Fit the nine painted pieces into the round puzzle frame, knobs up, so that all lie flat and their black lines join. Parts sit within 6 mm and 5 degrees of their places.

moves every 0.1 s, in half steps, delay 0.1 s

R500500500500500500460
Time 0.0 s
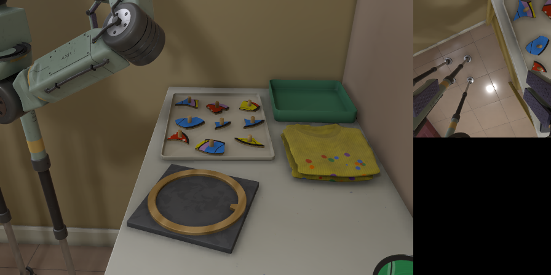C530 R433579519500600504589502455120e461557440

R504502501500502500460
R512504502502506498460
R534514504509516495460
R561530508513530492460
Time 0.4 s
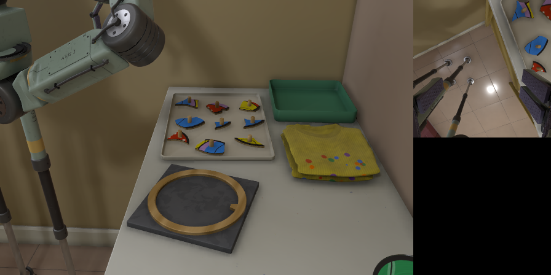C530 R436581519502600507587501450103e461558438

R589548512518546486460
R613562515521558479460e495526449
R623570518521562475460e493522459
R629578519520566470461e495514475
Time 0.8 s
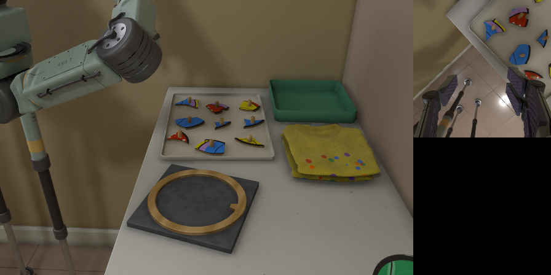C530 R459593523520597516560501420066e460563428

R626578521516566468500e499500496
R626578523513564465500e506492519
R614576521508558467500e525520542
R596574519506550472500e534538551
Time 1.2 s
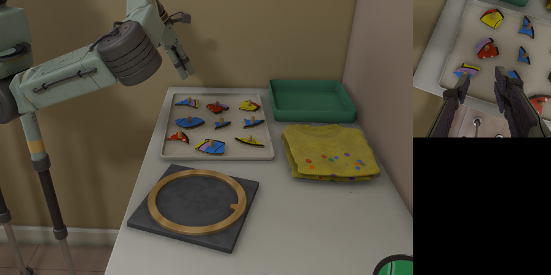C530 R486611527548587508517499401036e462565432

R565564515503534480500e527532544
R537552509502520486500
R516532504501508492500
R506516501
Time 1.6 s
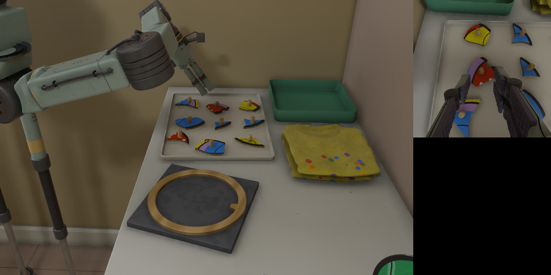C530 R495622529557582500500500400036e466570439

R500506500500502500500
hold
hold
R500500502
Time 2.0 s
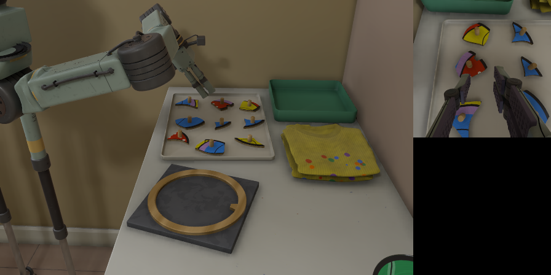C530 R495623529557582499499500400036e466570439

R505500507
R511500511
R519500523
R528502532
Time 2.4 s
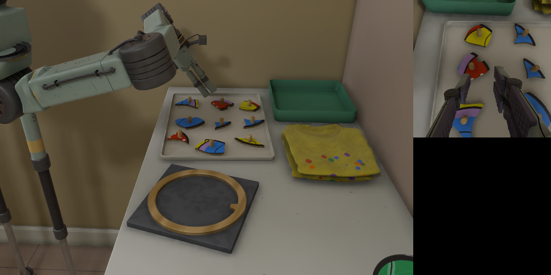C530 R498623532557582499499500400036e467571442

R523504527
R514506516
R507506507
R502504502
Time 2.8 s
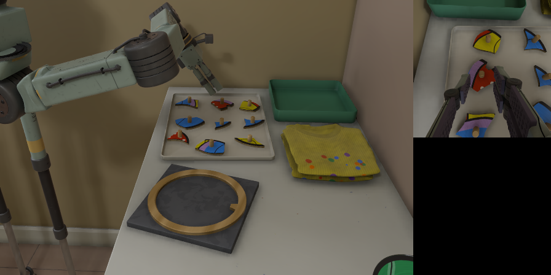C530 R502624536557582499499500400036e468572446

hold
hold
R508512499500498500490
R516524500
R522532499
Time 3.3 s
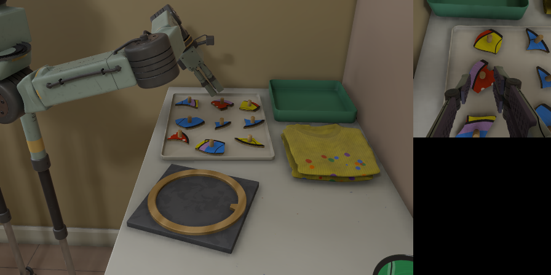C530 R503626536557582500500500400029e468573446

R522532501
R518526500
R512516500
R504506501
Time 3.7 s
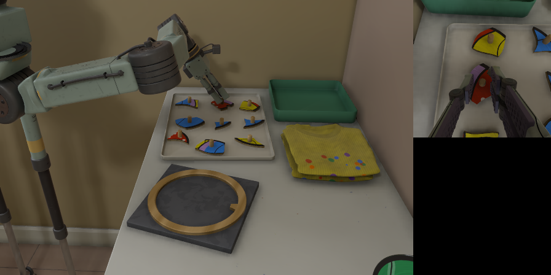C530 R507632536557582500500500400026e469576446

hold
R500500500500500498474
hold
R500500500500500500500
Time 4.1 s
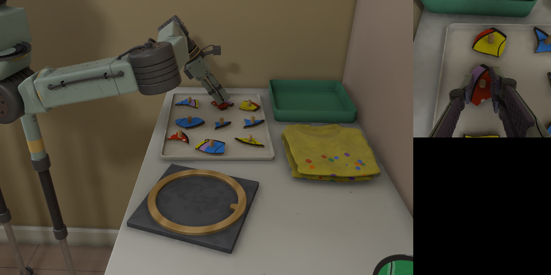C530 R507632536558582500500500400021e469576446

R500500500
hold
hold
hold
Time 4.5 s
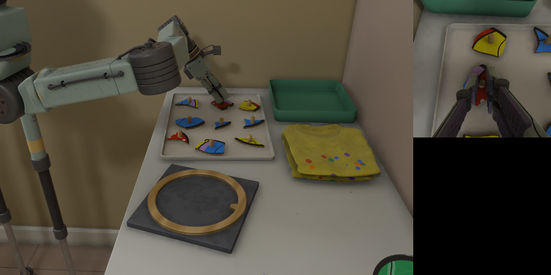C530 R507632536558582500500500400011e469576446

hold
R500494500
R500484500
R501466496
R499452490
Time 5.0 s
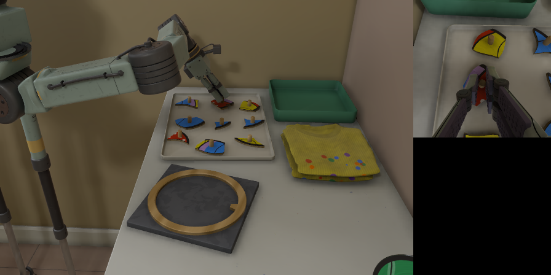C530 R507630536558582500500500400011e469574445

R498454467500498500500
R498464439500494500500
R496480407500490500500
R495494382500488500500
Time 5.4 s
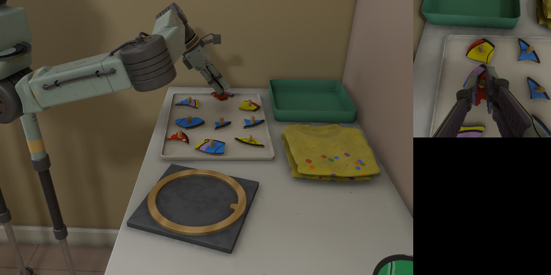C530 R507621526558582502503500400011e464571431

R495500370500488502500
R493502366500488502500
R494502362500488500500
R496500362500486500500
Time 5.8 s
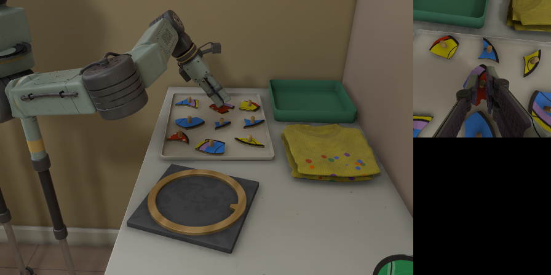C530 R505621498557582508513500401011e447575401

R495500366500486502500
R493502366498488502500
R494500362498488500500
R494500362500488500500
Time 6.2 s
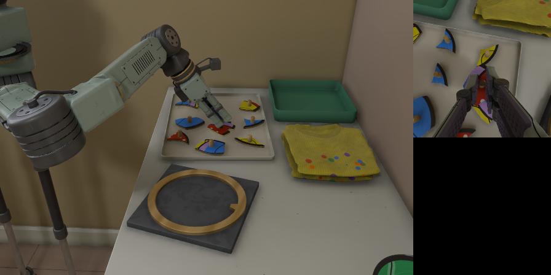C530 R504621468556582513523500403011e422584380

R496500364500488500500e389550451
R495500366500486500500e398550464
R496500364498486500500e410546476
R494502364498488500500
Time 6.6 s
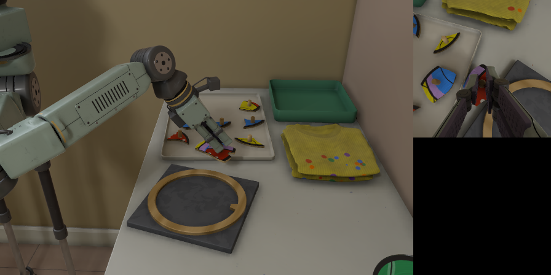C530 R503620439555582519532501405011e399595371

R493502380498488500500
R496500393498490500500
R497500429500494500500
R499504458500496502500
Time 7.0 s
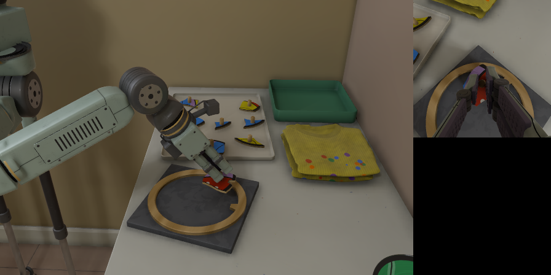C530 R502621413553581523540500408011e388601370

R500512482498498502500
R501518494
R500516500
R500510502
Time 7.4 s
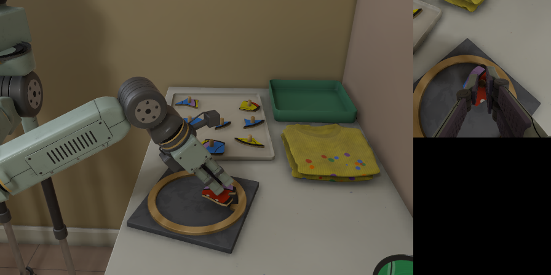C530 R502623410552582524541500409011e388602370

hold
hold
hold
R500504500
R500508498
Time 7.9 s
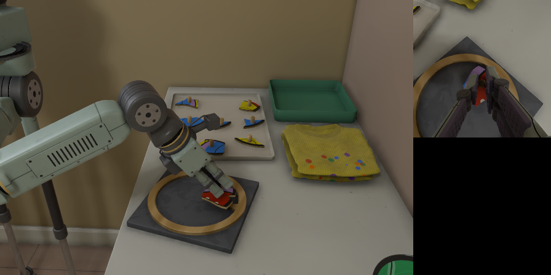C530 R502624410552582523541500409011e387603370

R500510498500500498500
R500512498
R500512500
R500510498
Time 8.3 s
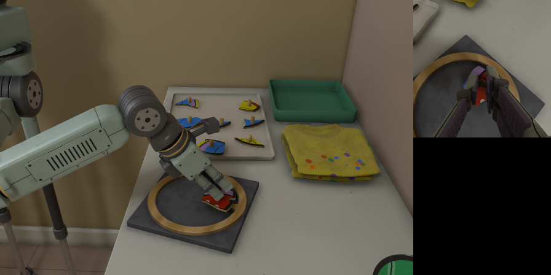C530 R502627410553581524541500409011e387605370

R500510498
R500512498
R502510498
R506508499
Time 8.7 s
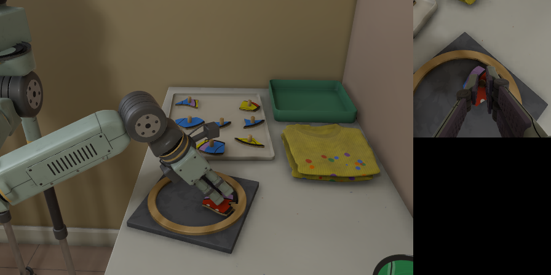C530 R502629409553581524541500409011e386606370

R508508499
R504504499
R498500500
hold
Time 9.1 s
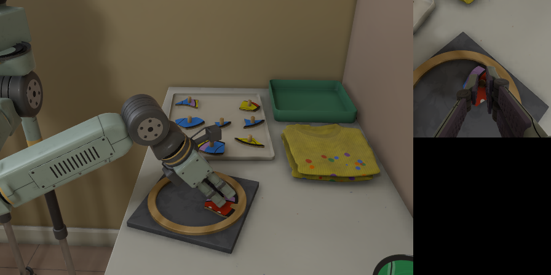C530 R503630409553581524541500409011e387606370

hold
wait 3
R502500500
hold
R502500500
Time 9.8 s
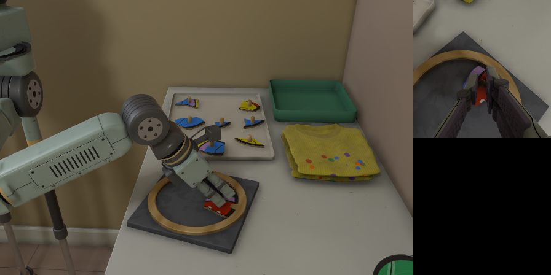C530 R503630409553581524541500409011e387606370

R502500500500500500511
hold
hold
hold
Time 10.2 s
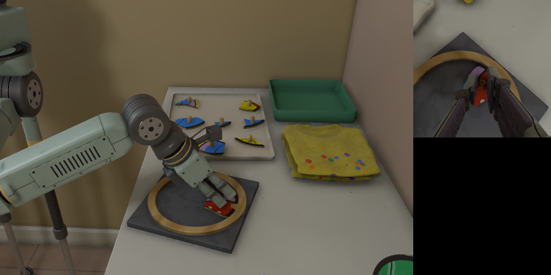C530 R503630409553582524541500409021e387606370

hold
R498496500
R496488501
R499476508500502500500
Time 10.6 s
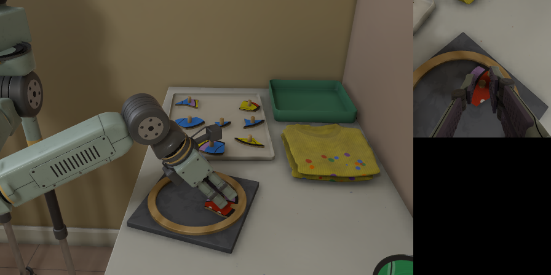C530 R502629409553581524541500409022e387605370

R504470519500504500500
R510478548500514500500
R516486579500524500514
R522494608500532500500
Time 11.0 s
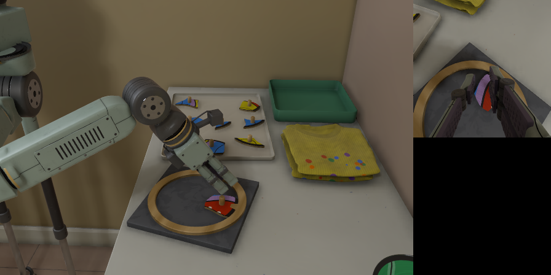C530 R504624419555582518532500405022e392599370

R525498630500538500500
R528502639500540500500e627448535
R528500639500540498500
R528500637502540498500
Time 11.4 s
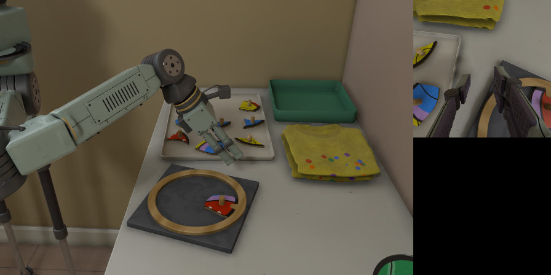C530 R510624448558581501503499400036e418587378

R528498639502542498500
R529500637500542500500
R530500639500542500500
R530500641502540498500
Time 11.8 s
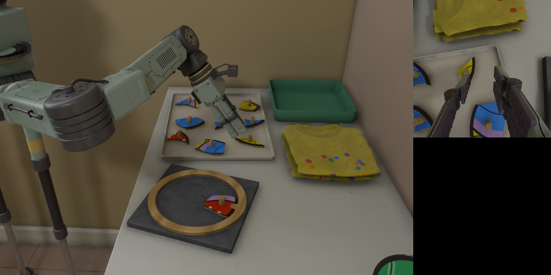C530 R517624478556581483472499404036e450577404

R528500639502538498500
R523500616500534500500
R520500595500528500500
R512502560502516498500
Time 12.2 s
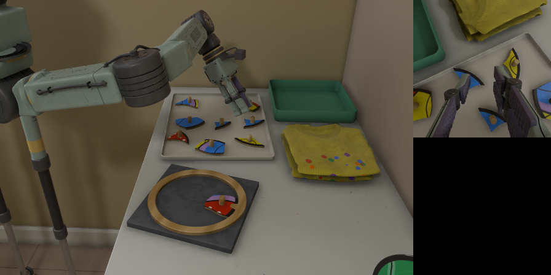C530 R522624504549581469448499415036e467575436

R506504529502506498500e507492535
R503504510e498480514
R502504502500500500500e496482503
Re498492500
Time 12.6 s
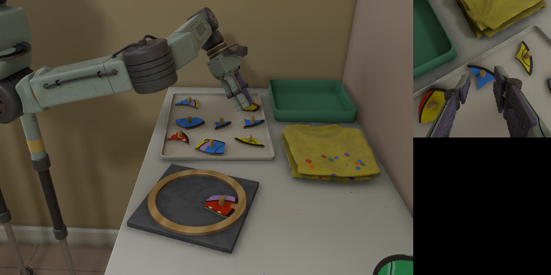C530 R523624508549581468445500416036e467573441

hold
hold
hold
R507512495500500500490
R515522490
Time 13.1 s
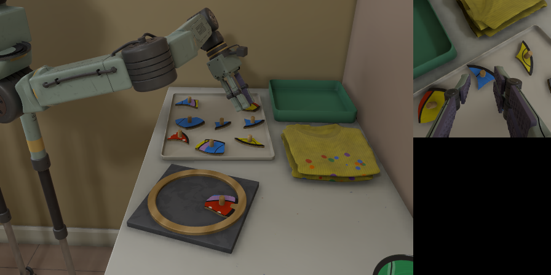C530 R523625508549581468445500416036e467573441

R520530486
R520530486
R516524488
R511516493
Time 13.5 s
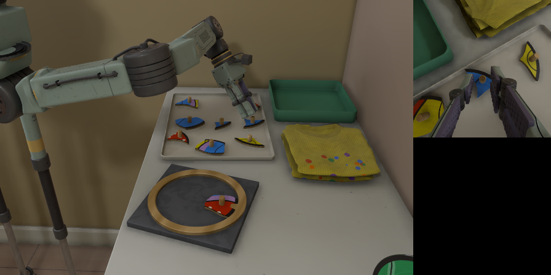C530 R527631505549581468445500416026e468576439

R504508497
hold
hold
R500498500500500500474
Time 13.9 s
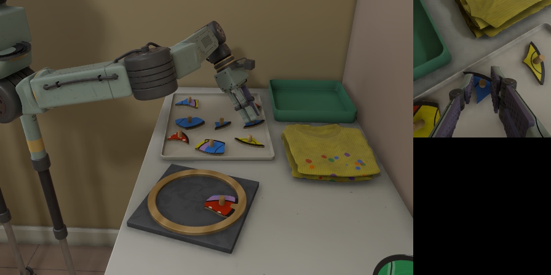C530 R528633504549581468445500416026e468577439

R500500500
hold
hold
hold
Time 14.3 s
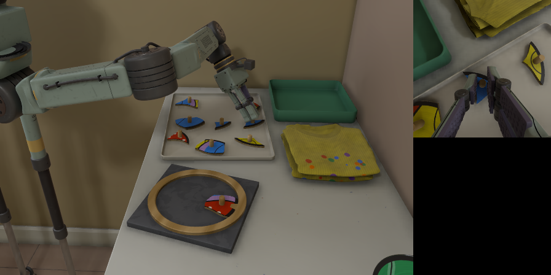C530 R528633504549581468445500416012e468577439

hold
hold
hold
R500492500
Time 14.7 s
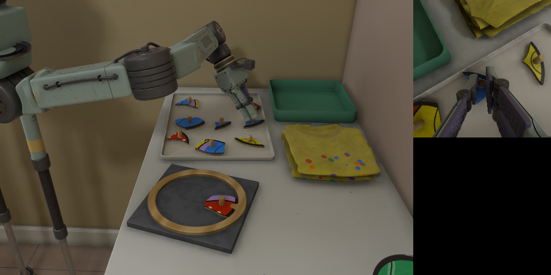C530 R528633504549581468445500416011e468577439

R500482500
R501466496
R497454490500496500500
R490454466500484500500
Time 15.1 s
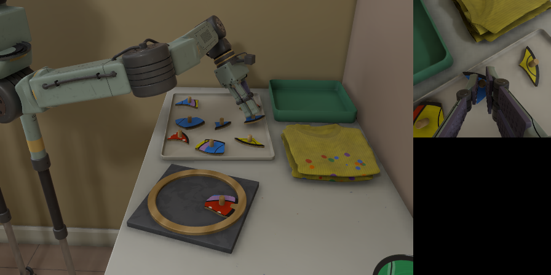C530 R528626503549581469446500416011e467573438

R482466439500468500500
R474482404502452502500
R467494379502440502500
R463500364500434500500
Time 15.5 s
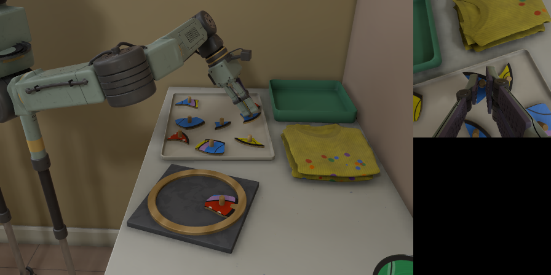C530 R523621484557581487477500403011e453571409

R462502362500432500500
R461502364500432502500
R463500366500432502500e350576396
R466500373500434500500
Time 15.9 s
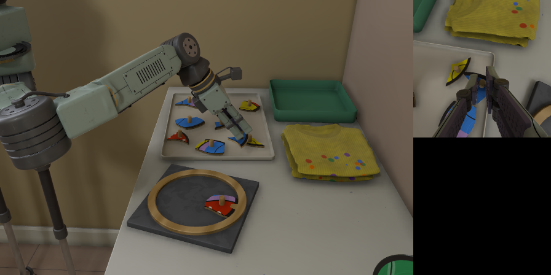C530 R514621455556581516527500404011e420584379

R468502371500436500500
R470500377500440500500
R470500387500442500500
R477504414500454500500
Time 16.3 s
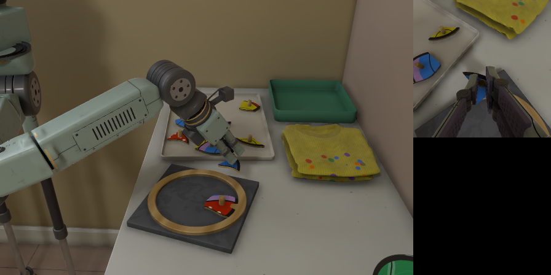C530 R507621428544581539567500425011e401598372

R486508450498472502500
R495518477498486502500
R499526494
R500526498
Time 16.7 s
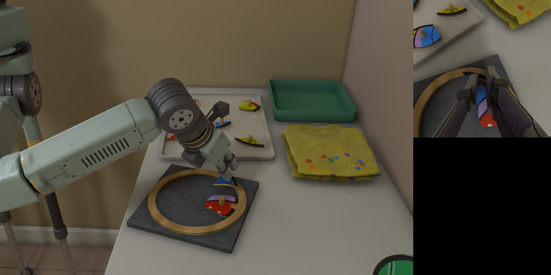C530 R506624421538581545576500435011e399603372

R500520500
R500510502
hold
hold
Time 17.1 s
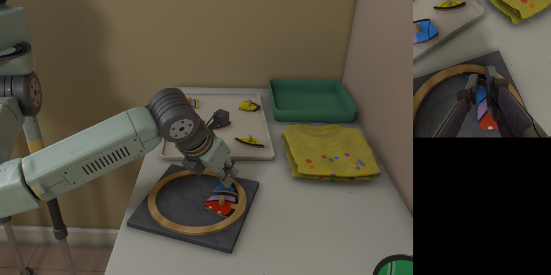C530 R506627421538581545576500435011e399604372

R500500500
R500504500
R502508500
R502510500
R500512500
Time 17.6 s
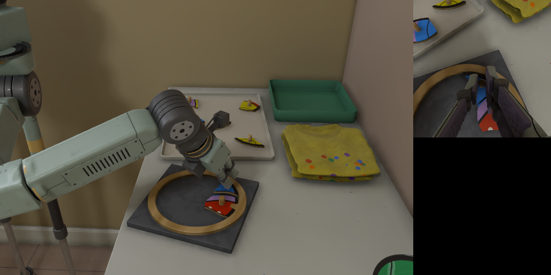C530 R506628421538581545576500435011e399605372

R500512498500504500500
R504510497500506500500
R506506497500506500500
hold
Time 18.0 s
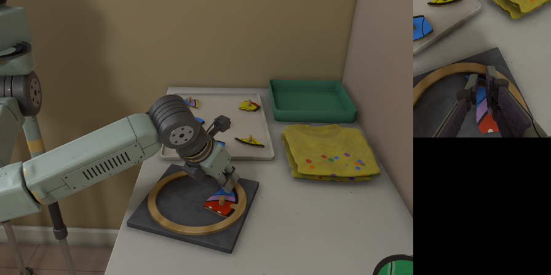C530 R506630421539581544574500433011e398606372

hold
R500502500500502500511
hold
hold
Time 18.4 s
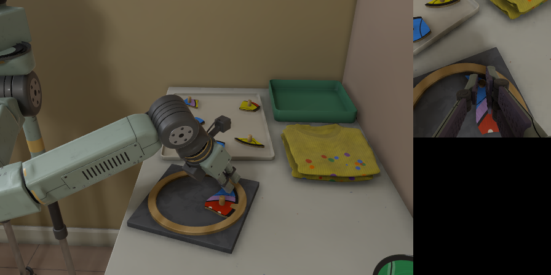C530 R506630421540581543573500432015e398606372

hold
hold
R500496500
R500490500
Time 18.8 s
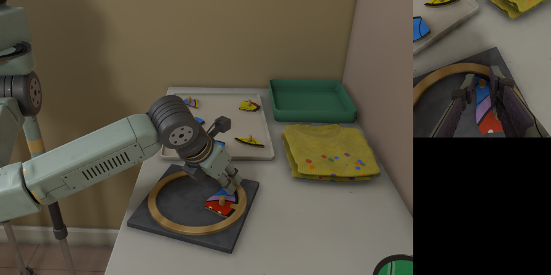C530 R507630421540581543573500432022e398605372

R497476504
R494466511500498500500
R481472536498496502500
R465484564498496502514
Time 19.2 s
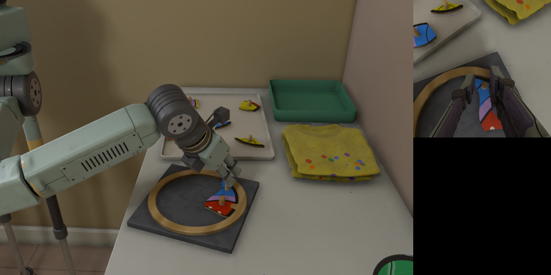C530 R505625424539581543574500433022e399602371

R450492588498496502500e496498499
R440496605498494502500e500496500
R434500616500492502500e506488501
R434500616500492502500
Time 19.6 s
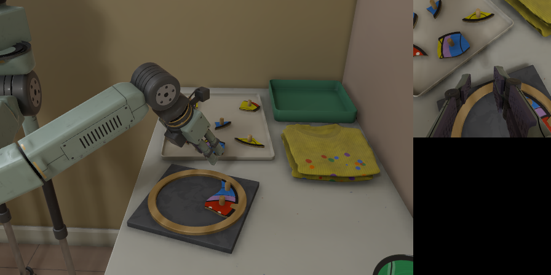C530 R492623446537582543576500435036e398600371

R432500620500492502500
R435500614498492502500
R442500601500494502500
R453500585500494502500
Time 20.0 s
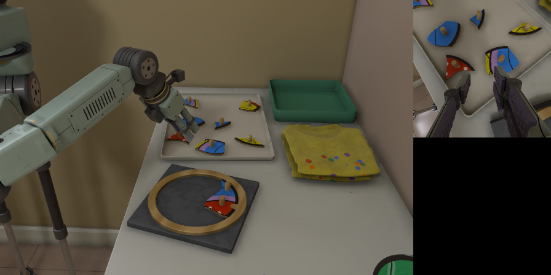C530 R478623471534584543579499439036e406593373

R468502556
R484504528
R494504511
hold
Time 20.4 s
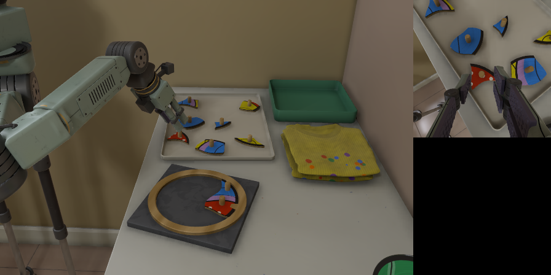C530 R474624479533584544580500441036e410590375

hold
hold
R505512505500500500490
R511526511
R514532516
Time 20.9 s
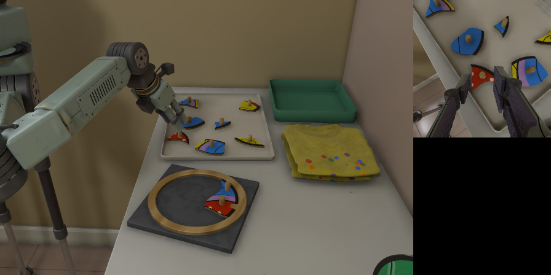C530 R474626480532584544581500441034e412591375

R512532516
R508524513
R505516509
R503508504
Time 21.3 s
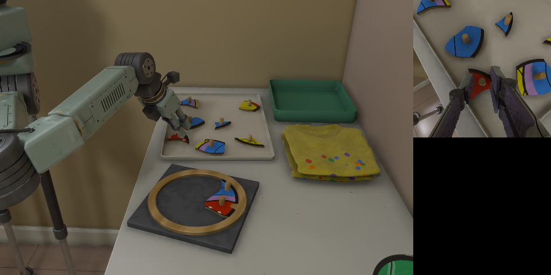C530 R477632483532584544581500441026e416593376

hold
hold
R498500498500500500474
R500500500
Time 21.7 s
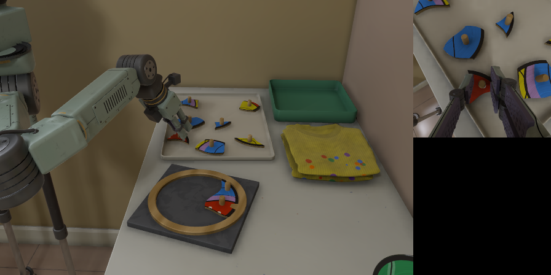C530 R477633483532584544581500441026e416593376

hold
hold
hold
hold
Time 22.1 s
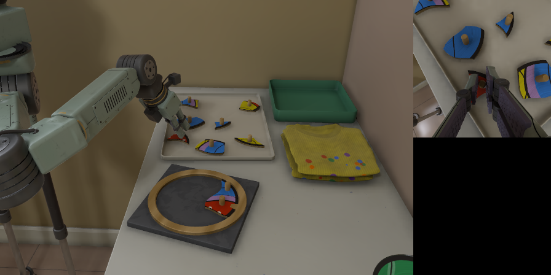C530 R477633483532584544581500441011e416593377

hold
hold
R500494500
R500484500
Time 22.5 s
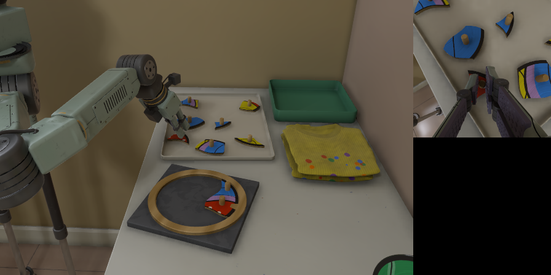C530 R477632483532584544581500441011e416593377

R501466496
R501452490500504500500
R506454472500516502500
R513466447500530500500
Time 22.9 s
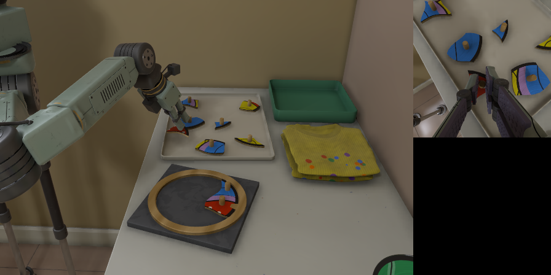C530 R478624480534584542577500437011e414588376

R519482418500546500500
R523494398500558500500
R527498387500566500500
R527500383500568500500
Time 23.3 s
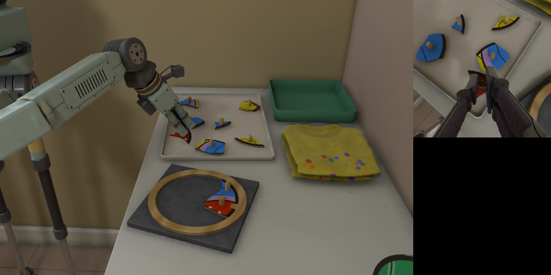C530 R483621460548584526546501411011e399583373

R528502381498570500500
R528502381498568500500e464478499
R528500379498570500500
R527500383498568500500
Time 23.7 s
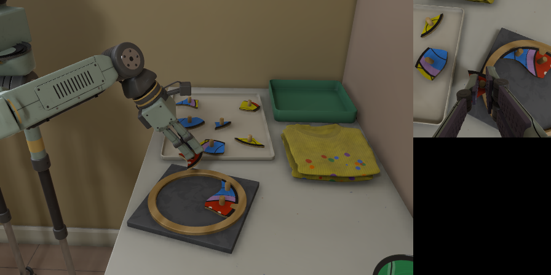C530 R488621434554584499496501400011e390578372

R527498383498568500500
R527500383500568500500
R526500392498562500500
R524500408498554500500
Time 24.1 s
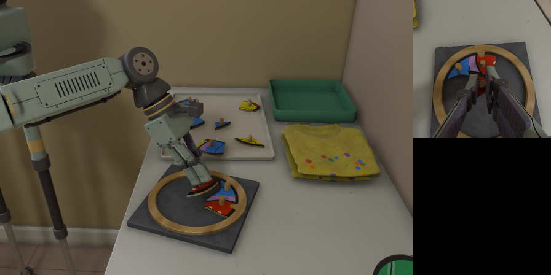C530 R494621409547584473450501414011e391573374

R516502436498538500500
R509506463498522500500
R504518484
R503526496500502500500
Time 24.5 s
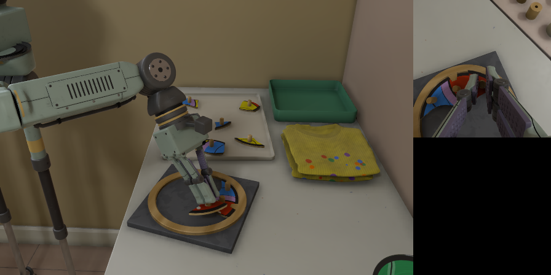C530 R496623399541584464433500425011e394572374

R502524500
R500516502
R500508502
hold
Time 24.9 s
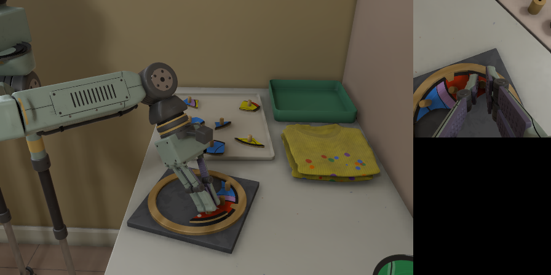C530 R497627399541584464433500425011e394574374

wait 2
R500502500
R500508502
R500512502
R500512502
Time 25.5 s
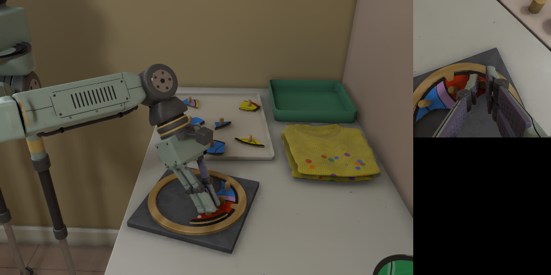C530 R497628399541584464433500425011e395574374

R500510500500498500500
R502510500500494500500
R504508499500494500500
hold
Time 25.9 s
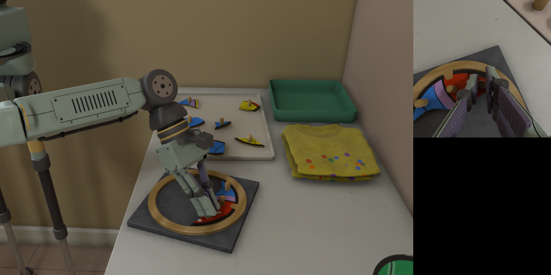C530 R497630399542584465435500424011e394576373

hold
hold
R500502500500500500511
hold
hold
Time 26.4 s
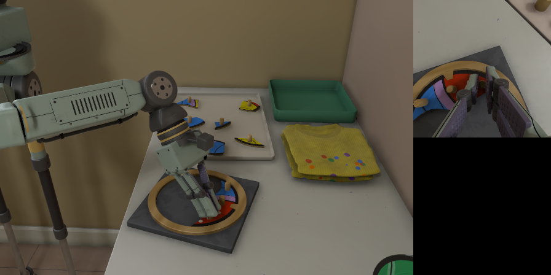C530 R497630399542584465436500423012e394576373

hold
hold
hold
R500498500
R500492500
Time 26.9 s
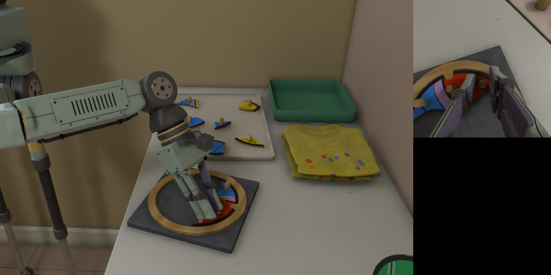C530 R497630399542584465436500423022e394576373

R500482502
R499470510
R494470528
R491478557500504500500
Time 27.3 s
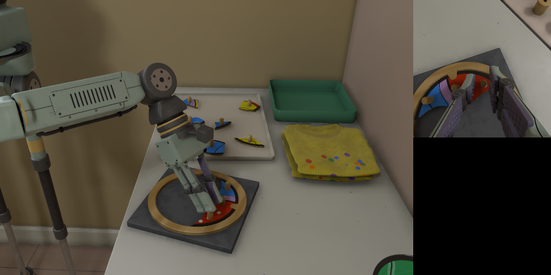C530 R497625402542584465436500423022e395573374

R486490589500506500514
R483496617500506502500
R481500631500506502500
R478500634500506500500
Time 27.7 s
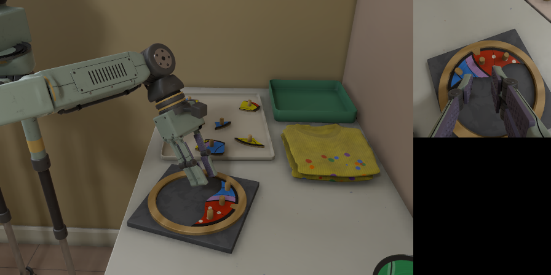C530 R493624425540584463433500426036e409567379

R478500638500508500500
R478500634500508500500
R478502636500506500500
R478502634500506500500
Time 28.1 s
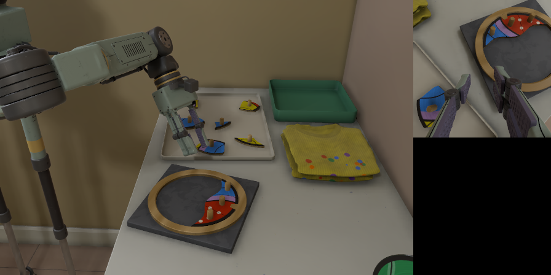C530 R488624455539583461429500430036e433560395

R478502634502508500500
R480502635502508500500
R480502635500506500500
R478502634500506500500
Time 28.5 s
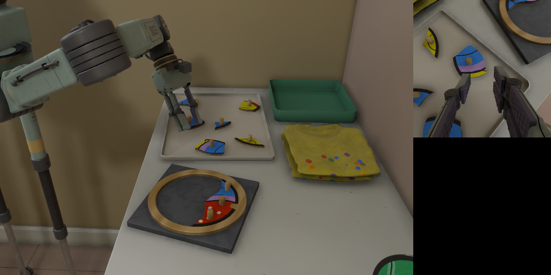C530 R484624484537583458425500434036e453557421

R479500626502506500500
R482500607502504500500
R488502577502502500500
R494502546502502500500
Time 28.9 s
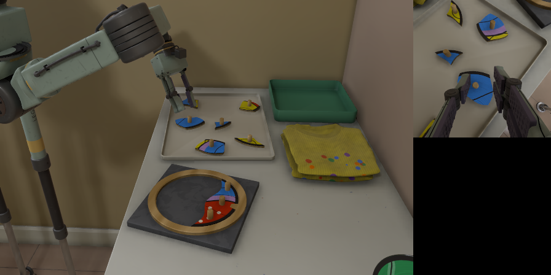C530 R480624507535583457422500437036e462557444

R497502520
hold
R500500500500500500500
hold
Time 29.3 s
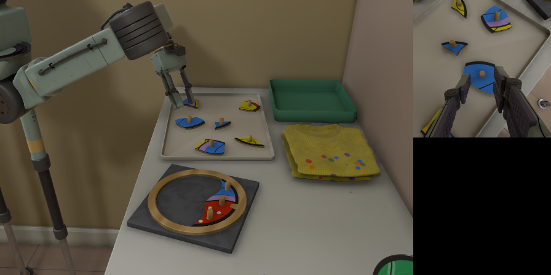C530 R479624509535583457422500438036e462557447

hold
R505510495500500500490
R509522489e508518489
R514532484
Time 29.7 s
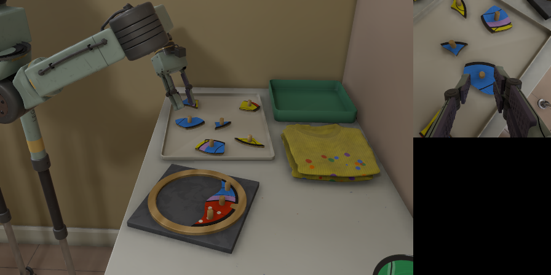C530 R480627508535583457422500438032e463559446

R514534484
R510524487
R507516493
hold
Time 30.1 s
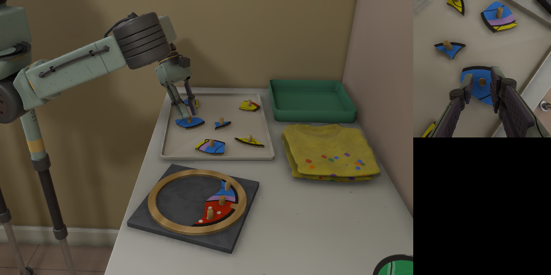C530 R483632506535583457422500438026e464562444

R500502498
R500500500500500500474
R500500500
hold
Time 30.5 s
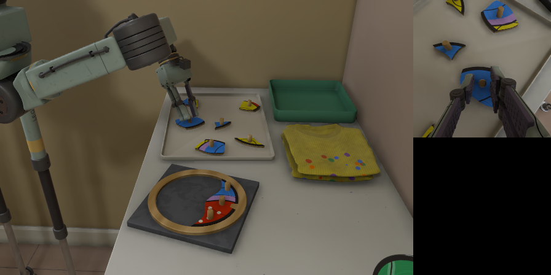C530 R483633505535583457422500438019e464562444

hold
hold
hold
hold
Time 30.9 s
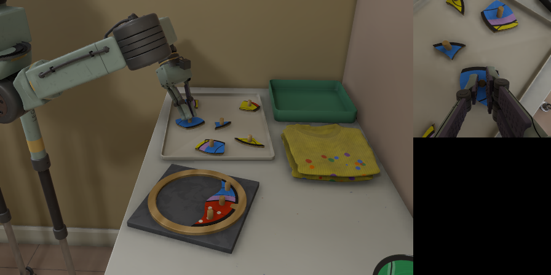C530 R483633505535583457422500438011e464562444

hold
R500494500
R500484498
R501466496500498500500
R501452492500494500500
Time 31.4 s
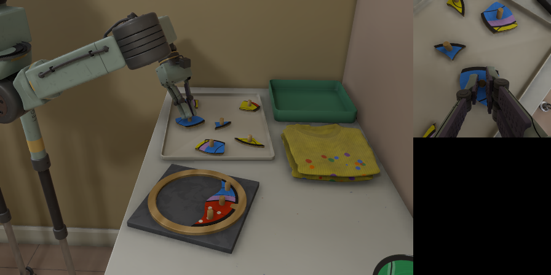C530 R483630505535583457422500437011e463560443

R503452478500480500500
R505464458500464500500
R509482435500446500500
R511496417500432500500e437526347
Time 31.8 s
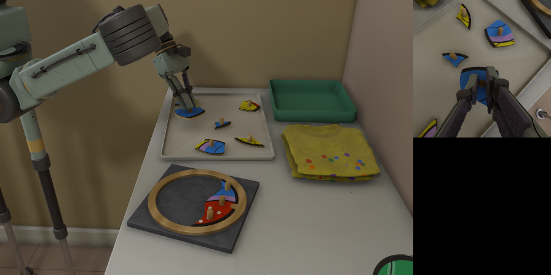C530 R484621499543583465436500423011e456556427

R512502407500424500500e425578321
R515500403500420500500e397600319
R514500405500424500500e368596338
R514500409498426500500e356594368
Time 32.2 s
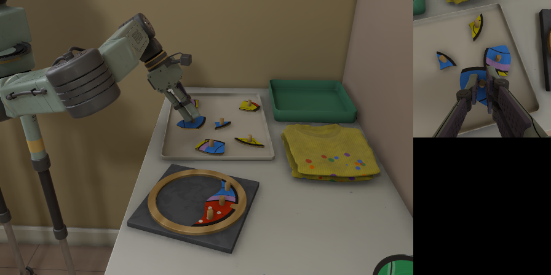C530 R487621479555583494488501401011e434574390

R514500411498428500500e358600399
R513500413498428500500
R513500415500428500500
R513500417500430500500
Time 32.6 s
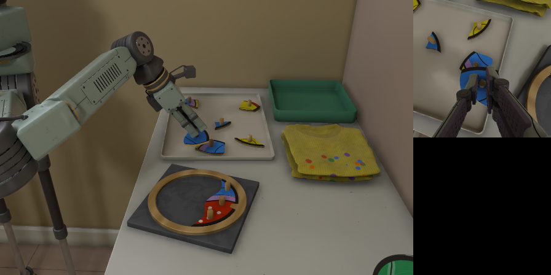C530 R489621460550583523540501409011e406595373

R515500413498428500500
R516502411498426500500
R516502411498424500500
R513502419498428498500
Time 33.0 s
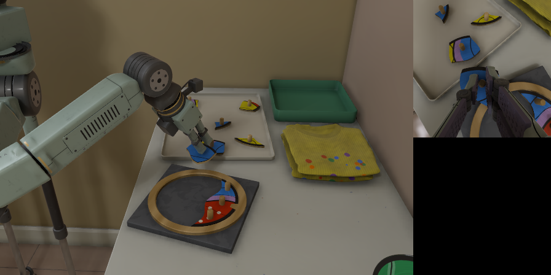C530 R493621440531583546582501443011e401606372

R511502433498438498500
R508504453498458500500
R505510476496478501500
R501520490496490499500
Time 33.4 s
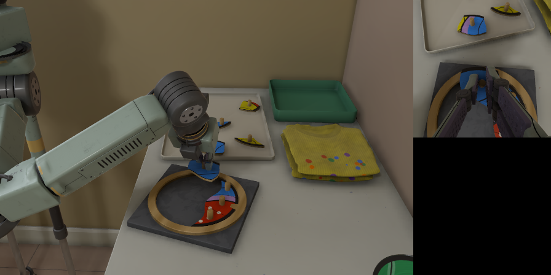C530 R495622428512583555597501478011e407607374

R500526498
R500522500
R502514500
R500506500
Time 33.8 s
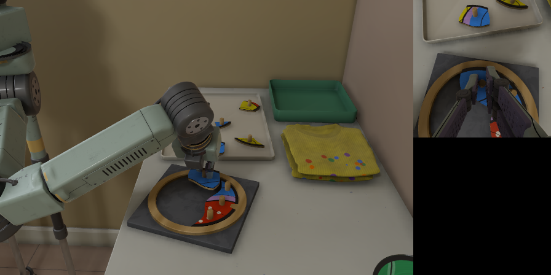C530 R495626427511583554598500480011e407610374

hold
R500500500
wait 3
R500502500
R500508498
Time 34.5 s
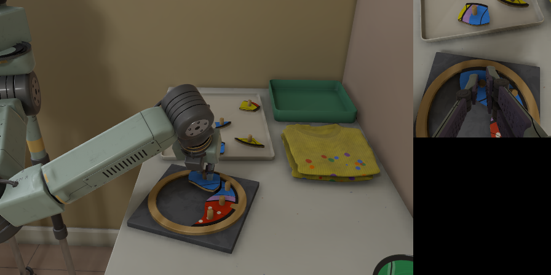C530 R495627427511583554598500480011e407610374

R502512498
R502512500
R502510502500502500500
R504508503500506500500
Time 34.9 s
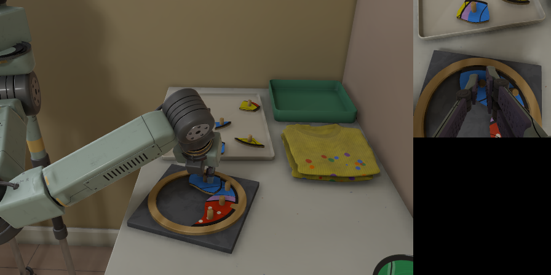C530 R495629427511583554598500480011e406611374

R504506501500508500500
hold
R502502500
hold
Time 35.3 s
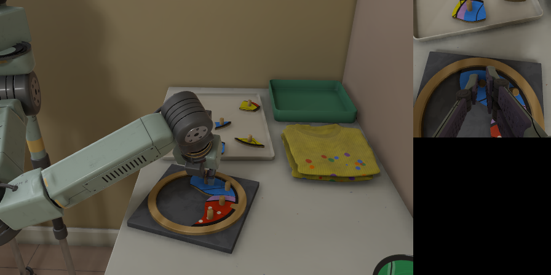C530 R496630427513583554597500476011e406611374

hold
R500502500500500500511
hold
hold
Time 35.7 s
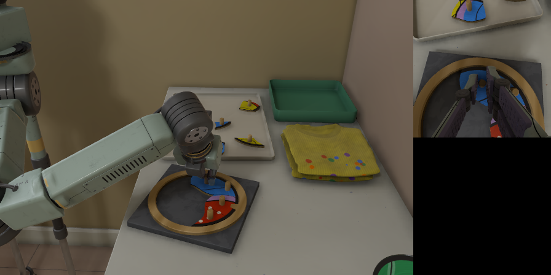C530 R496630427513583554597500476019e406612374

hold
R500496500
R500492500
R502484502
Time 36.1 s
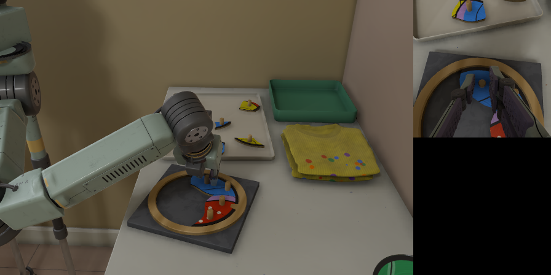C530 R496630427513583554597500476022e406611374

R503472508500502500500
R507468527500504500500
R513476554500508500500
R522488581502514500514
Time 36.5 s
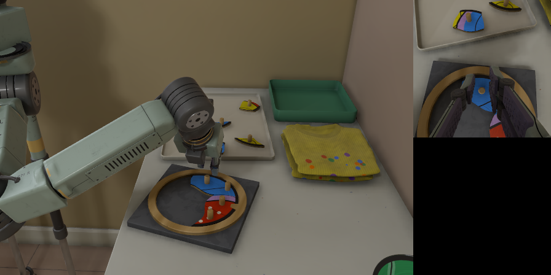C530 R497624433515583553596500473022e409607375

R531496603502518498500
R533500615502522498500
R535502622502522498500
R534500623502522498500
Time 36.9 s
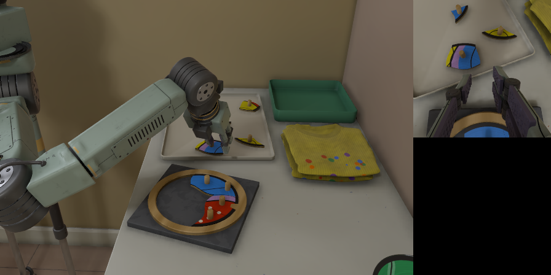C530 R504624457523583551591500459036e420604378

R535500622502522498500
R534500623502522498500
R535500622502522498500
R534498623502522498500
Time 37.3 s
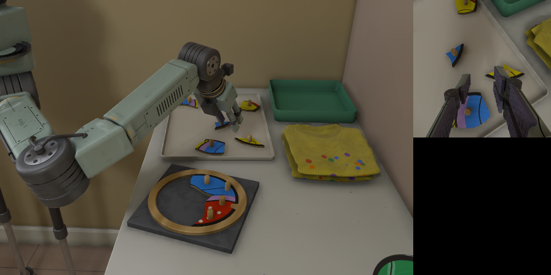C530 R512624484531582548583500445036e437597388

R535500620502522498500
R535500622502522498500
R537500622502524498500
R533500615503522496500
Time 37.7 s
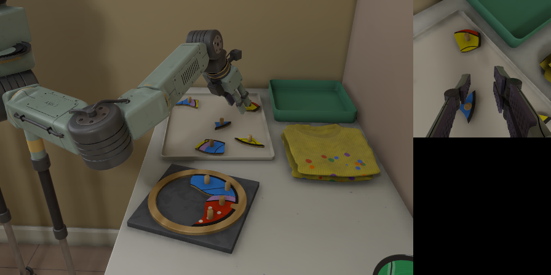C530 R519624510539582543573501432036e454589405

R527498598501518496500
R523500574500514498500
R515502542
R508504515500504498500
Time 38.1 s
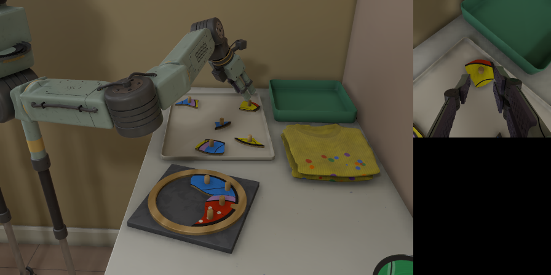C530 R524624527544581539566500425036e462585420

R502504502
hold
hold
hold
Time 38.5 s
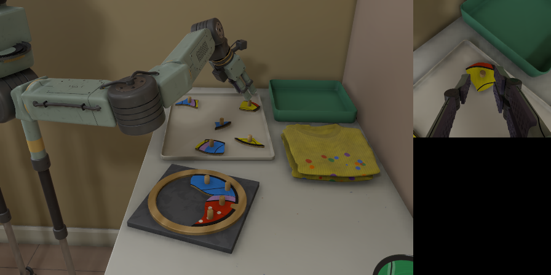C530 R524624527545581539566500425036e463585420

R507512505500500500490
R515524512
R520530515
R520530515
R515526512
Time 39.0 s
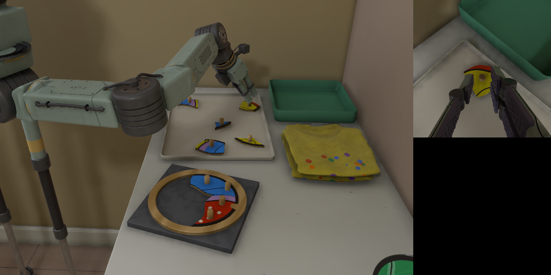C530 R527629530544581538566500425026e465588424

R509516507
R503506504
hold
hold
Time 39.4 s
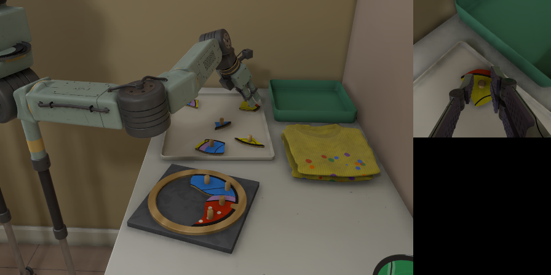C530 R529632531544581539566500425026e465589425

R500500498502500500474
hold
R500502500500500500500
hold
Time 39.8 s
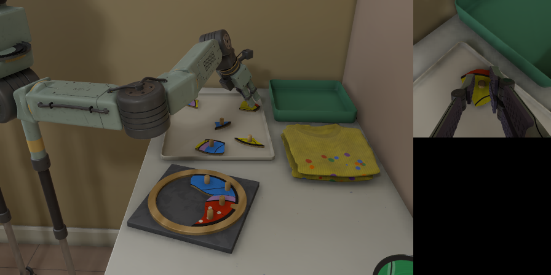C530 R529632531544581539566500425015e465590425

hold
hold
hold
hold
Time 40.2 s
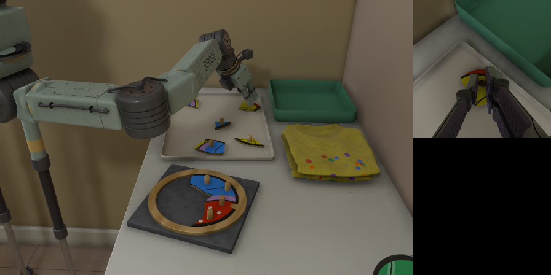C530 R529632531544581539566500425011e465590425

R500494500
R500484500
R498464498
R497452492500502500500
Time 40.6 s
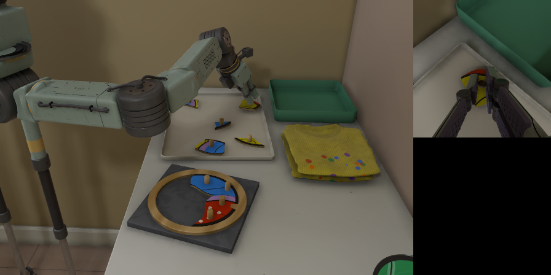C530 R529629531544581539566500425011e465588425

R490454470500510500500
R481466445500516500500
R473480414500524500500
R464494392500530502500
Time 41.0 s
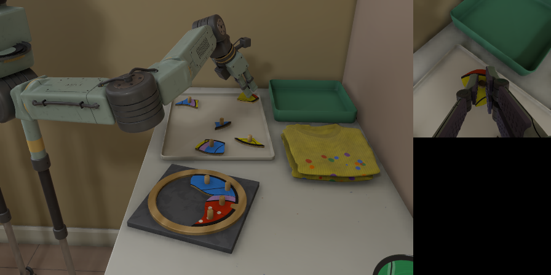C530 R525621519549580533556500417011e460583416

R459500382500534502500
R458502375500538500500
R458502375500538502500e433496425
R460500376498536502500
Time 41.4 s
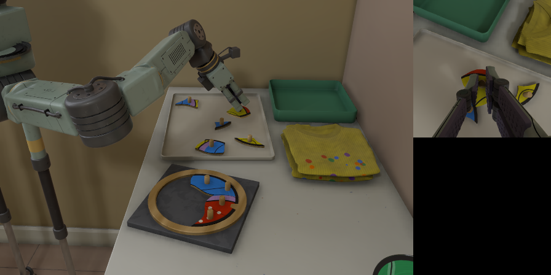C530 R516621493556580520532501405011e446581398

R458502375498536502500
R458500377500536502500
R458502372500538502500
R458502373500538500500
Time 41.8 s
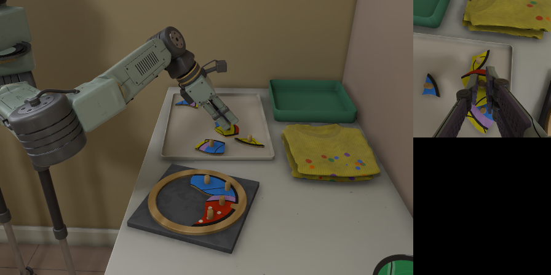C530 R507621466559581504506501400011e428580384

R458500375500536500500
R458500375500536502500
R460502374500538502500
R460502374498538502500
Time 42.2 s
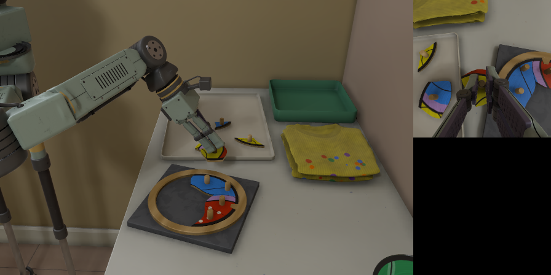C530 R498621439558581488479501402011e407581375

R458500373498538500500
R458500377500536500500
R462500388500532500500
R469500401500530502500
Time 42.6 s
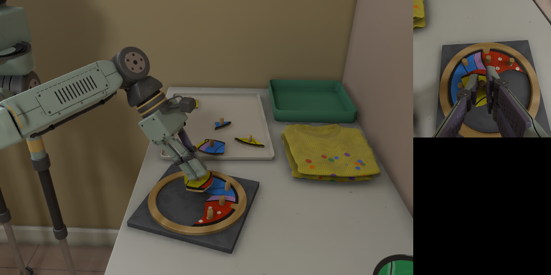C530 R489621413553581474454501411011e387583371

R479502433498520502500
R487508460498512500500
R494518483500506500500
R499526496
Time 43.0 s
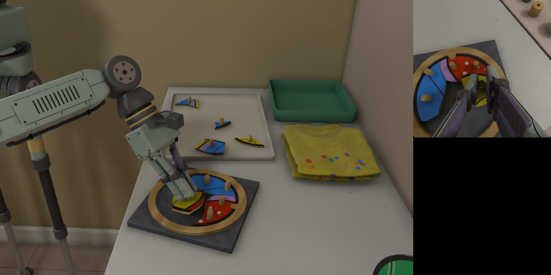C530 R485623402550581468445501417011e381584371

R500524500
R500516502
R502506502
hold
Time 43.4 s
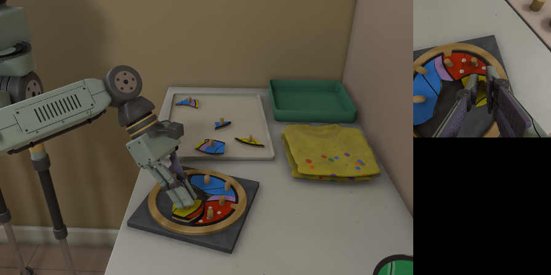C530 R485627402549581468445501417011e381586371

R500502500
hold
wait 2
R500502500
R500506500
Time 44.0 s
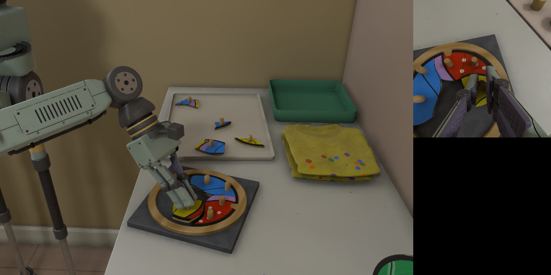C530 R485627402549581468445501417011e381586371

R500510500500498500500
R500510500
R502510498500498500500
R503510496500496500500
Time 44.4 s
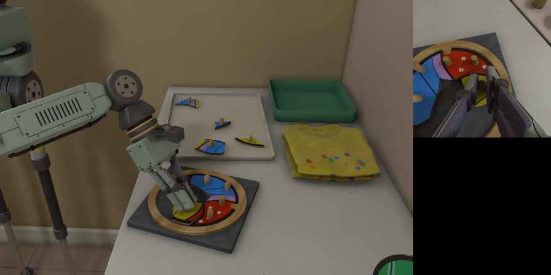C530 R485629402550581468446501416011e381587370

R503508496500494500500
R500504498
hold
hold
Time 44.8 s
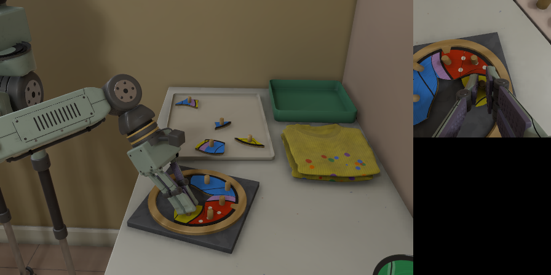C530 R486630402551581470448501414011e380588370

R500502500500500500511
hold
hold
hold
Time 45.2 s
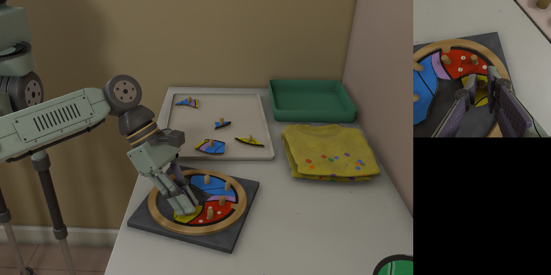C530 R486630402551581470448501414021e380588370

hold
hold
R500498500
R500492500
R500484502500498500500
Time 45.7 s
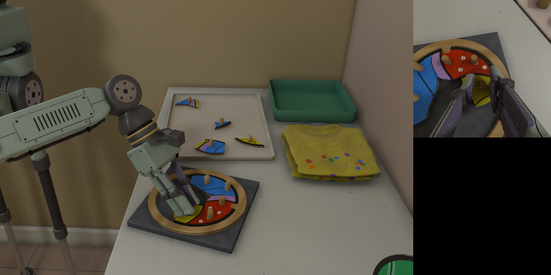C530 R486630402551581470448501414022e380588370

R501472508500494500500
R505468525500484500500
R509478554500466500500
R515490583500446500514
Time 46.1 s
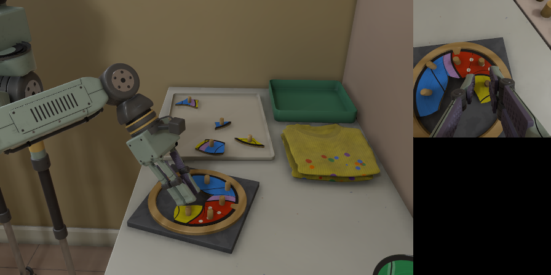C530 R487624408554581477461500408022e380586371

R520496606500430502500
R525500620500422502500
R527500631502416500500
R528500629502416500500
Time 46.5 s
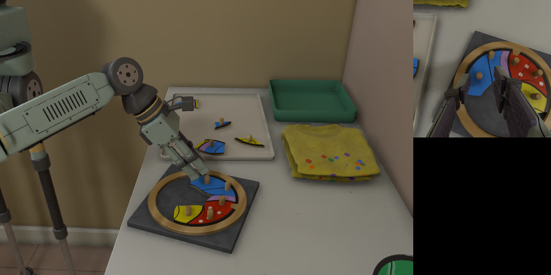C530 R492624433557581509515500401036e389591370

R529500633500412500500
R529500633500412500500
R531500633500414502500e625532532
R531500631500414502500e635530548
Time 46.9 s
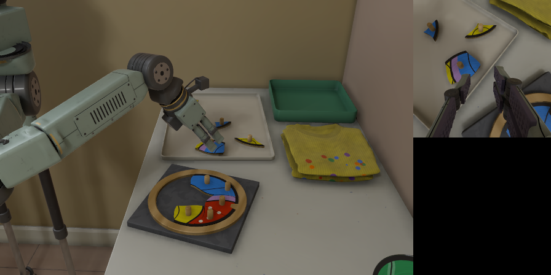C530 R498623462539582541572500431036e412596375

R531500631500416500500
R530500625500420498500
R526500608500432498500
R519502583500448500500
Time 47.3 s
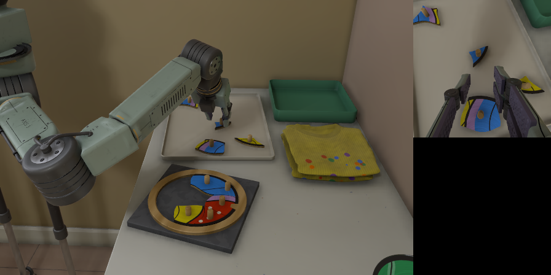C530 R505623488509582556599500483036e440599391

R512504548500470500500
R505504521500486498500
R503502506
R502502500
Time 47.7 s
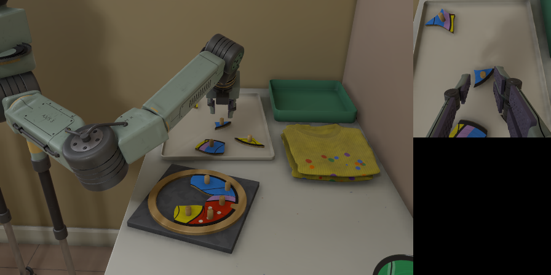C530 R506624495501582557600500498036e447600397

hold
hold
hold
R501512508500500500490
R500524514
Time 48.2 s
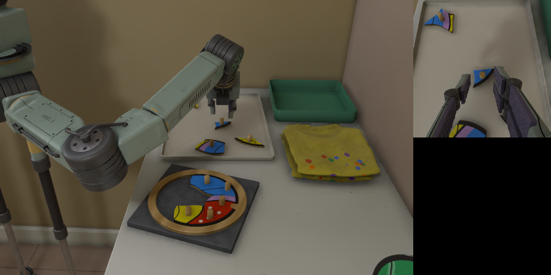C530 R506625495502582557600500497036e447600397

R501530520
R501532520
R502526516
R501516510
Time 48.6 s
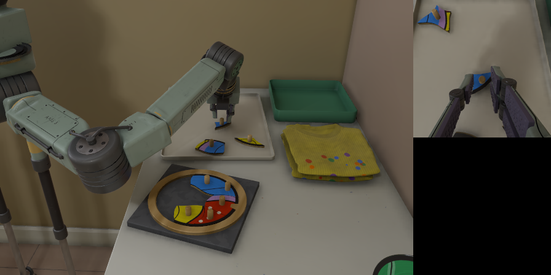C530 R507631499501582557600500497026e448603399

hold
R500502502
R500500500500500500474
R500500500
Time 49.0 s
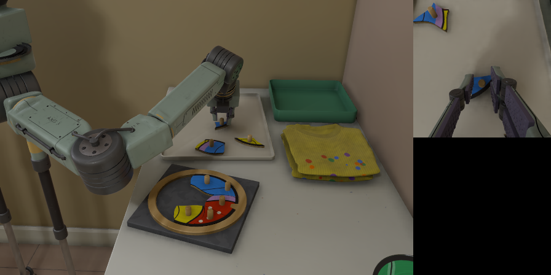C530 R507633500501582557600500497026e449604399

hold
hold
hold
hold
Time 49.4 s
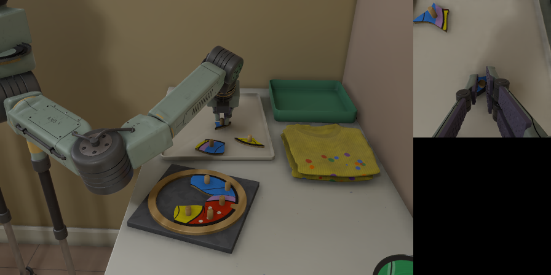C530 R507632500501582557600500497011e449604399

hold
hold
R500494500
R500484500
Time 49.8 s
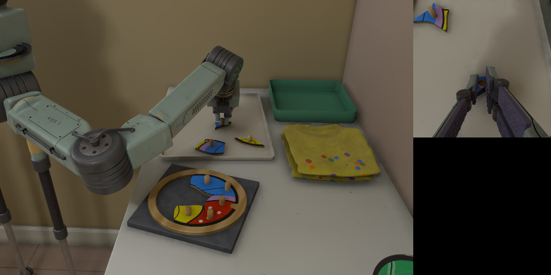C530 R507632500501582557600500497011e449603399

R500466500500502500500
R499452496500506500500
R494454485500520500500
R489466472500536500500
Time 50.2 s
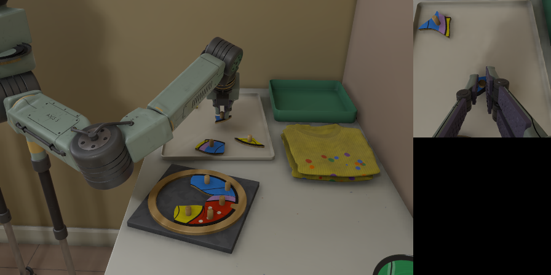C530 R506624500504582557600500493011e447598398

R483482457500556500500
R479494447500572500500
R476498440502580500500e426456448
R475500442502582502500e436452461
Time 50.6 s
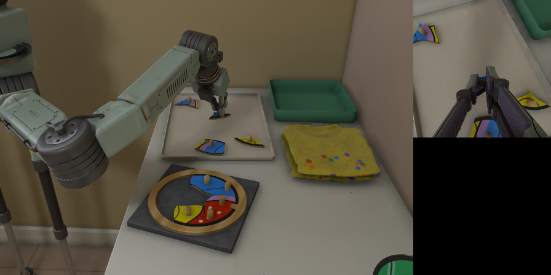C530 R503621490529582549587499450011e433590386

R477500443500584502500e449442475
R478502441500582502500e461440489
R478500441500584500500e474436499
R478500439500586500500e490436513
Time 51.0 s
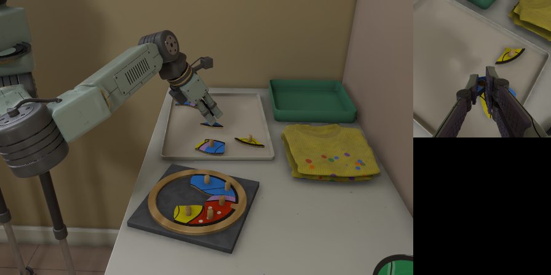C530 R497621477552582524541500409011e424577382

R479500441500584502500
R479500443500584502500
R479500443500584502500e535476529
R479500441500584502500e541494528
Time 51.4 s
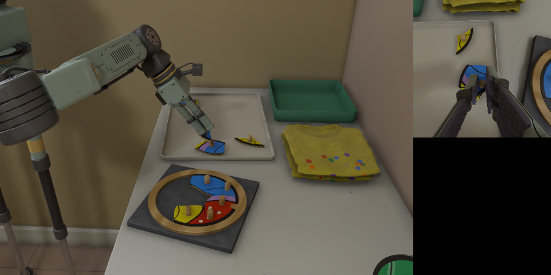C530 R493621464556582489480500402011e426567387

R480502439500586502500e538484533
R479500443498584502500e530466536
R479500443498584502500e520458535
R479500441500586502500
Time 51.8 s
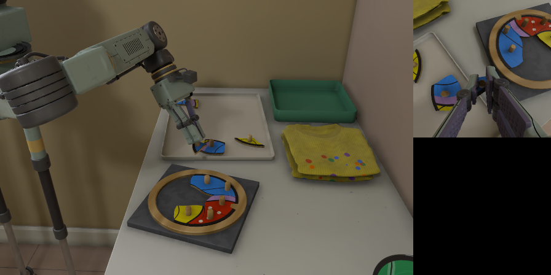C530 R488621451539582458426501432011e432562393

R479500441500586500500
R479500441500584500500
R483500445500576500500
R486500454500564500500
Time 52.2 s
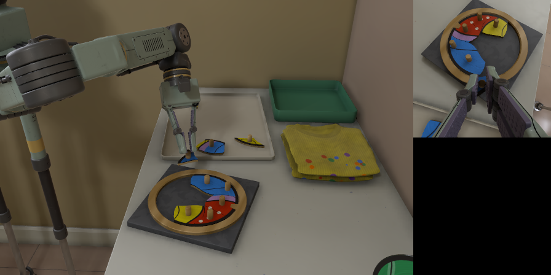C530 R484621438507582444401501489011e433559396

R488502466500546500500
R492508481500526502500
R499518494500512500500
R500526498
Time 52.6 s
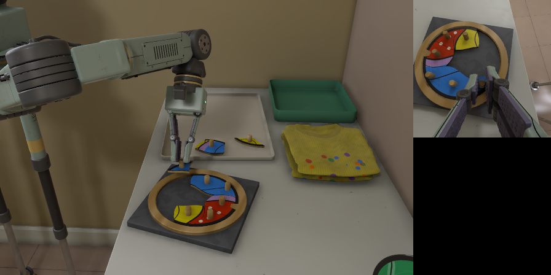C530 R482622432489582444402500519011e433560395

R500524500
R500516500
R500508500
hold
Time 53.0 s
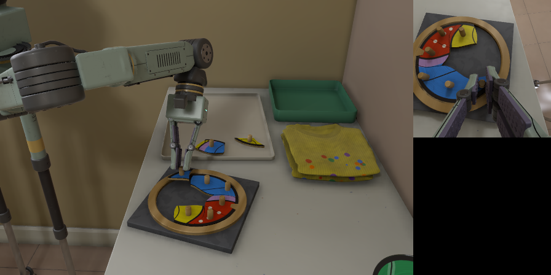C530 R482627431489582445402500520011e434562395

hold
hold
R500502500
R502506500
R502508502500500502500
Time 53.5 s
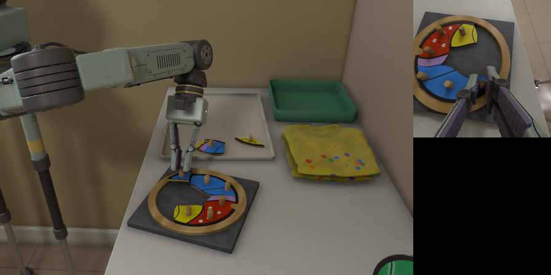C530 R482627431489583445402500520011e434562395

R502510502
R502510502500502500500
R502510502500504500500
R500508502500504500500e503492506
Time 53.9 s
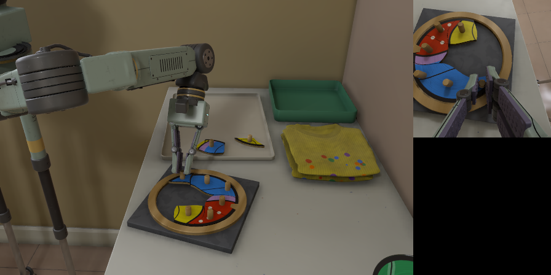C530 R482629432488582445402500521011e436563395

R500504502
hold
hold
R500502500500500500511
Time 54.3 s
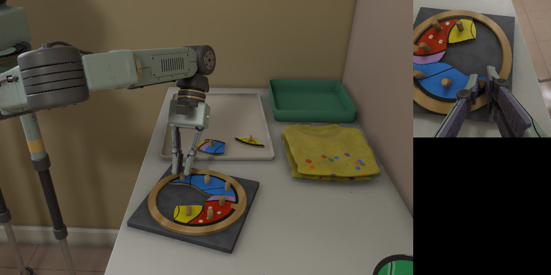C530 R482630432487582445403500522011e436562396

hold
R500500500
hold
hold
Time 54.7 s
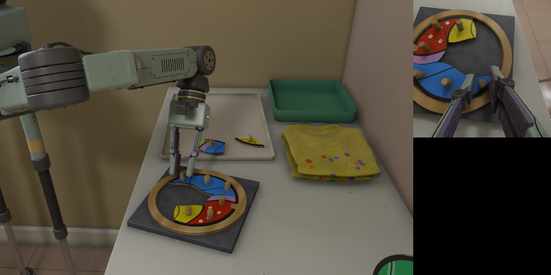C530 R482630432487582445403500522022e436562396

R500494500
R500488500
R503478504500496500500
R507468509500490500500
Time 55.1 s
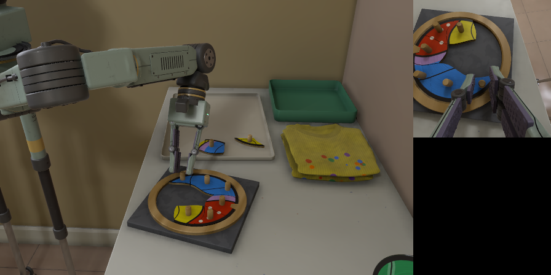C530 R483627433488582445402500521022e435561397

R519474527500474500500
R531484544500456500514
R543496560500438500500
R551500569500424500500
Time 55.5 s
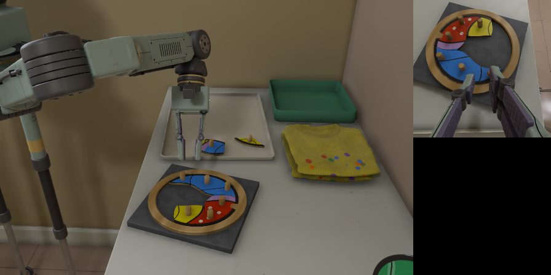C530 R489624441505582443401500490027e438559400

R557500574500418500500
R558500578500416498500
R557500574500416498500
R559500574500414498500e512550483
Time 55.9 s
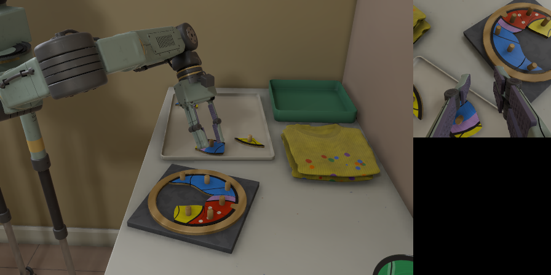C530 R501624458537582457425500434036e441560403

R559500572500414498500e511566475
R559502570502418500500
R552500561502428498500
R544500550502440498500
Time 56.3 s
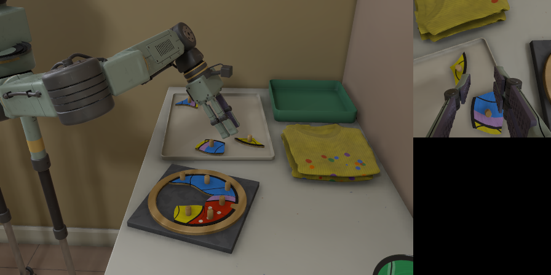C530 R513624473555582485475500403036e443570399

R530502532500460498500
R516504516502480498500
R505504505502492500500
R502504500
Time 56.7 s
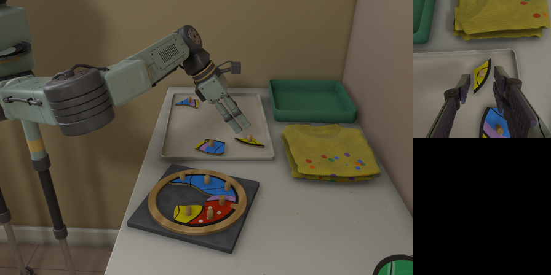C530 R518624477557582497494500400036e443573398

hold
hold
hold
R508512499500500500490
R518524498
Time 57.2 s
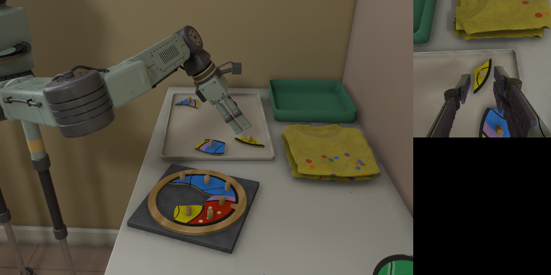C530 R518625477557582497494500400035e444574398

R524530499
R524530499
R518524498
R510516499
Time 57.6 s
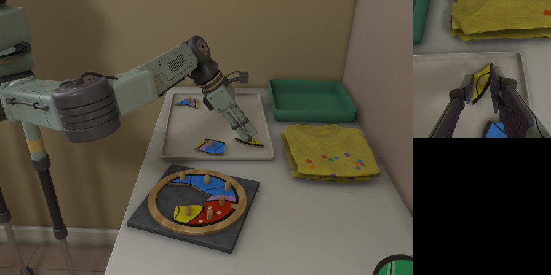C530 R523632477557582497494500400026e446578399

R504506501
hold
hold
R500500500500500500474
hold
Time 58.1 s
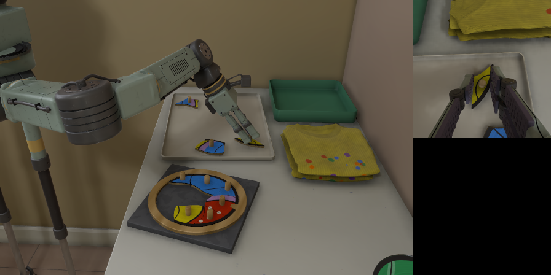C530 R524632477557582497494500400026e446578399

hold
hold
hold
hold
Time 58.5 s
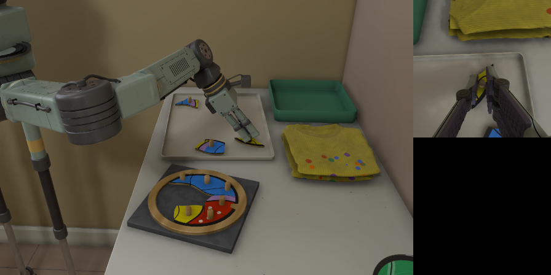C530 R524632477557582497494500400011e446578399

hold
hold
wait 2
R500494500
R500484500
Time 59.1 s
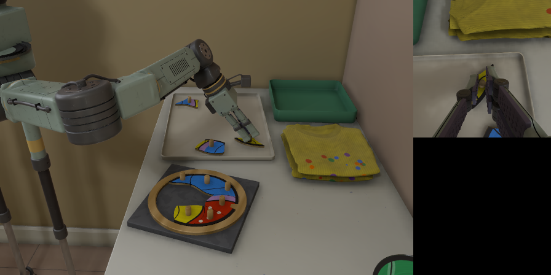C530 R524632477557582497494500400011e446578399

R498466498
R495452493500502500500
R483454476500506500500
R469466456500512500500
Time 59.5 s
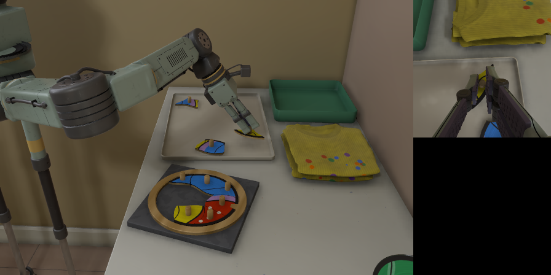C530 R522623475557582496492500400011e444574398

R452482433500518500500
R440494416500522500500
R434498405500526500500
R432500402500526502500
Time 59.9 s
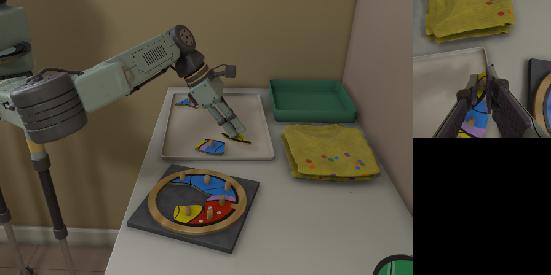C530 R510621458557581487477501403011e429572387

R430502402500526502500
R428502400500528502500
R430502402500528502500
R430502400498528502500
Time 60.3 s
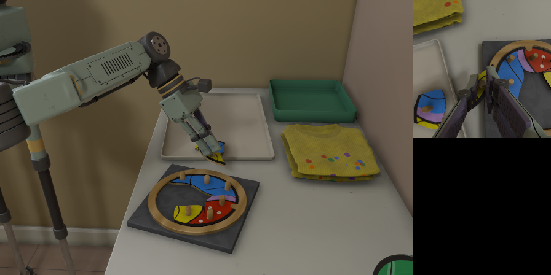C530 R495621437553582477458501409011e409572378

R428500400500526502500
R430500402500526502500
R435500409500526500500
R446502422500522500500
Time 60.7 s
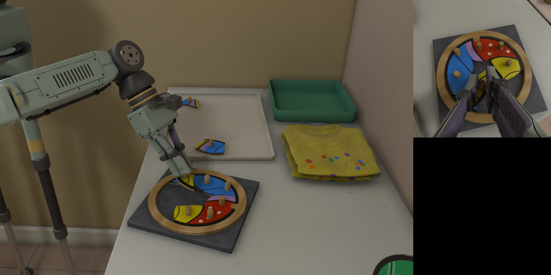C530 R480621416547582467442501419011e386574373

R463504447500514502500
R478508469498508502500
R492518487498504500500
R499526496500502500500
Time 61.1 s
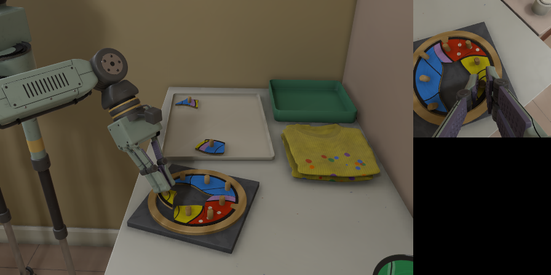C530 R474623408544582463436500423011e377576372

R500524500
R500516502
hold
R500502500
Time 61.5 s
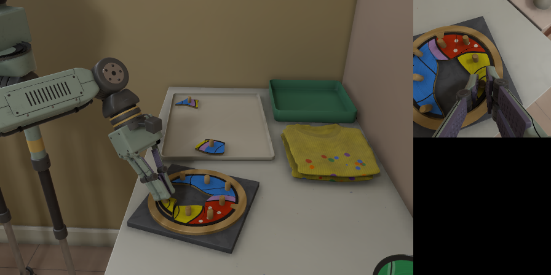C530 R474627408544582463436500423011e378578372

hold
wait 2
R500504500
R500508500
R500510500
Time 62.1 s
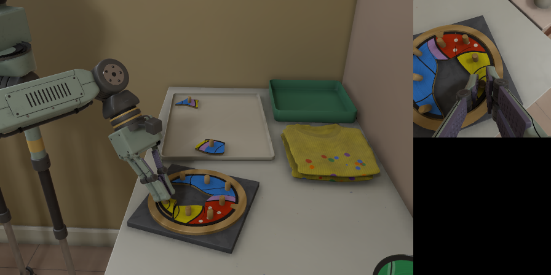C530 R474628408544582463436500423011e378578372

R498510500
R498510498500496500500
R499510494498492500500
R501506492500492500500
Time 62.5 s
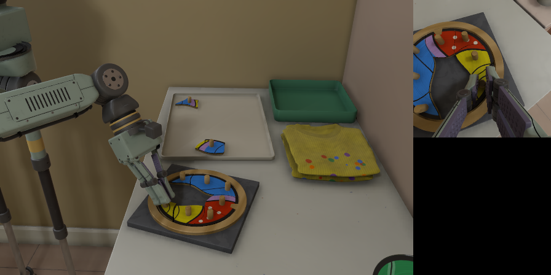C530 R474630407545582464438500422011e376580372

R501502496
hold
hold
R500500500500500500511
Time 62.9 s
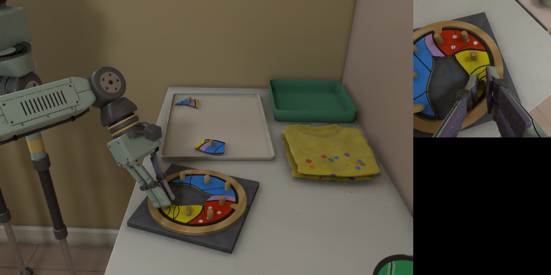C530 R474630407546582465439500420011e375580372

hold
hold
hold
R500498500
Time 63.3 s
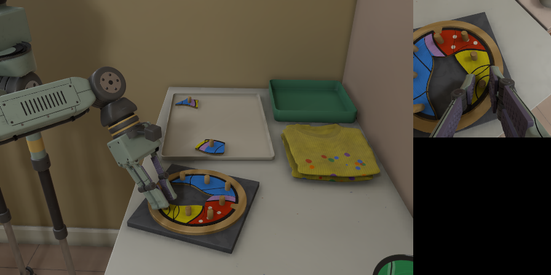C530 R474630407546582465439500420022e375580372

R500494500
R502484502
R503472508
R507470525
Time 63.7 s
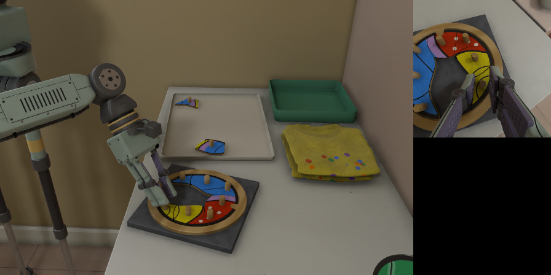C530 R474626407546582465439500420022e375579372

R514480550500502500500
R524490576500504500514
R532496597500506502500
R534500611500506502500
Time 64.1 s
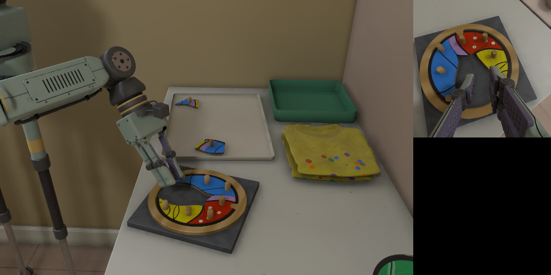C530 R479623423544582464437500422027e395571374

R534500613500506500500
R533500615502506500500
R535500618502506500500
R536500614502506500500
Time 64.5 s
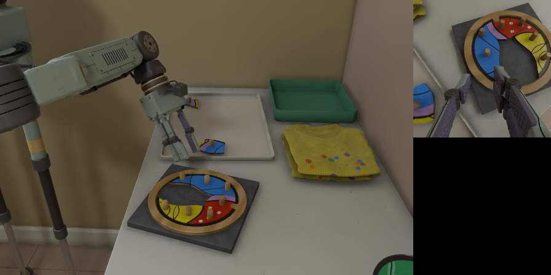C530 R486624448542582462433500425036e425564388

R534500613502506500500
R530500607502504500500
R527500588500504500500
R519500567
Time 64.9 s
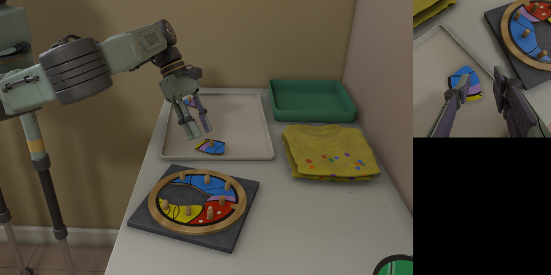C530 R493624470540583461430500429036e446561407

R511502540
R506504517502500500500
R503504504
hold
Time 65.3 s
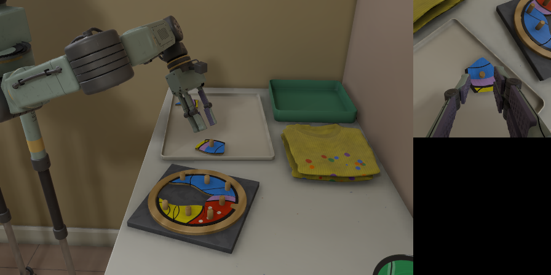C530 R495624476540583461430500429036e450561412

hold
R498500500
hold
hold
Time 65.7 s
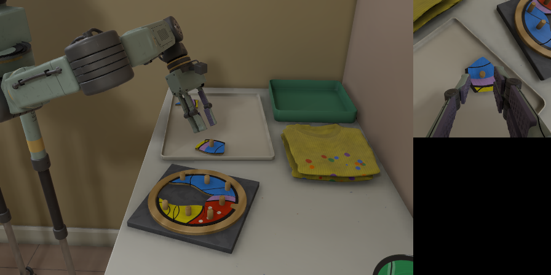C530 R494624476540583461430500429036e450561412

R507512495500500500490
R511524489
R514530486
R514532486
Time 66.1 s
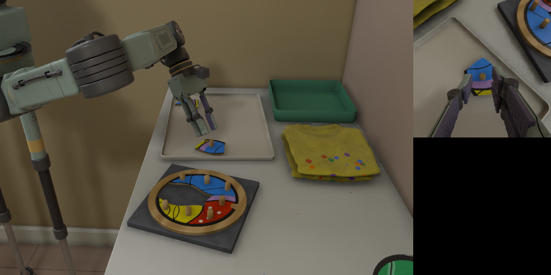C530 R496629474540583461430500429026e450563411

R511526489
R507516493
R504506497
hold
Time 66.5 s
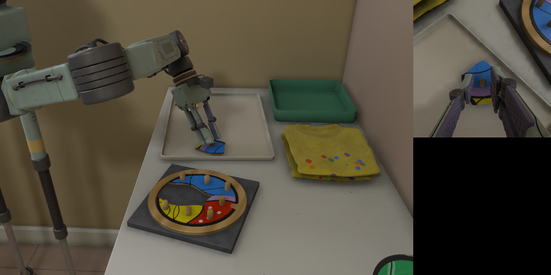C530 R498632472540583461430500429026e451565410

hold
R500500500500500500474
hold
hold
hold
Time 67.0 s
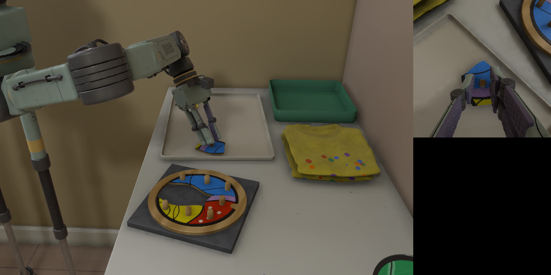C530 R498633472540583461430500429017e451565410

hold
hold
hold
hold
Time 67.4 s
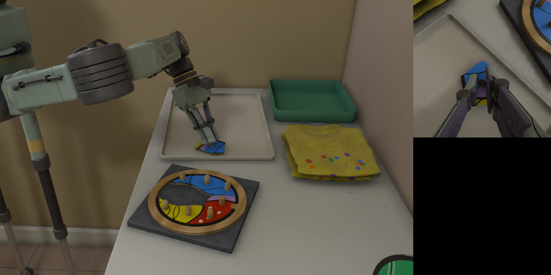C530 R498633472540583461430500429011e451565410

R500494500
R500484498
R499466496500498500500
R497452492500494500500
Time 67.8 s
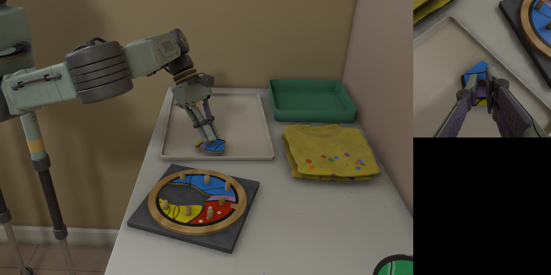C530 R498629471540583461430500428011e449564409

R489454474500478500500
R480466453500460500500e428508418
R471482426500440500500e394562373
R466496409500424502500e351592358
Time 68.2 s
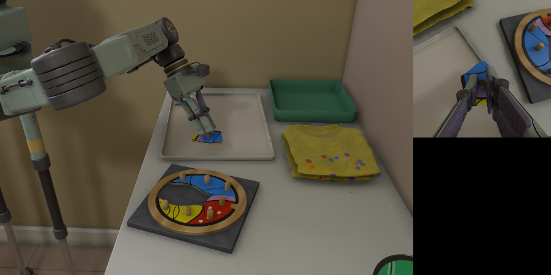C530 R494621462549583474453500412011e434567393

R464500407500420500500e319598371
R463500410500424500500e316598407
R467500415500428500500
R469500413500428500500
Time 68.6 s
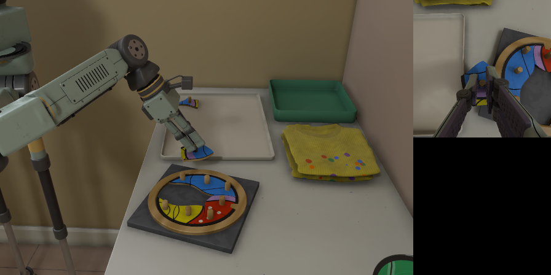C530 R487621442555583505509501400011e396589371

R469500415498430500500
R468500417498428500500e413566501
R470502419498428500500e443552505
R476502436500444500500
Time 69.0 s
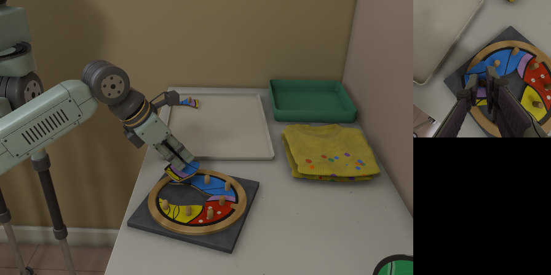C530 R480621424546583533558500418011e375604370

R485506462498466500500
R494516481496484501500
R499526494498494502500
R500526500
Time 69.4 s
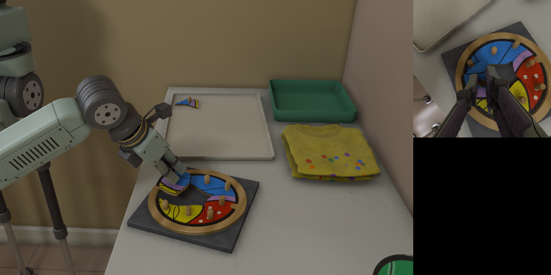C530 R478624419540583540570500429011e374609371

R500518502
R500510502
hold
hold
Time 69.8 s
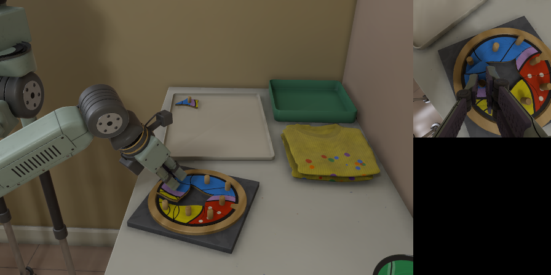C530 R478627419539583539570500429011e373610371

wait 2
R500506498500502500500
R500510498500504500500
R500512500
R500512500
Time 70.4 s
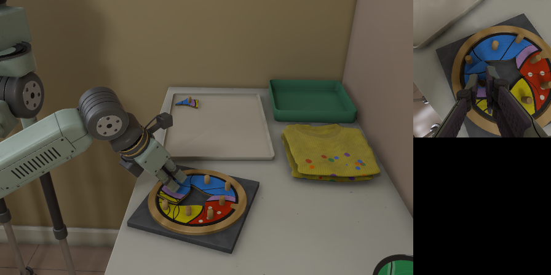C530 R478628419540583539569500428011e372611372

R500510500500498500500
R498508500
hold
hold
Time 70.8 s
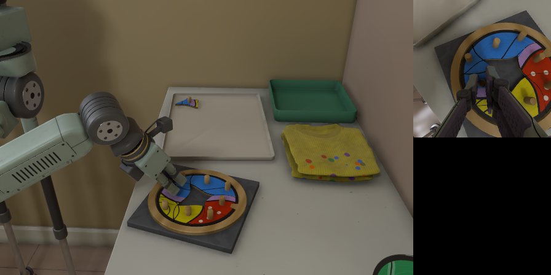C530 R477630419540583539570500428011e372612372

R500500500
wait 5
R502500500500500500511
hold
R500500500
hold
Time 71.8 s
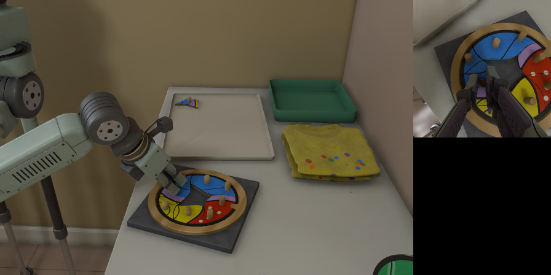C530 R478630419540583539570500428011e372612372

hold
hold
hold
hold
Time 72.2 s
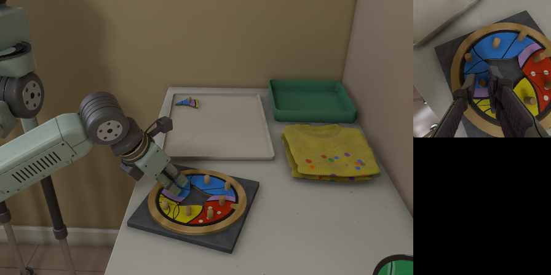C530 R478630419540583539570500428022e372612372

R500498500
R500492500
R500482502
R501470510
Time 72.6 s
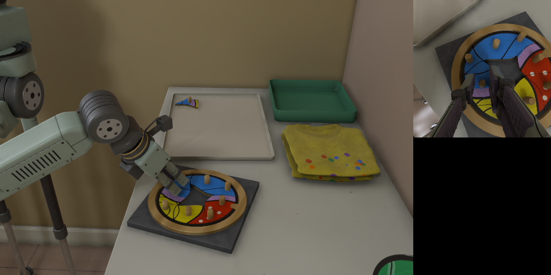C530 R478628419540583539570500428022e373611371

R500470530
R501480557500502500500
R499492583500504500514
R500498609
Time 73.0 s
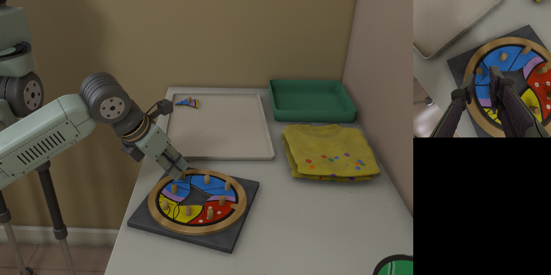C530 R478623431540583538569500427023e377606370

R498500621500502500500
R500500627502504500500
R500500625
R500500627500502498500
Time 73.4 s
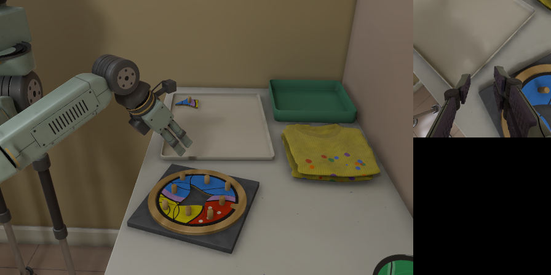C530 R478623457541583537567500426036e393597371

R498500625500502498500
R498500627502504500500e622454536
R500500625502504500500
R500500625
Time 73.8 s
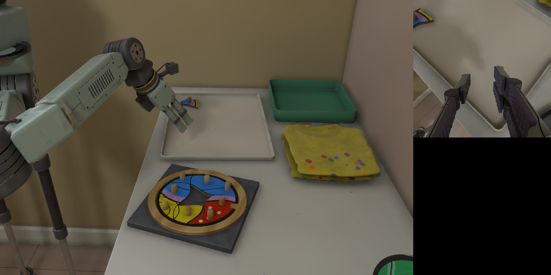C530 R477624484542583536565500424036e420586379

R500498625502502498500
R500498623502504498500
R500500625
R502500625500504498500
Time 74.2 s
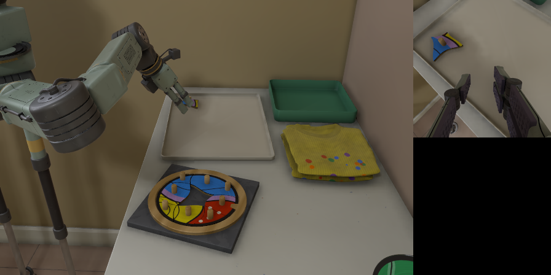C530 R477624511543583536564500423036e445575399

R501498613
R501498597502502500500
R501500569502502500500
R501502538
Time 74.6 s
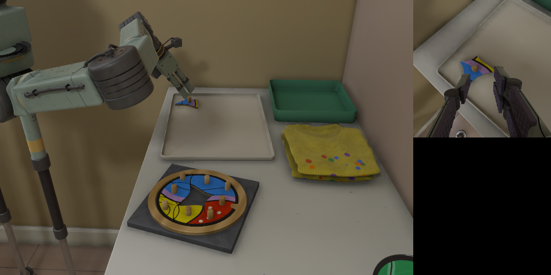C530 R477624532544583535562500421036e459570421

R502504514
R502504502
hold
hold
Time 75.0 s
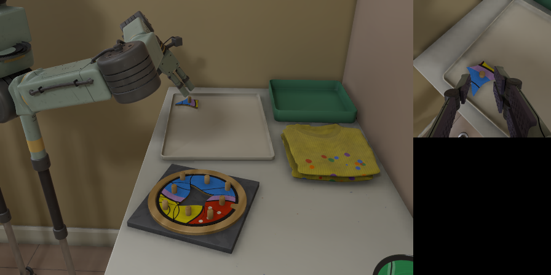C530 R477624534544582535562500421036e460570423

R502500500
hold
hold
R505512505500500500490
R513524510
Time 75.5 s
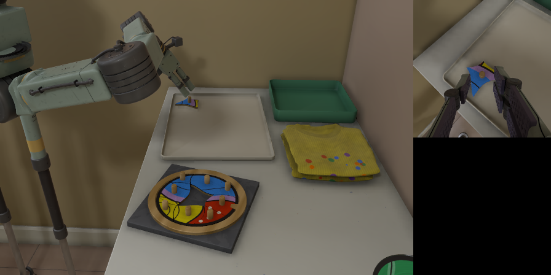C530 R478625535544582535562500421036e461570423

R516532514
R516532514
R513524510
R509516507
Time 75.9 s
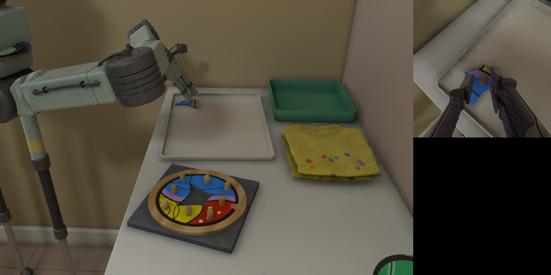C530 R481631538544582535562500421026e463574426

hold
hold
hold
R500500500500500500474
hold
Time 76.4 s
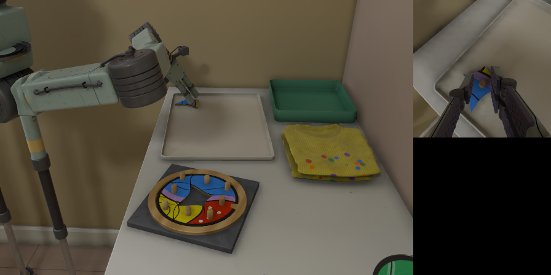C530 R481632538544582535562500421026e463574427

hold
hold
hold
hold
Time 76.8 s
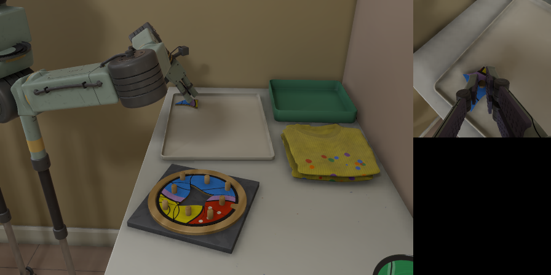C530 R481632538544582535562500421011e463574427

hold
hold
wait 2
R502494500
R502484500
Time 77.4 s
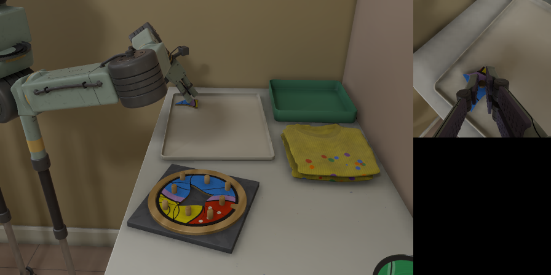C530 R481632538544582535562500421011e463574427

R501466496500502500500
R499452490500504500500
R502454468500512500500
R504466442500522500500
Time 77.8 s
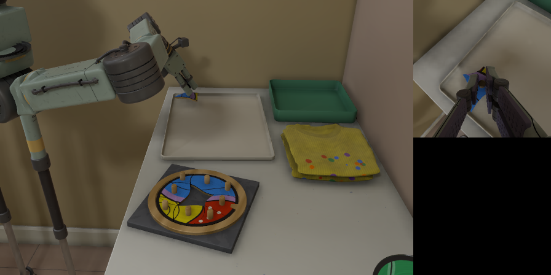C530 R482623535546582533558500419011e461570424

R506482410500534500500
R507494386498542500500
R508500374498546500500
R509500368500550500500
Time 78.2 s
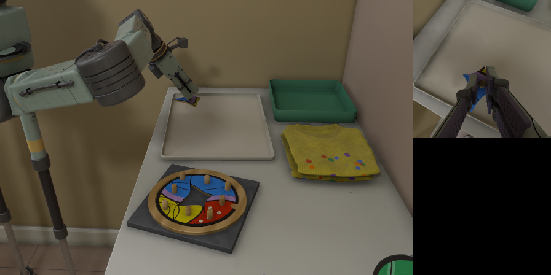C530 R483621512554582519533500406011e451566410

R507500366500552500500
R507502366498550502500
R509502366498550502500
R510500364498552500500
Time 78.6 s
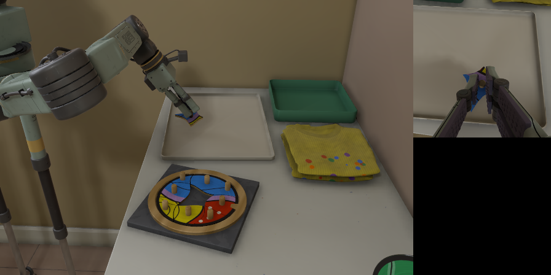C530 R485621483557582499497501400011e436565395

R508500364498552500500
R509500368500550500500
R509502370500550500500
R509502366498550500500
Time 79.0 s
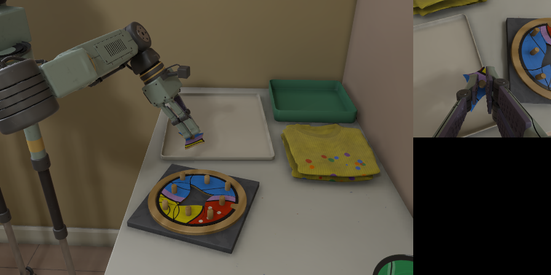C530 R487621455552582478460501408011e420566384

R509500366498550500500
R509500370500550500500
R509500382500546500500
R508500396498538500500
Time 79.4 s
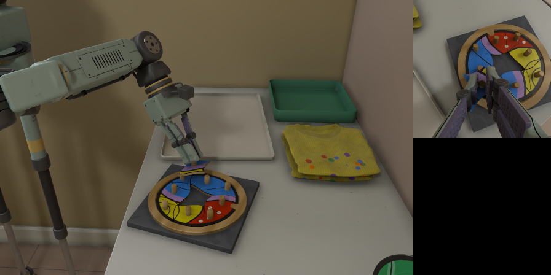C530 R488621427541583461430501429011e408566379

R506502426498526500500
R503506458498516500500
R502518482
R501526496500502500500
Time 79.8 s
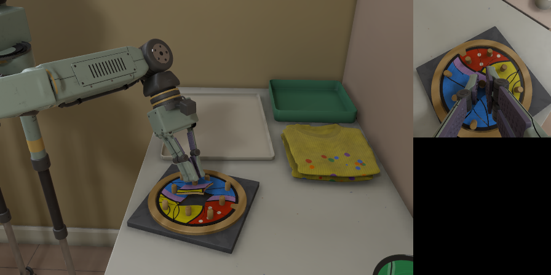C530 R489623416535582455421500439011e405567378

R500524500
R500516502
hold
hold
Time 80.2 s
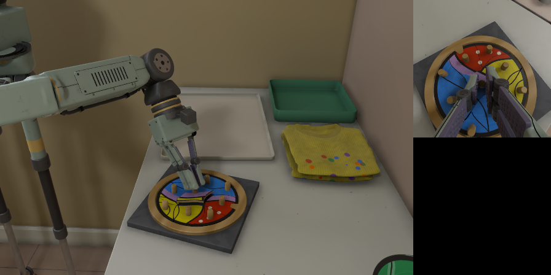C530 R489626416535582455421500439011e406568378

hold
R502504500
R502508500
R500510502
R500510502
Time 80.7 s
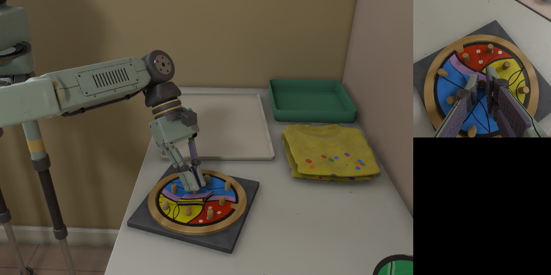C530 R489628416535582455421501439011e406569378

R500510500
R500510500
R500508500
R500504500
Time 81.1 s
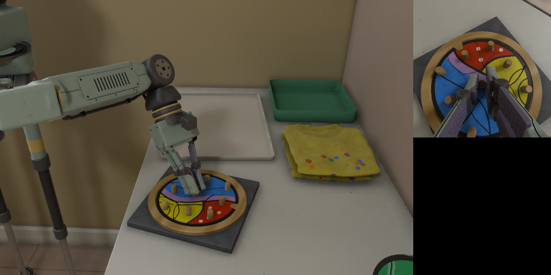C530 R489630416535582455421501439011e407570378

hold
hold
R500500500500500500511
hold
hold
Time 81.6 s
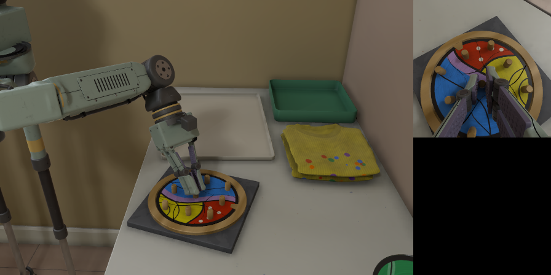C530 R489630416535582455421501439014e407570377

hold
R500498500
R498492502
R493472507
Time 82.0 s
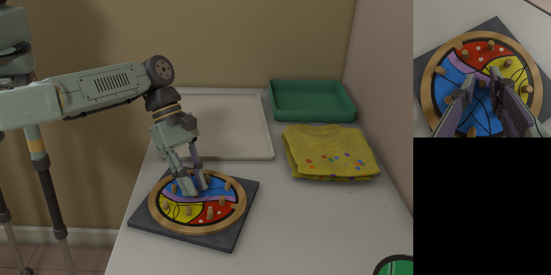C530 R489630416535582455421501439022e407570378

R488446515
R485424522500500500540
R481410526500500502540
R481410524500500502540
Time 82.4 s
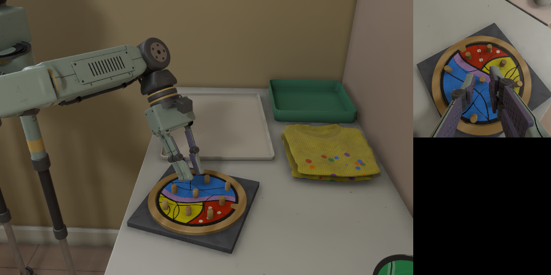C530 R486617420535582455421501439025e405562380

R483418522500500500540
R488436517500500500540
R493464509500500500540e501490506
R497484504500500500536
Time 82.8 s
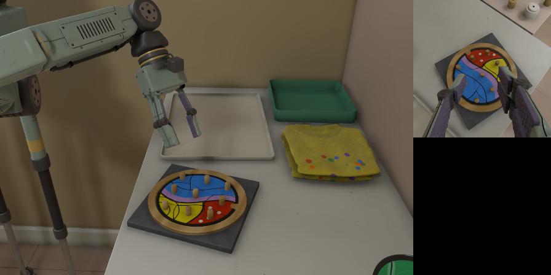C530 R483601424535582455421500439058e404557382

hold
hold
R500500500
hold
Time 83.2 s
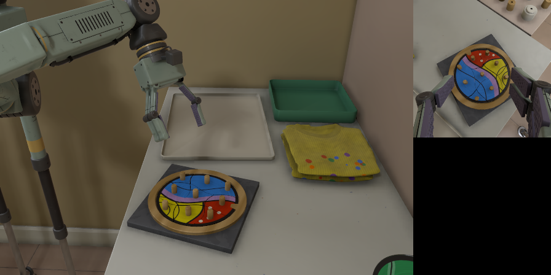C530 R483600424535582456421500439090e404557382

hold
hold
hold
hold
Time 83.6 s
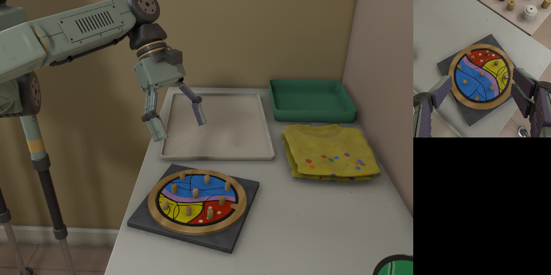C530 R483600424535582455421500439090e404557382

hold
hold
hold
hold
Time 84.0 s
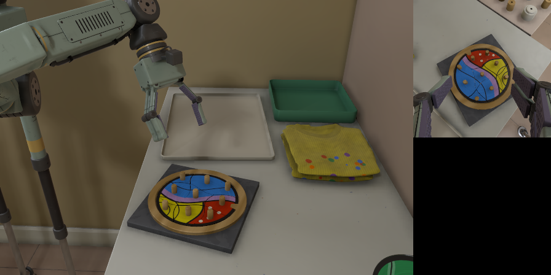C530 R483600424535582455421500439090e404557382

done
